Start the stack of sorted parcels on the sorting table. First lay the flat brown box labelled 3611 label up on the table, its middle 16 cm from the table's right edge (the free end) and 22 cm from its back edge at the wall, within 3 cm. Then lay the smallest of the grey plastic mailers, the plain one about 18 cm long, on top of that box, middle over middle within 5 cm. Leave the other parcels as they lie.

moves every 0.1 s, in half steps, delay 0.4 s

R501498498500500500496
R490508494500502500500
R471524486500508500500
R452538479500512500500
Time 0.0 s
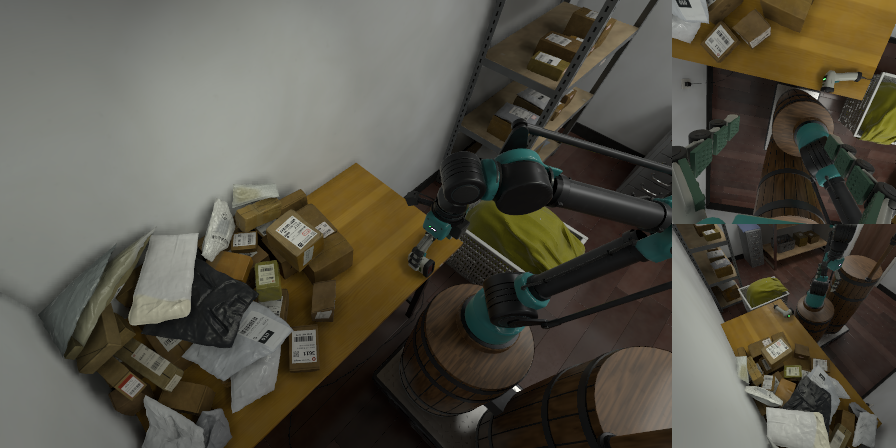C555 R560683360500600500573500569116

R438550471500514500500
R429558468500516500500
R425562466500518500500
R425562466499518502500
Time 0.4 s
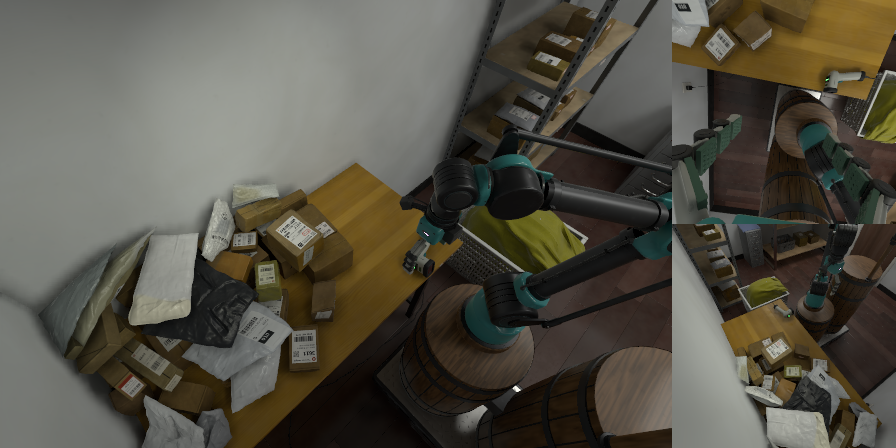C555 R555686358500600500575500566112

R425562466499518502500
R425562466499520502500
R423562465497520501500
R425562466497518501500
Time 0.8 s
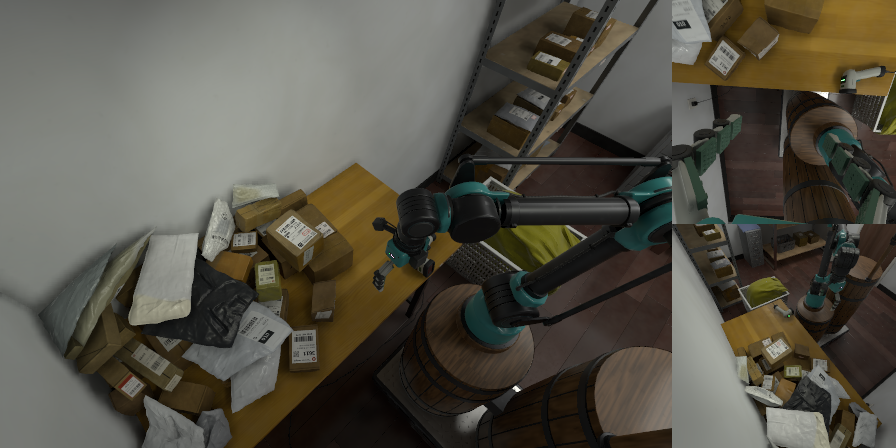C555 R540700351501600501583499555112

R425562468499518502500
R425562466499518502500
R425562466499518502500
R425562466499518502500
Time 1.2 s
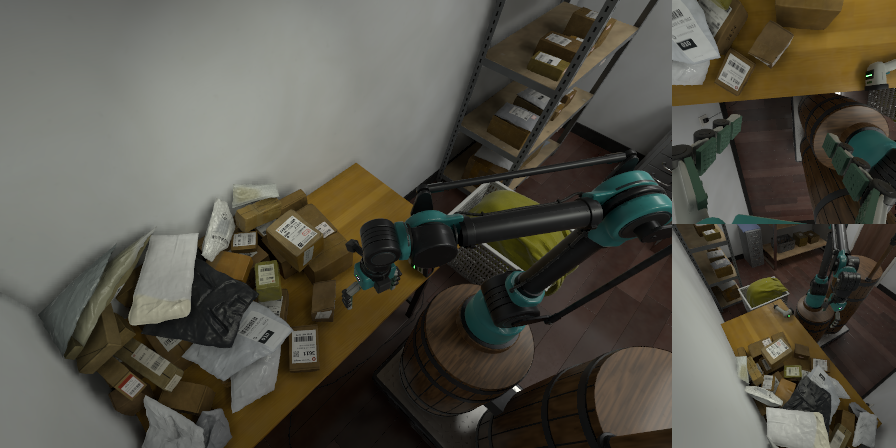C555 R523714344501600500591499542112

R425562466499518502500
R426562469499518502500
R428564469499518502500
R435570470500516500500
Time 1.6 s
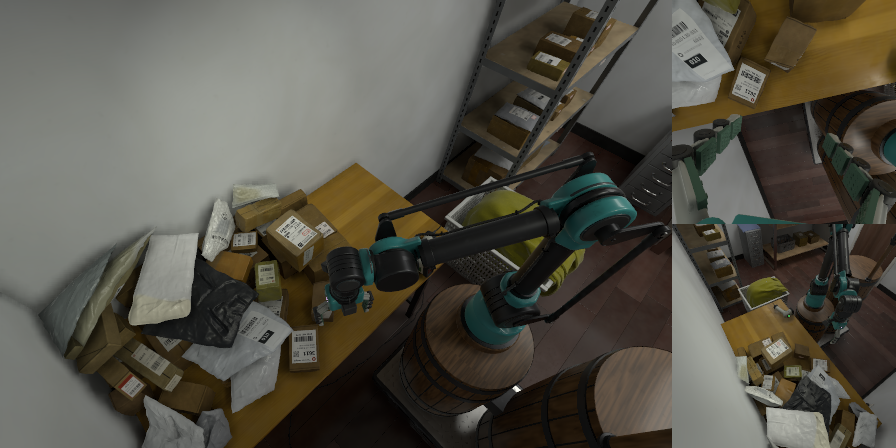C555 R506729336500600500596500529112

R442576473500512500500
R454580480499510502500
R468578487499508502500
R482572491
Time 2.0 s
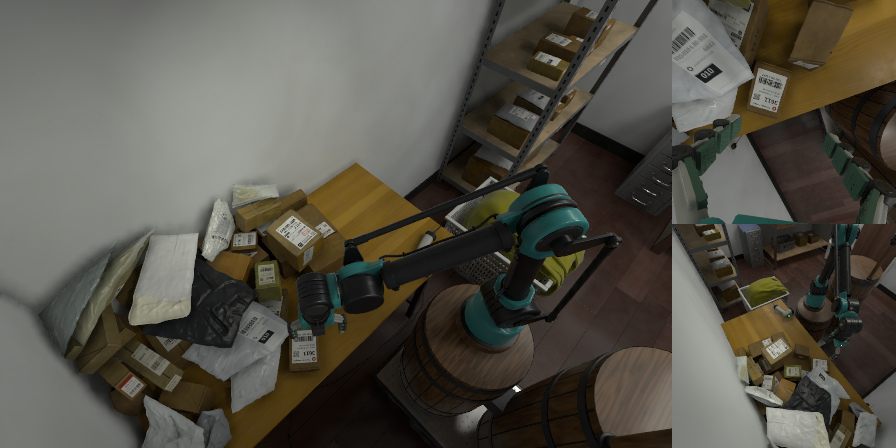C555 R489744329500600500599500516112

R490562494
R493550497
R496540499
R500526500
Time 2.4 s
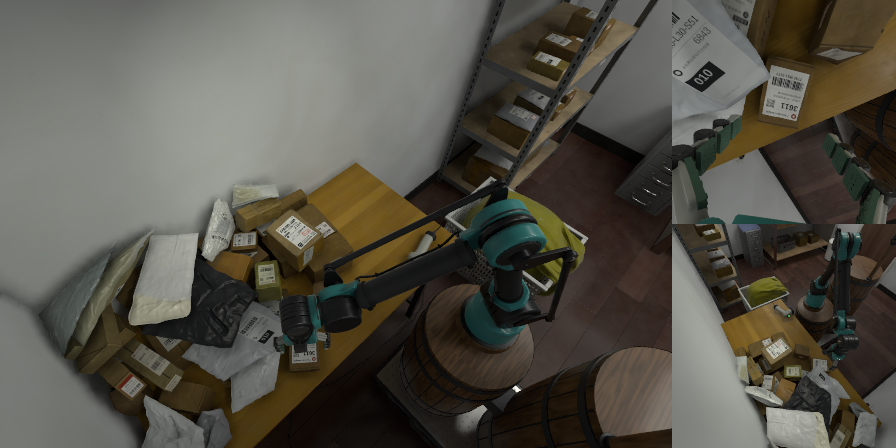C555 R480762325500600501600499509112

hold
hold
hold
hold
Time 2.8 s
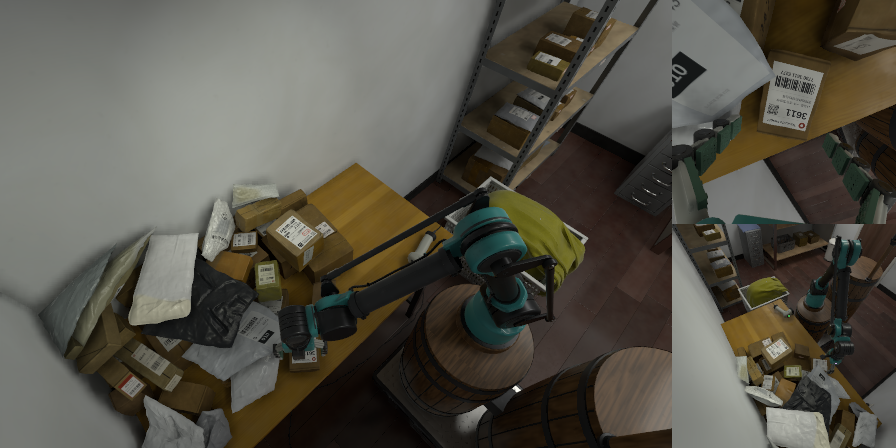C555 R478774324500600500600500509112

R503496499
R503494499
hold
R504496501
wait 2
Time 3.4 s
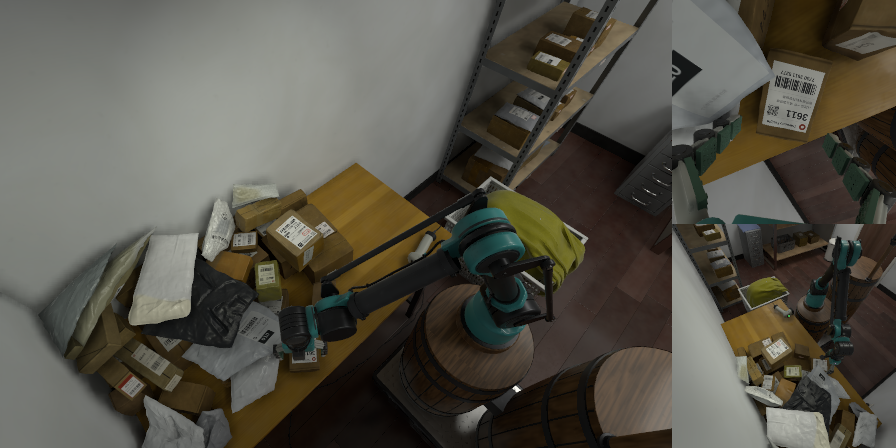C555 R478774324500600500600500509112

R503518499
R504538500
R504546501
R504544501
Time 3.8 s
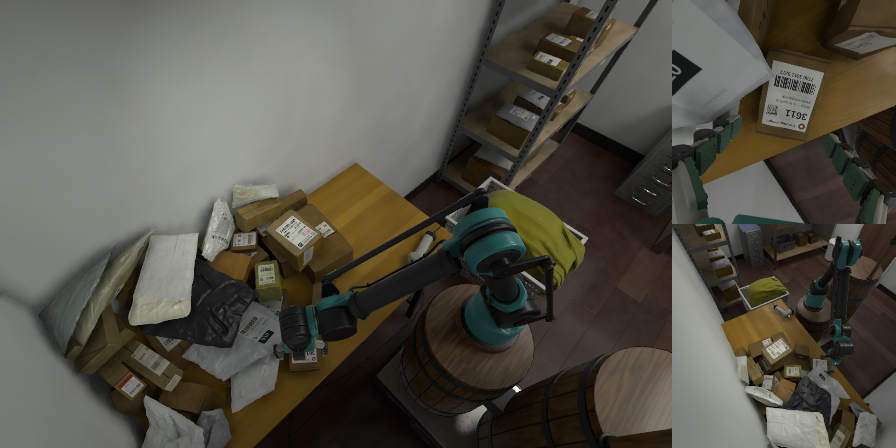C555 R478774324500600500600500509112

R504536500498502499500
R504524500
R502510501
R502502501
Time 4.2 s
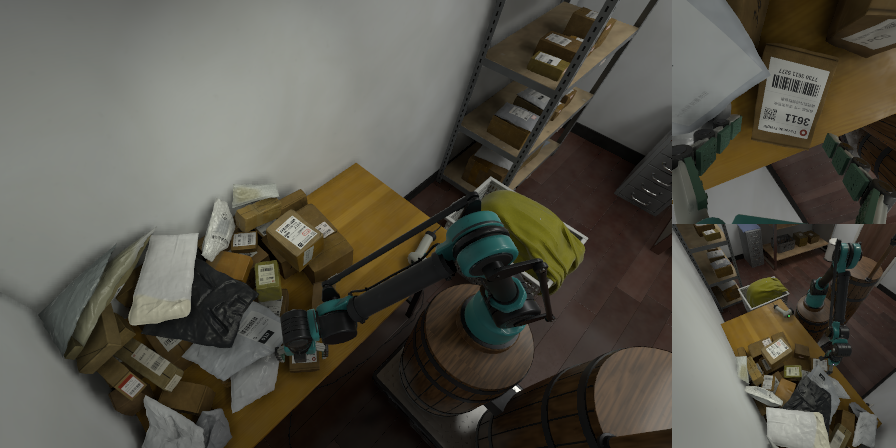C555 R479781324500600500600500509112

hold
hold
hold
hold
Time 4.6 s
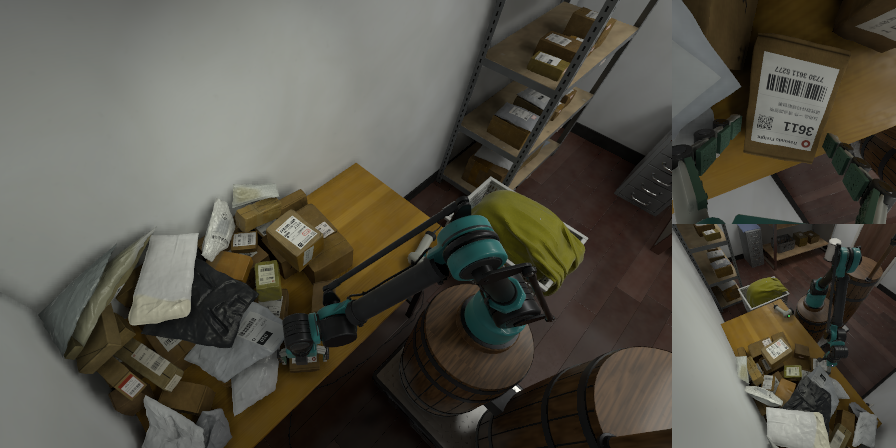C555 R479787324500600500600500508112

R502496501499500502468
hold
hold
hold
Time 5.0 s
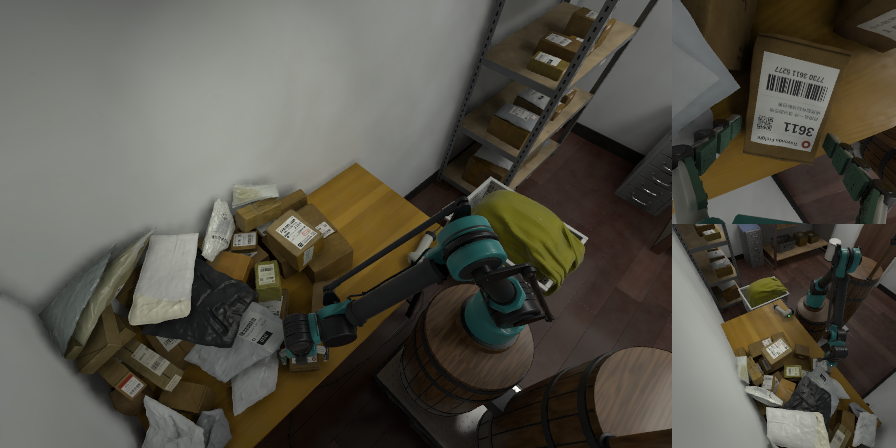C555 R479787324500600500600500508112

hold
hold
R503494499
R509480495
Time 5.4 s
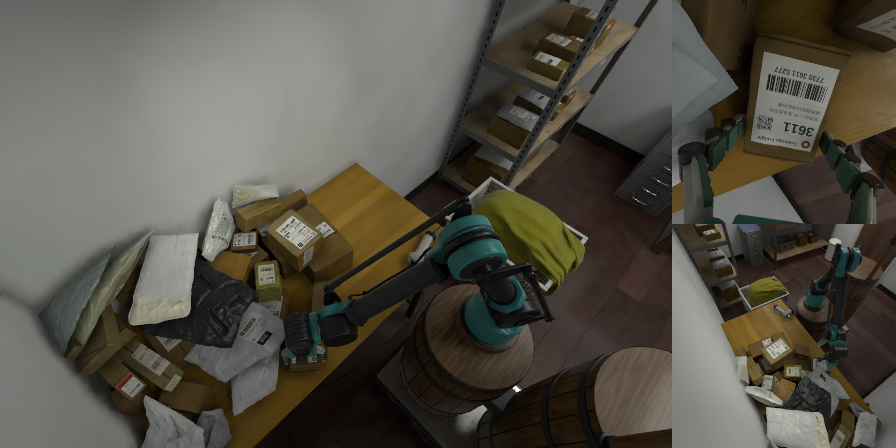C555 R479787324500600499600500508096

R517462490
R536444484
R555434481
R571430489
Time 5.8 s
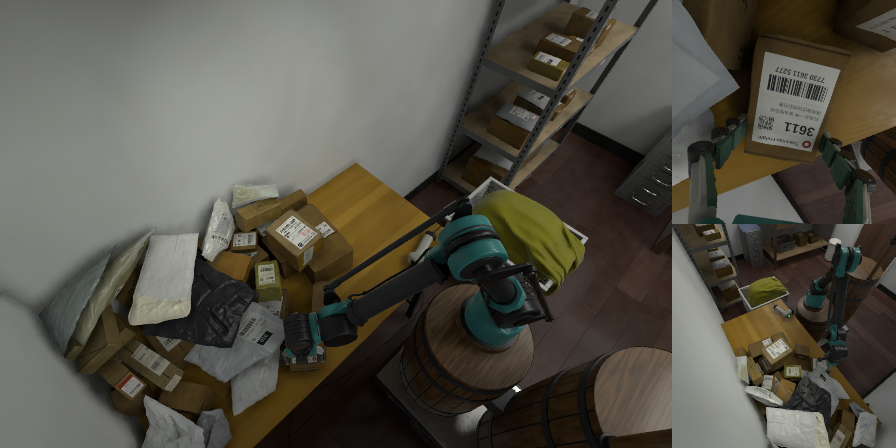C555 R479787324500600499600500508094

R578428505500498500500
R577434528501496498500
R572440552501496498500
R568446568500494500500
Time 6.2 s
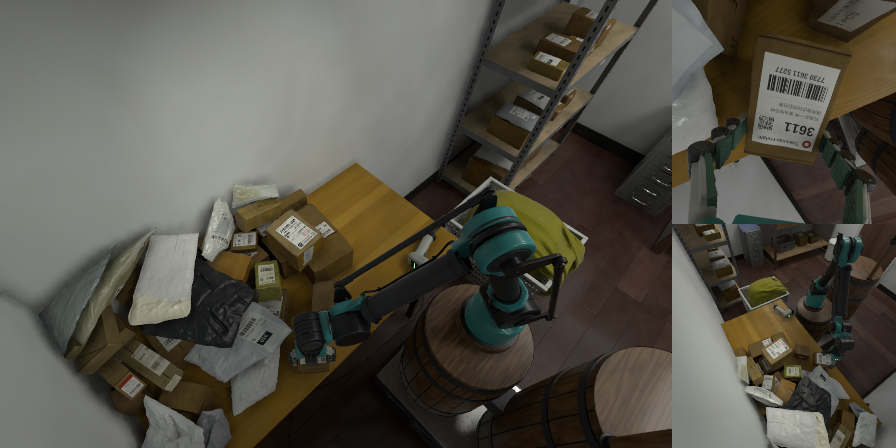C555 R488775320499600499600501508094

R567450574500494500500
R563456579503492499500
R559464586503492499500
R554472592503490499500
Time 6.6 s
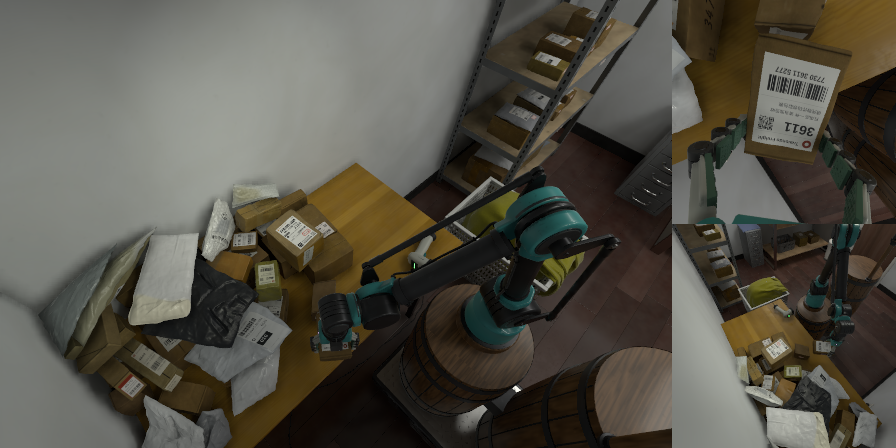C555 R504761329500600499599500511094

R548478596502488501500
R544486599502488501500
R542492601503486499500
R539494604504486500500
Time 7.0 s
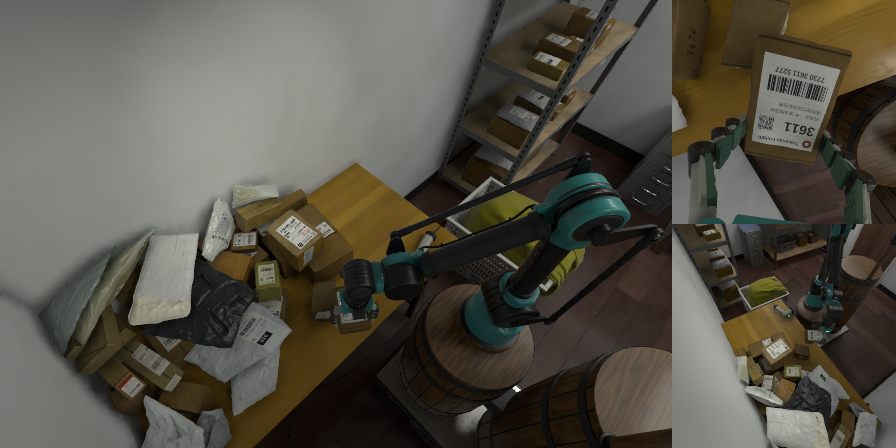C555 R518752347500600499599500517094

R536496605504486500500
R534498604503486499500
R534500604503486499500
R533500606504486500500
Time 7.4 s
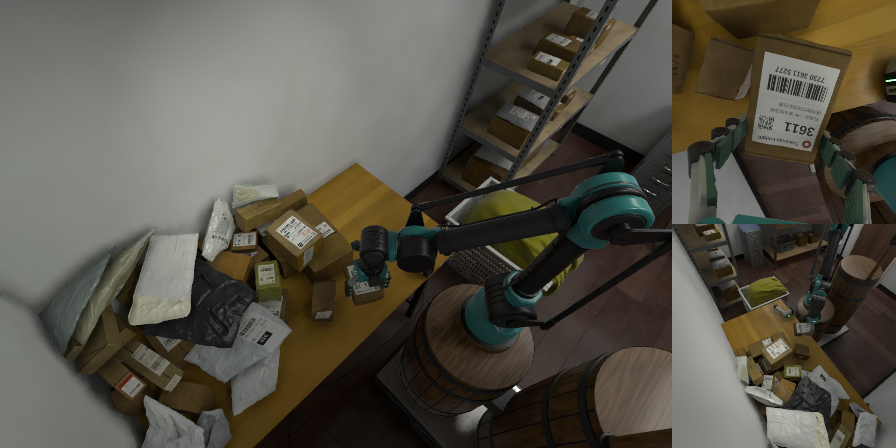C555 R527750368499600498596501527094

R531502607504484500500
R526504607504484500500
R523506606505486498500
R519510609503486497500
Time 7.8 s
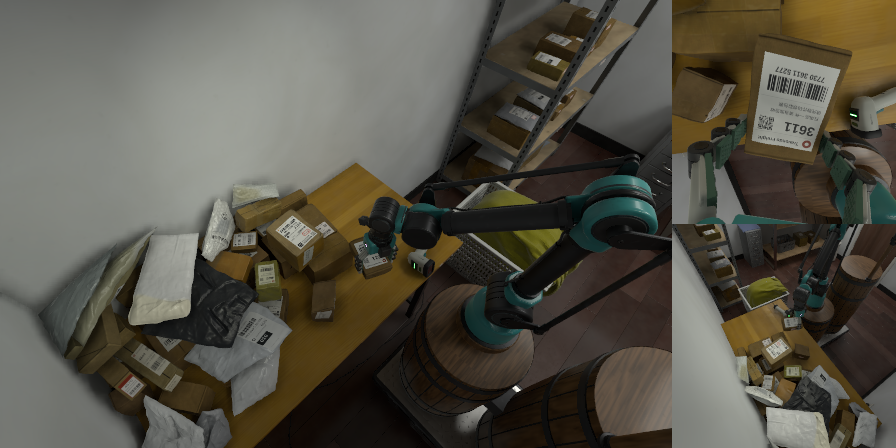C555 R535750391499600498593502537094

R515512609503486499500
R508514609503486499500
R504518609504486500500
R498522609503486499500
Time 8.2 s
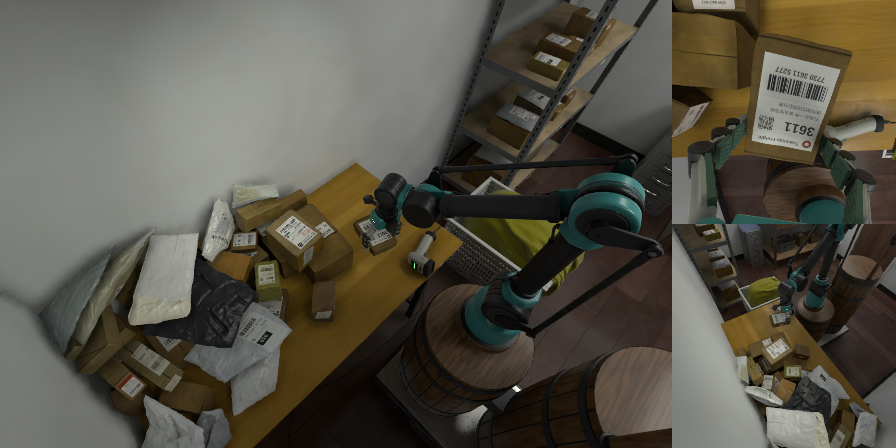C555 R540752414499600499588501548094

R494526607503486499500
R490530606503486499500
R488538601502486501500
R488552590502488501500
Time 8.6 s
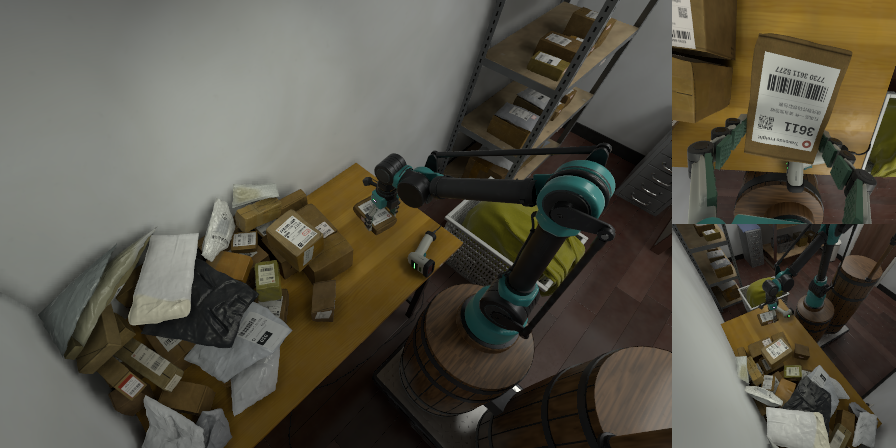C555 R542756438499600499582501557094

R491564576504490500500
R494568553504494500500
R496568533502496501500
R498560516
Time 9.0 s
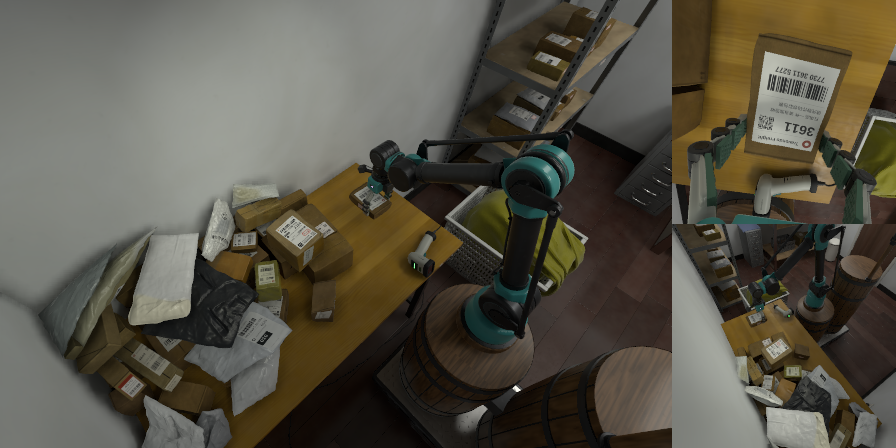C555 R540764460499600498576502565094

R500550506
R500536500
R500524500
R501512498
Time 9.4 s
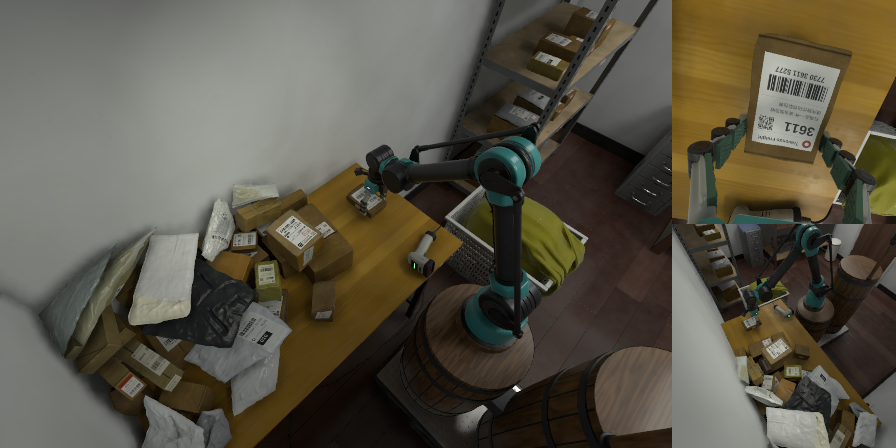C555 R539779471499600500573501569094

hold
hold
hold
hold
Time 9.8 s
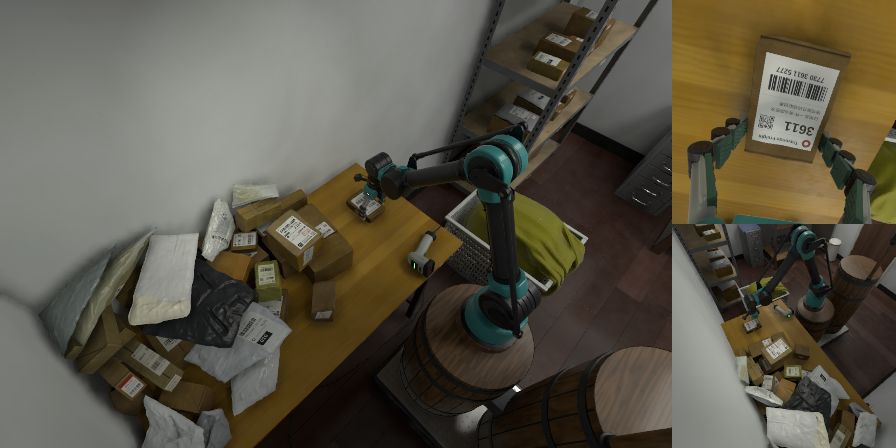C555 R539787471499600500572500569094

hold
R499498497
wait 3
R499498497500500500518
hold
hold
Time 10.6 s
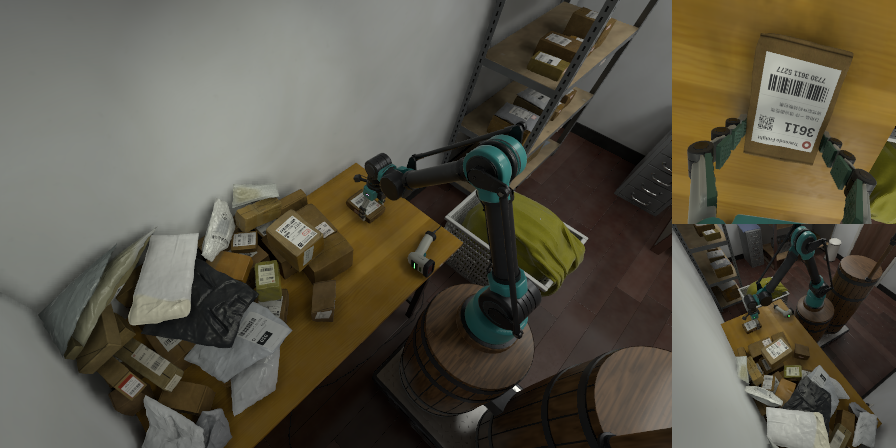C555 R539788471499600500573500569094

hold
hold
hold
R503484499
R501460498499500504500
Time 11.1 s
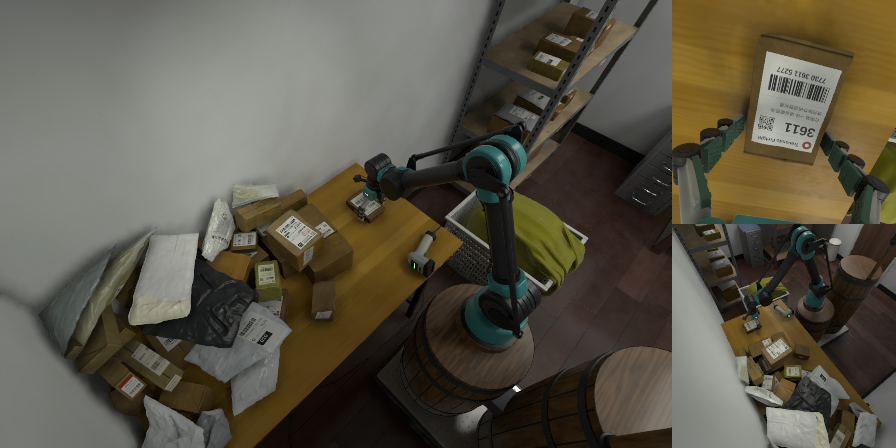C555 R539788471499600500573500569111

R498436499494502509500
R494416500493504512500
R483412500491504518500
R467424497485506526500
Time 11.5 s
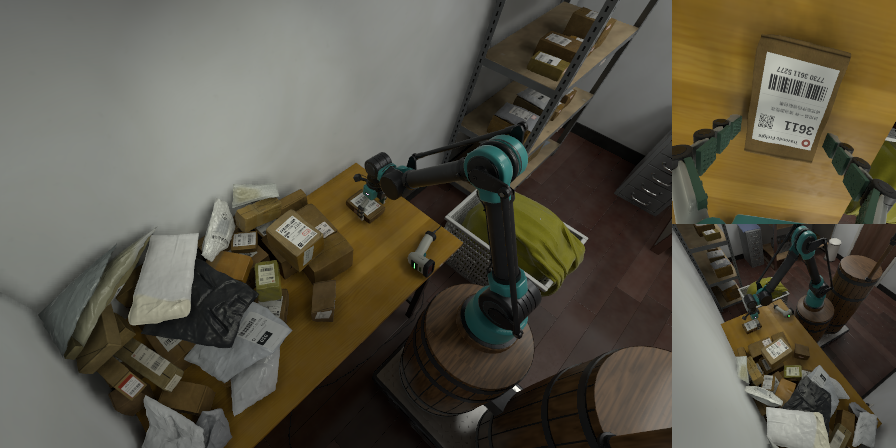C555 R539785471499600500573501569112

R455438499481508531500
R450450502480508533500
R448456501480508533500
R448456501482508534500
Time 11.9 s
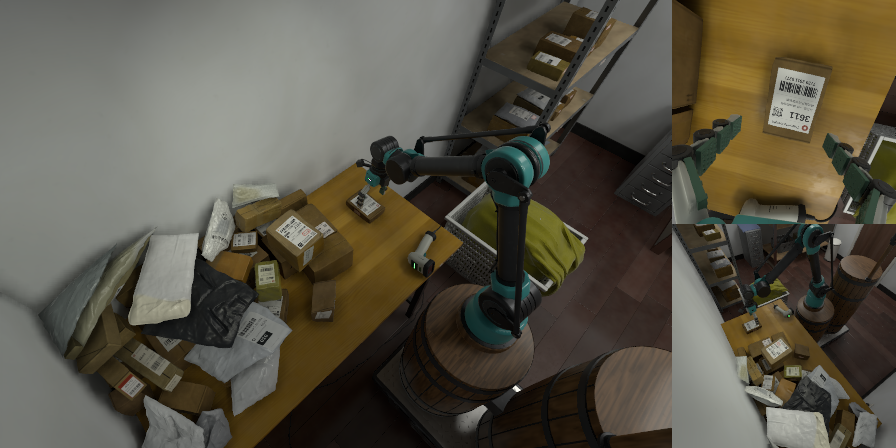C555 R536768471488599493574514566112

R448456501482508534500
R448456501480508533500
R448456501480508533500
R448456501480508533500
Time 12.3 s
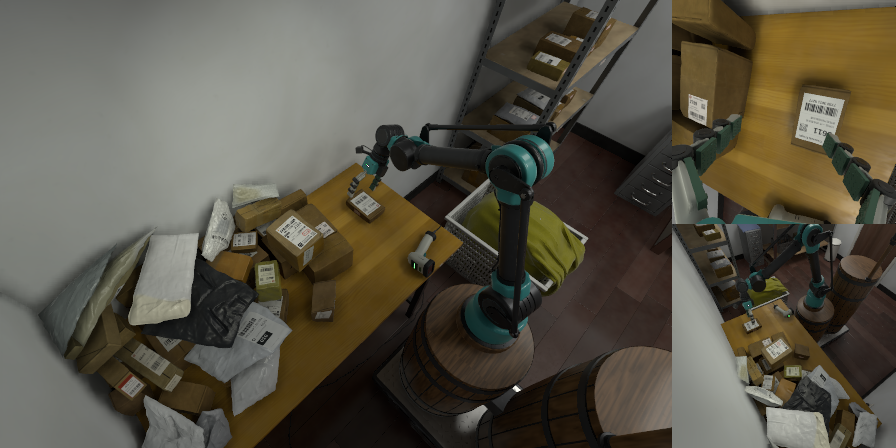C555 R525758471465591480571540558112

R450456502480510535500
R447458503480510535500
R446460500480508533500
R445464498480508533500
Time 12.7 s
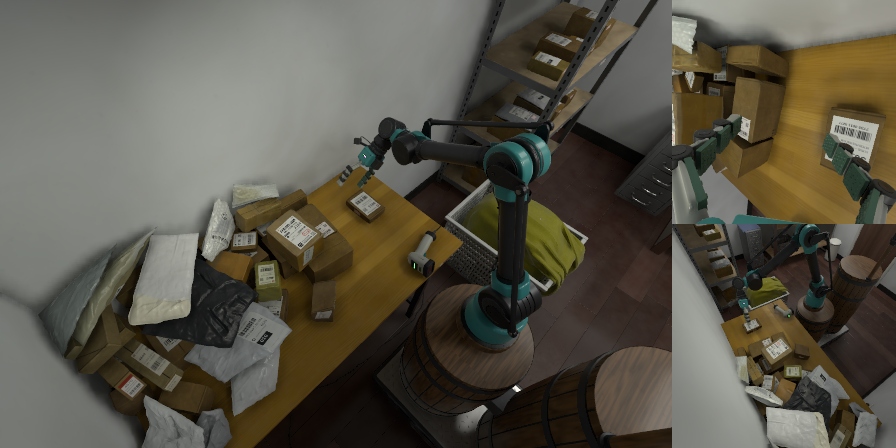C555 R513749472443577471562563547112

R441468496482508534500
R438472495482508534500
R436478494480508533500
R435484491480508533500
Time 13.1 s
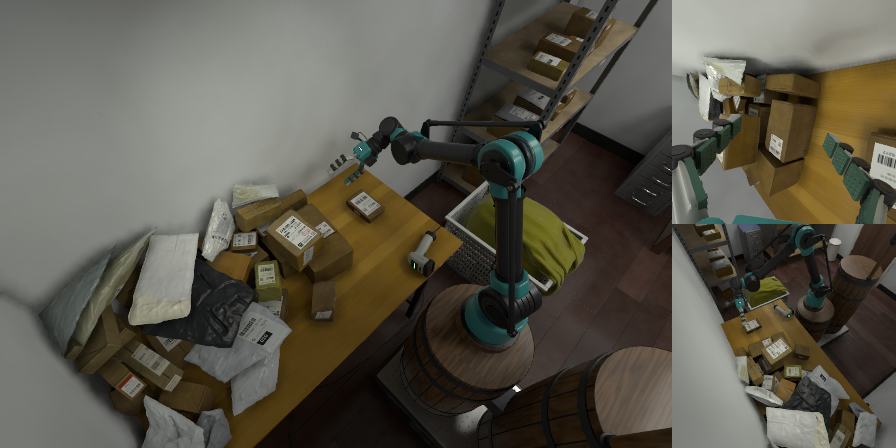C555 R502740472425556466547582532112

R435488491480508533500
R437490490482508529500
R445492491485508526500
R450494491489506523500
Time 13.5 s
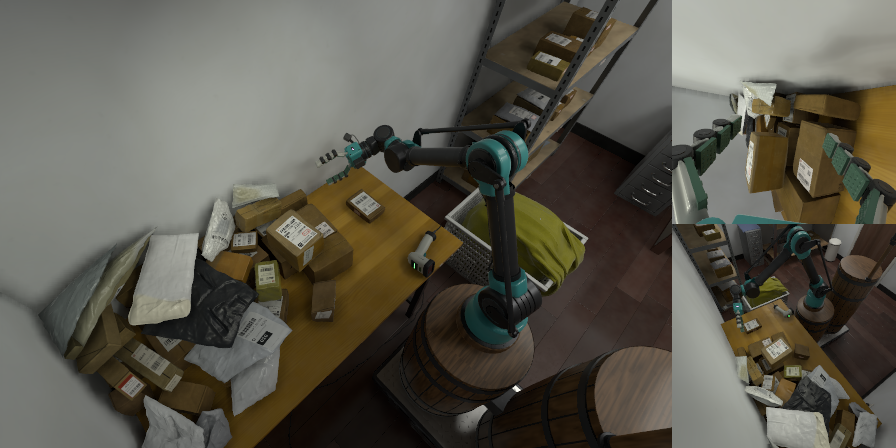C555 R488735472412531464526595517112

R456494491492504516500
R459496488494502509500
R471496491
hold
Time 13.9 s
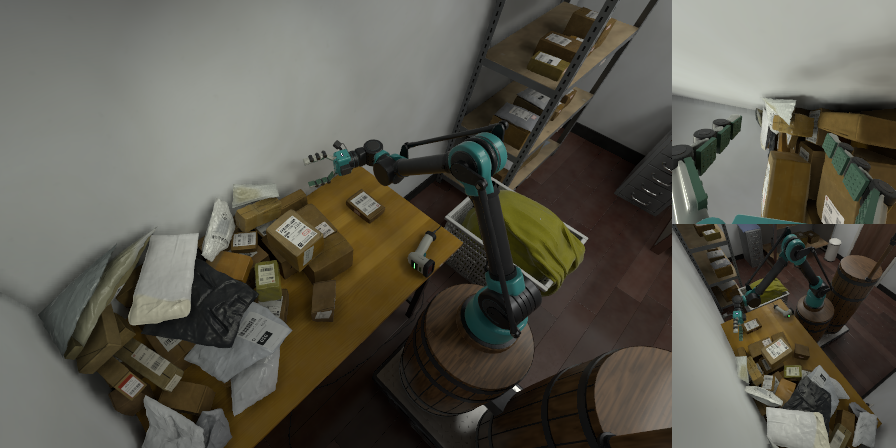C555 R475733470406507467506600503112

R499496497
hold
hold
hold
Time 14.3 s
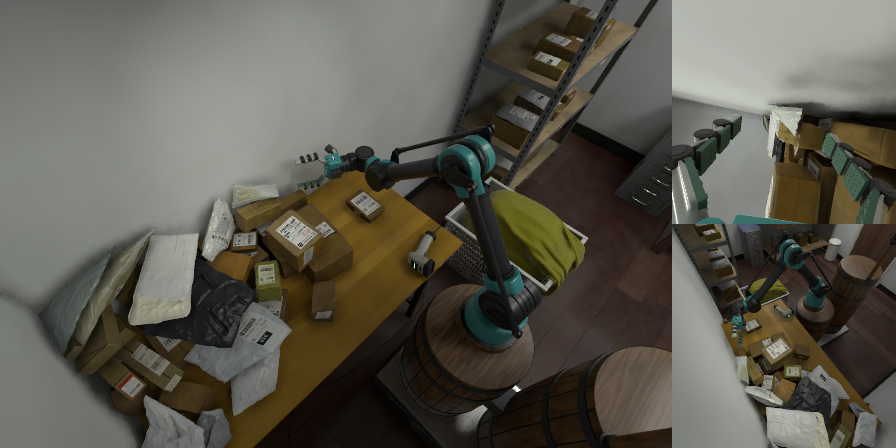C555 R467733468405500468501600500112

R485508494500502500460
R468520489499502502460
R457524485501502503460
R452522485
R451516483
R455510484500502500460
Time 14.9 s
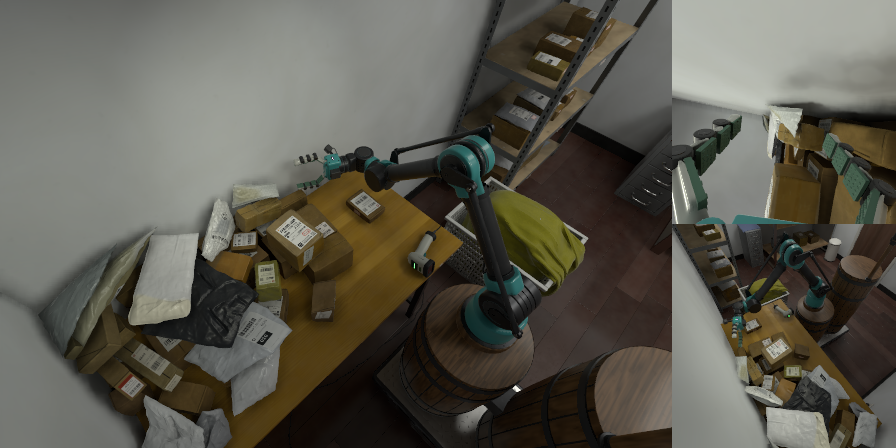C555 R466734468405500469501600500112

R465502486500502500460
R476498490500500500466
R487498495
hold
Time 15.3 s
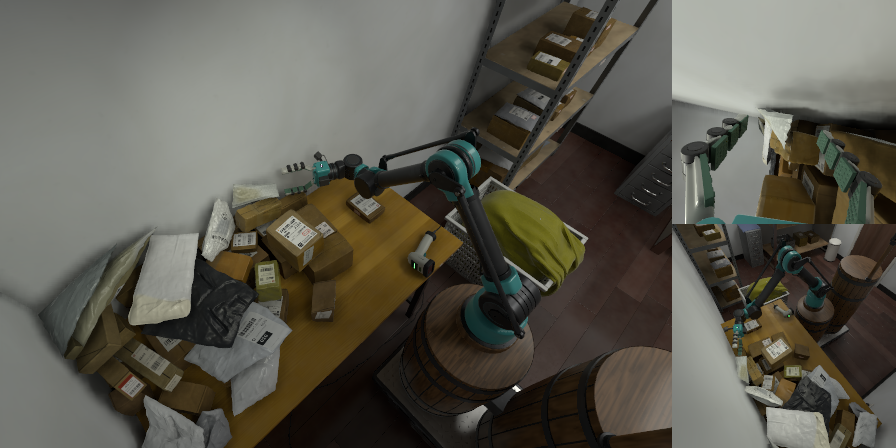C555 R455739465405499469499600500093

hold
hold
R501496498
hold
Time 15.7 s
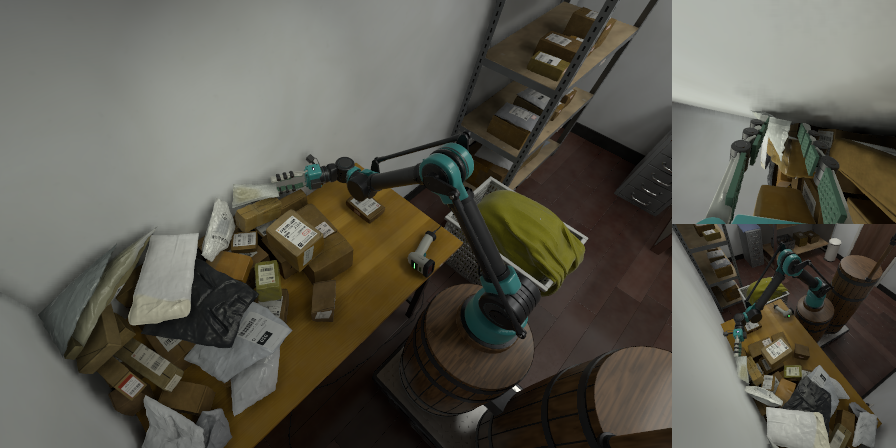C555 R449740463405499470499600500045

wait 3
R503496499
hold
R503496499
hold
hold
R501496498500500500460
R501496498500500500460
R503496499500500500460
R503496499500500500460
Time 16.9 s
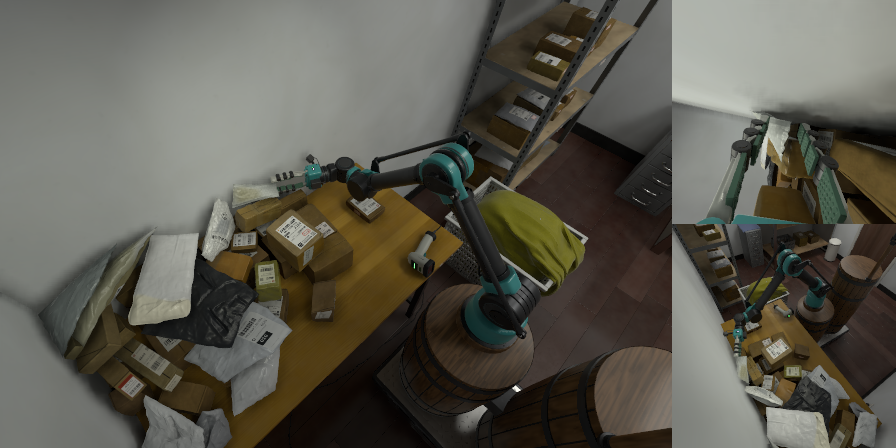C555 R449740463405499470499600500045

R501496498500500500467
hold
hold
hold
R504486500
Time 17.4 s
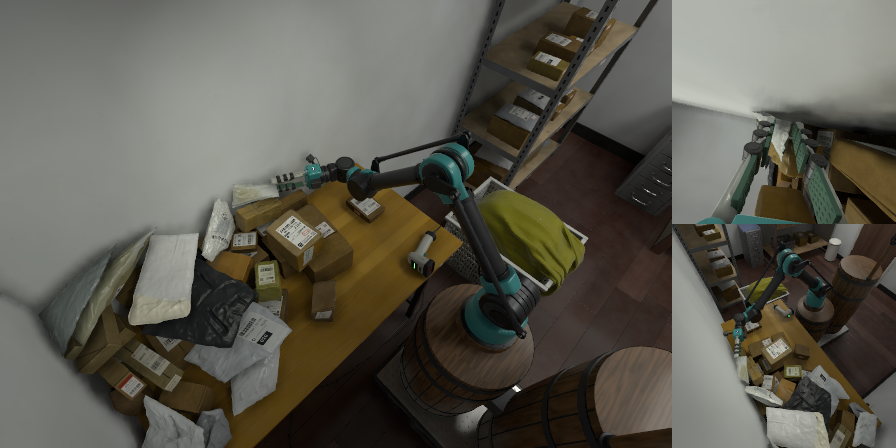C555 R449740463405499470499600500020

R507468503
R514448508
R523432513
R541426523
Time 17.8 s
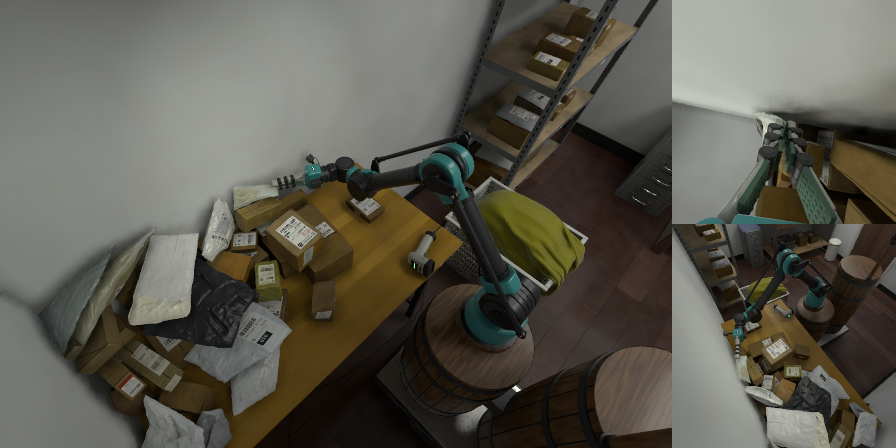C555 R449740463405499470499600500003

R561434537
R578448546500502500500
R587460545499502497500
R595476538496504494500
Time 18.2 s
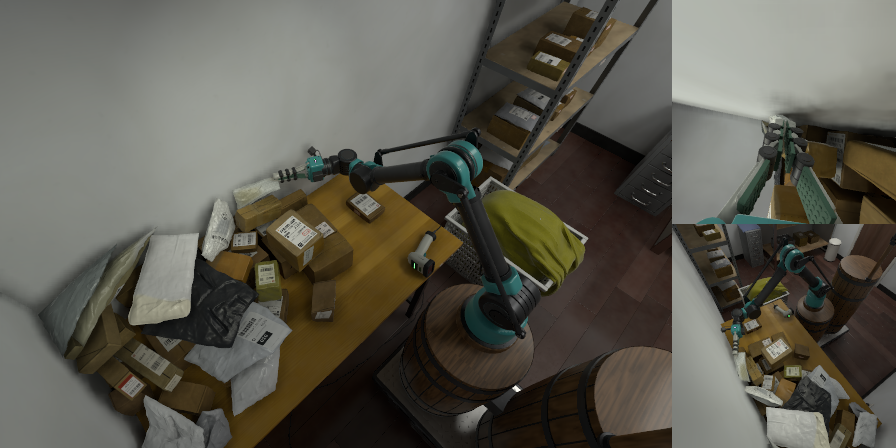C555 R452730465405500470500600500003

R599496526496506488500
R601512516494508483500
R600524509493510480500
R600532503492510477500
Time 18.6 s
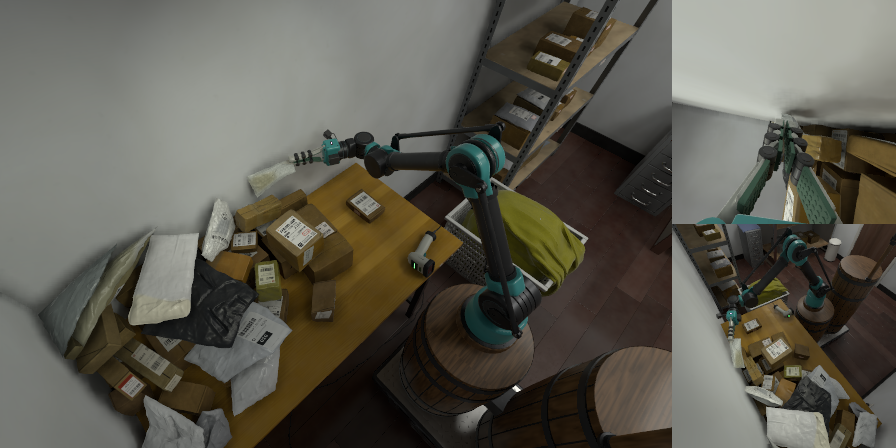C555 R468719475404501471501600500003

R601536501493510476500
R601534501493512474500
R601534501493512474500
R600536503493512476500
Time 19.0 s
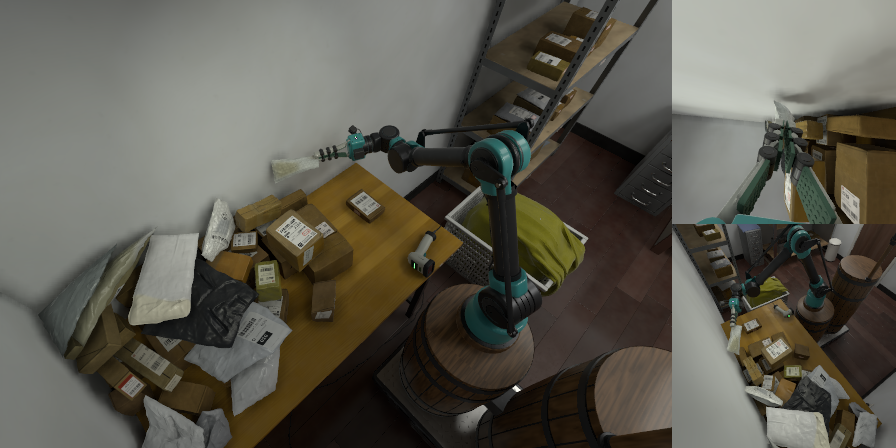C555 R490721480403511477512599495003

R600538503493510476500
R598542502491510475500
R595548503491512475500
R591556504493512476500
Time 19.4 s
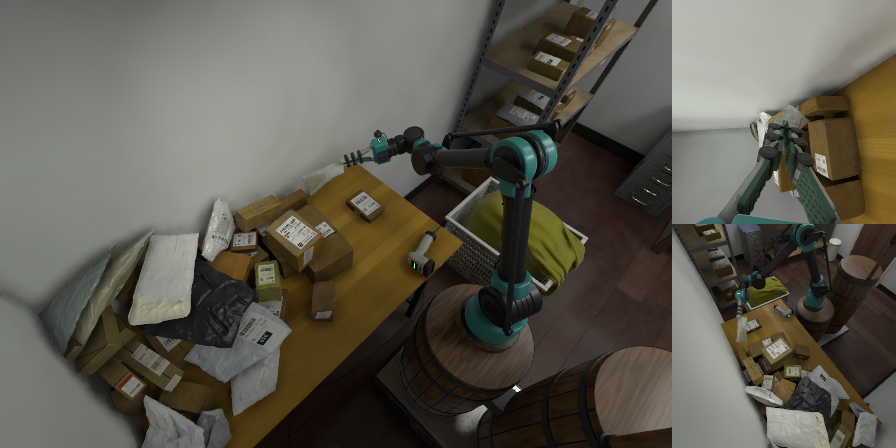C555 R512729480405527484529595487003

R585564503493510476500
R571574505493510476500
R554584504494510478500
R537586504497508481500
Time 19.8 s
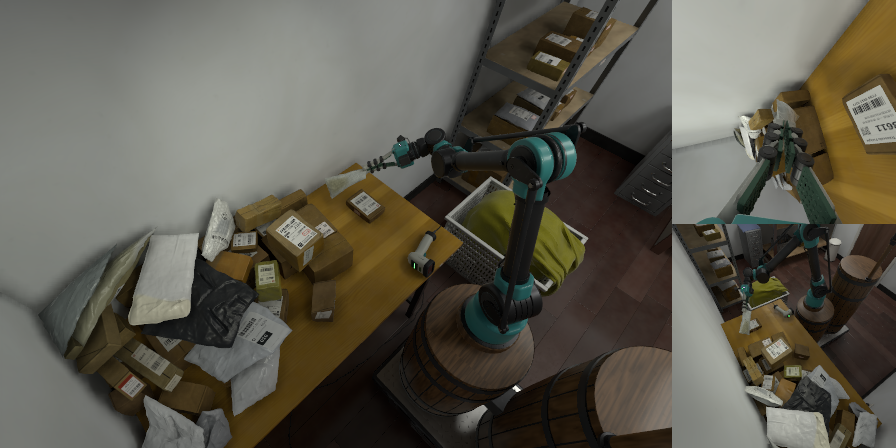C555 R534739482410542490543587478003

R525580501497504486500
R517568500497504490500
R511556500498502493500
R504546500
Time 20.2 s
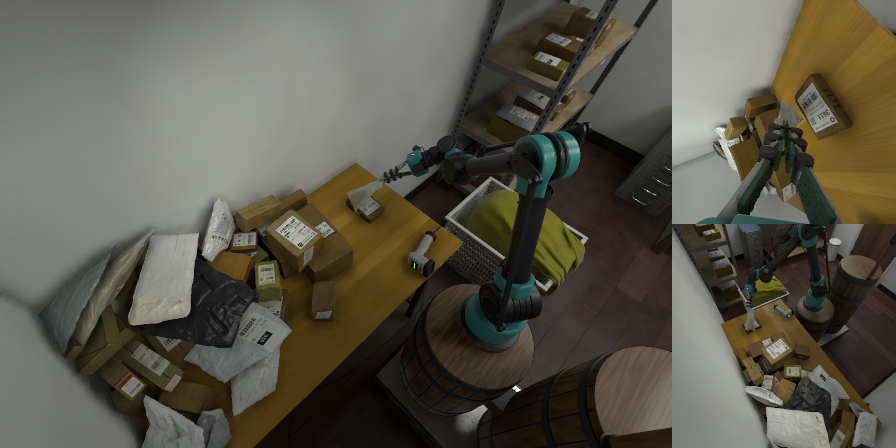C555 R550755483417555494554578469003

R501534498
R499520497
hold
hold
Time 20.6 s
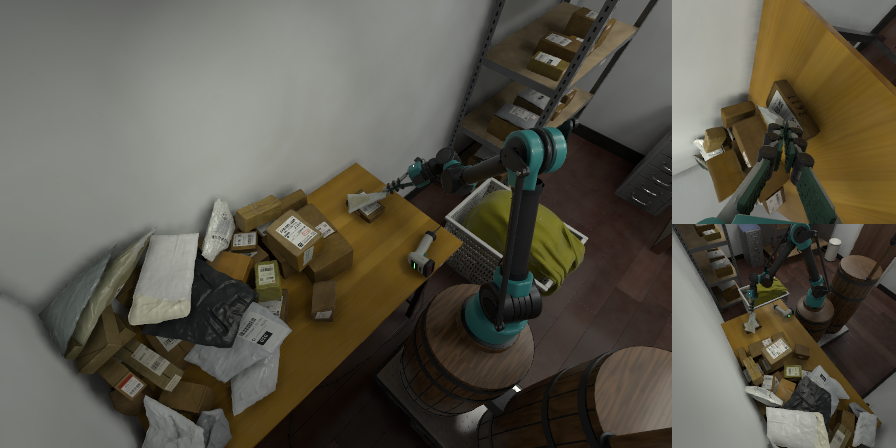C555 R554771484421561495559574466003

hold
hold
hold
R499498497
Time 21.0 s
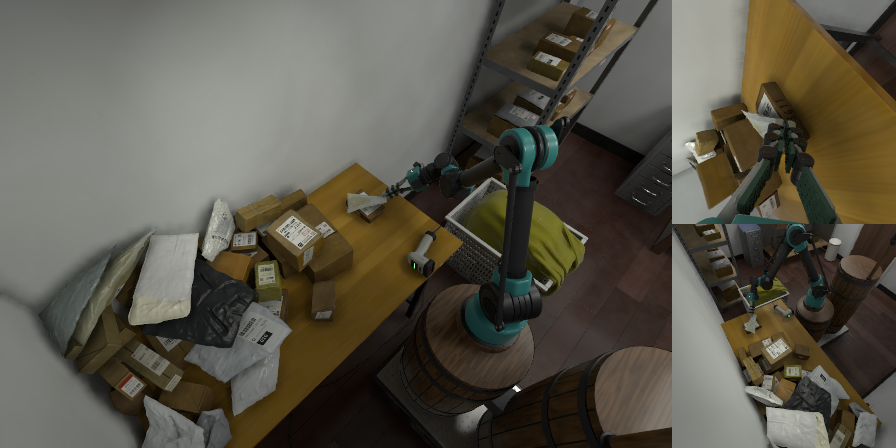C555 R554776484421562495559573466003

hold
hold
hold
R498498499500500500540
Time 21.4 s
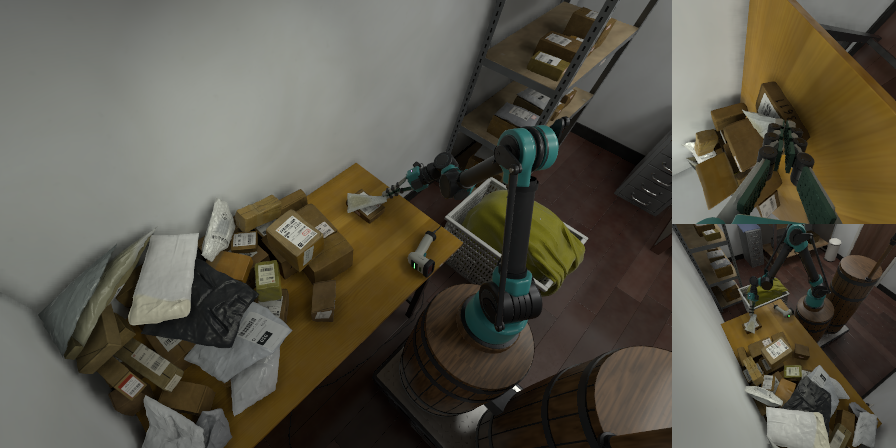C555 R554776484421562495559573466003

R498498499500500500540
R499496497501500498540
R501496496501500498540
R501498498500500500540
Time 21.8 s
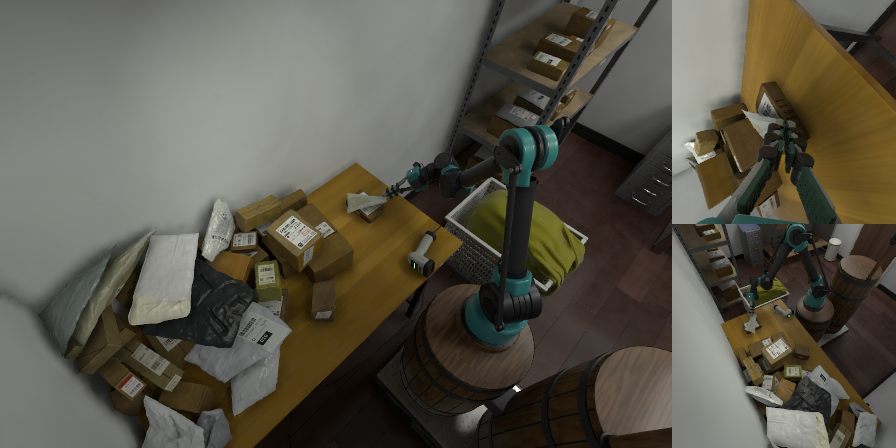C555 R554776484421562495559573466003

R498498499500500500540
R499498497500500500540
R501496498500500500540
R501496498500500500538
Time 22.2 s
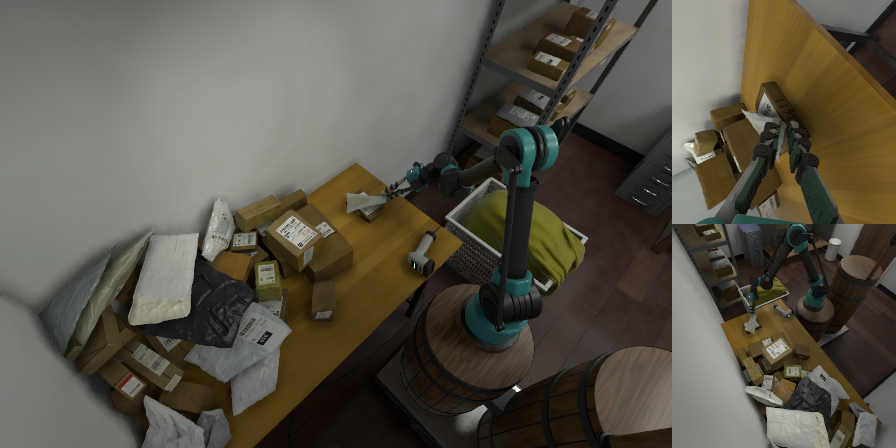C555 R554776483422562495560573466016

hold
hold
hold
R510494497
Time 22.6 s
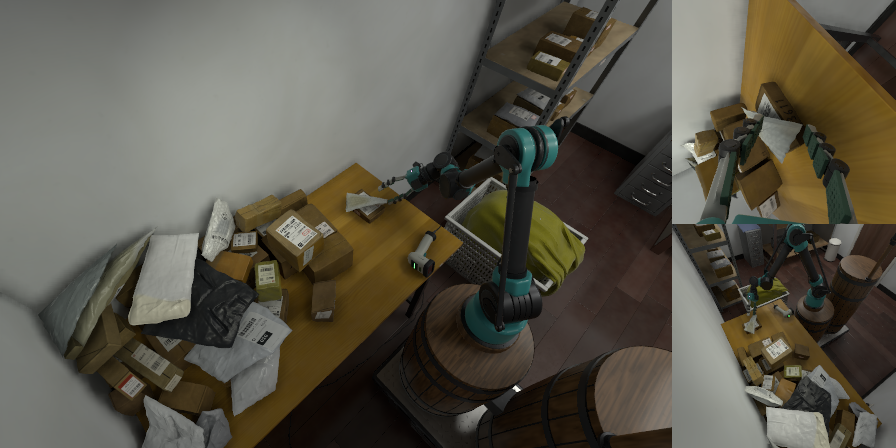C555 R554776484422562495560573466069

R528488500
R545472501
R553450502
R549426500
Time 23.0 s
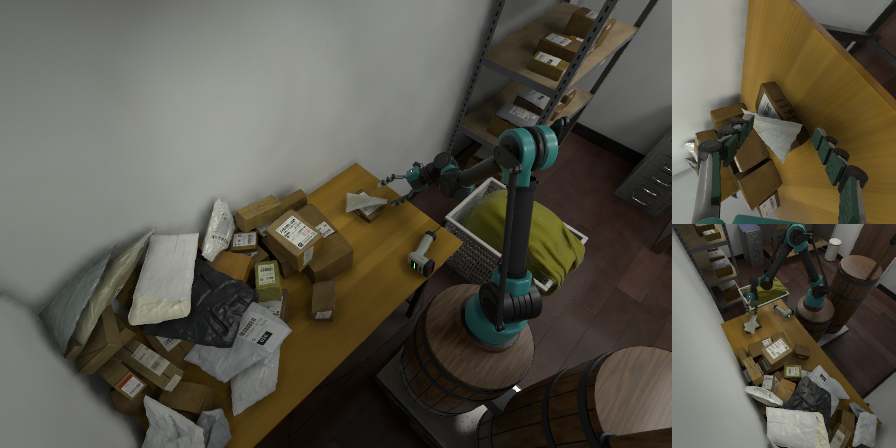C555 R554776484422562495560573466085

R535410499
R522408498
R518414498
R515424500
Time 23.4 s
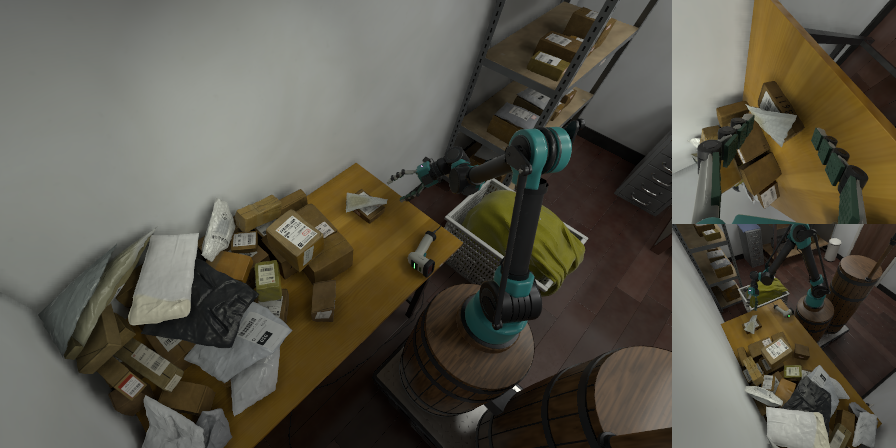C555 R564768484422562495560573466085

R512438498
R507458498
R503478499
hold
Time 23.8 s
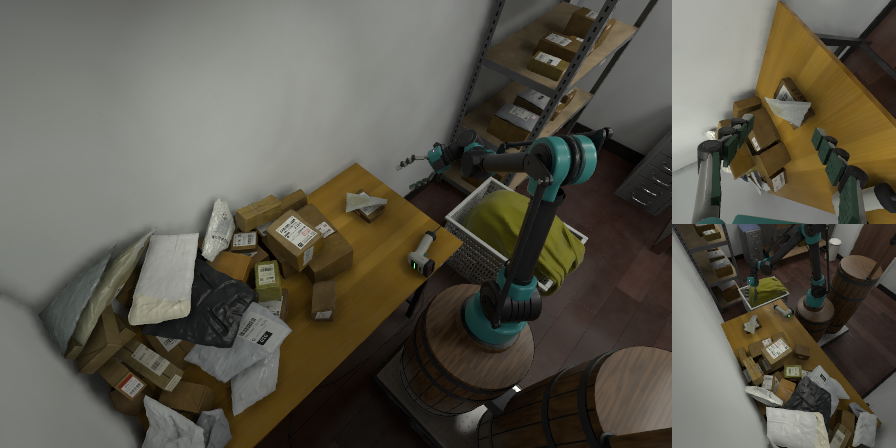C555 R570750485422562495560572466085

R499498497
hold
hold
hold
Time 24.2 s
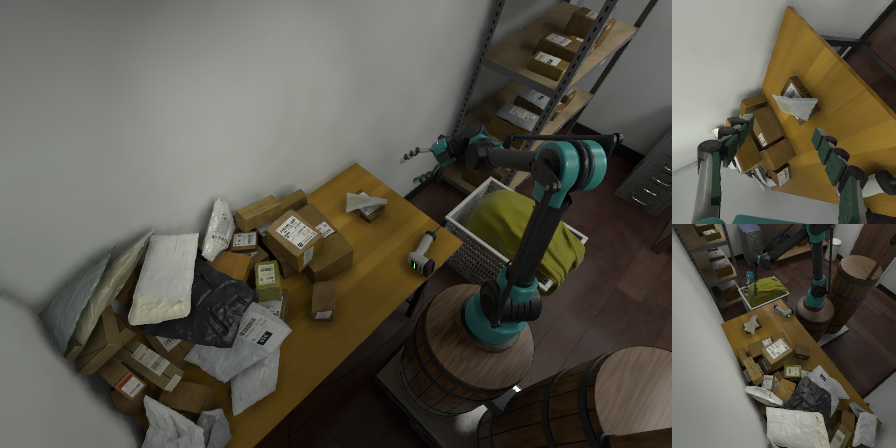C555 R571742485422562495560573466085

hold
hold
hold
hold
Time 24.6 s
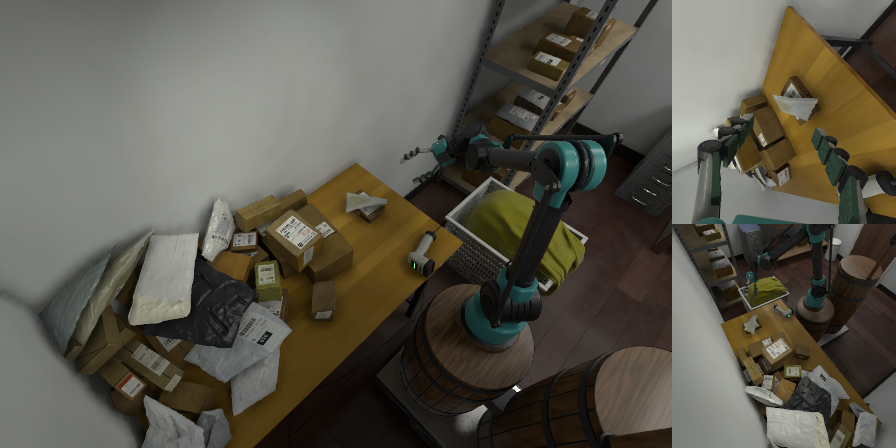C555 R571743485422562495560573466086

hold
hold
hold
hold
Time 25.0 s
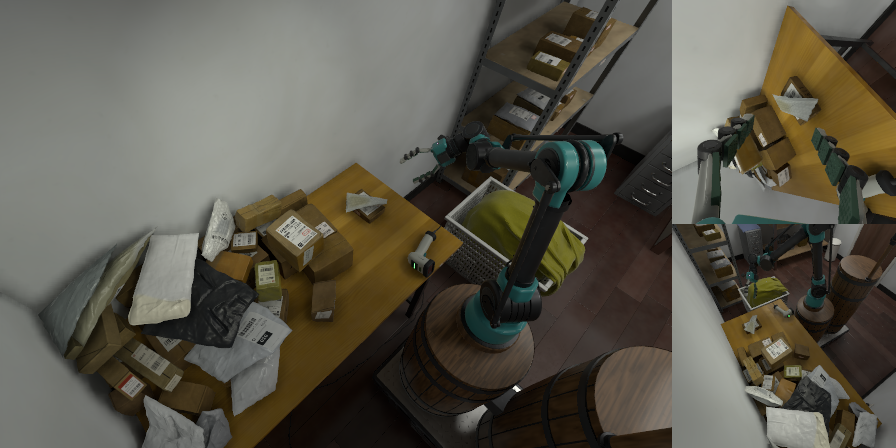C555 R571743485422562495560573466086

hold
hold
hold
hold
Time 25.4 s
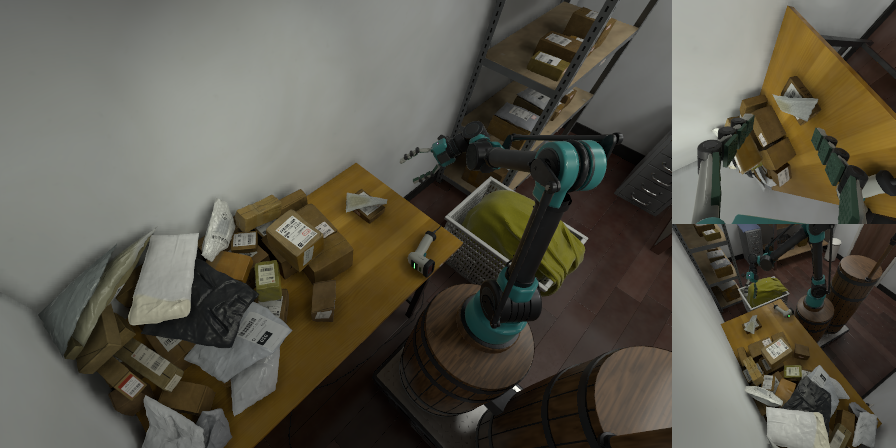C555 R571743485422562495560573466086

done
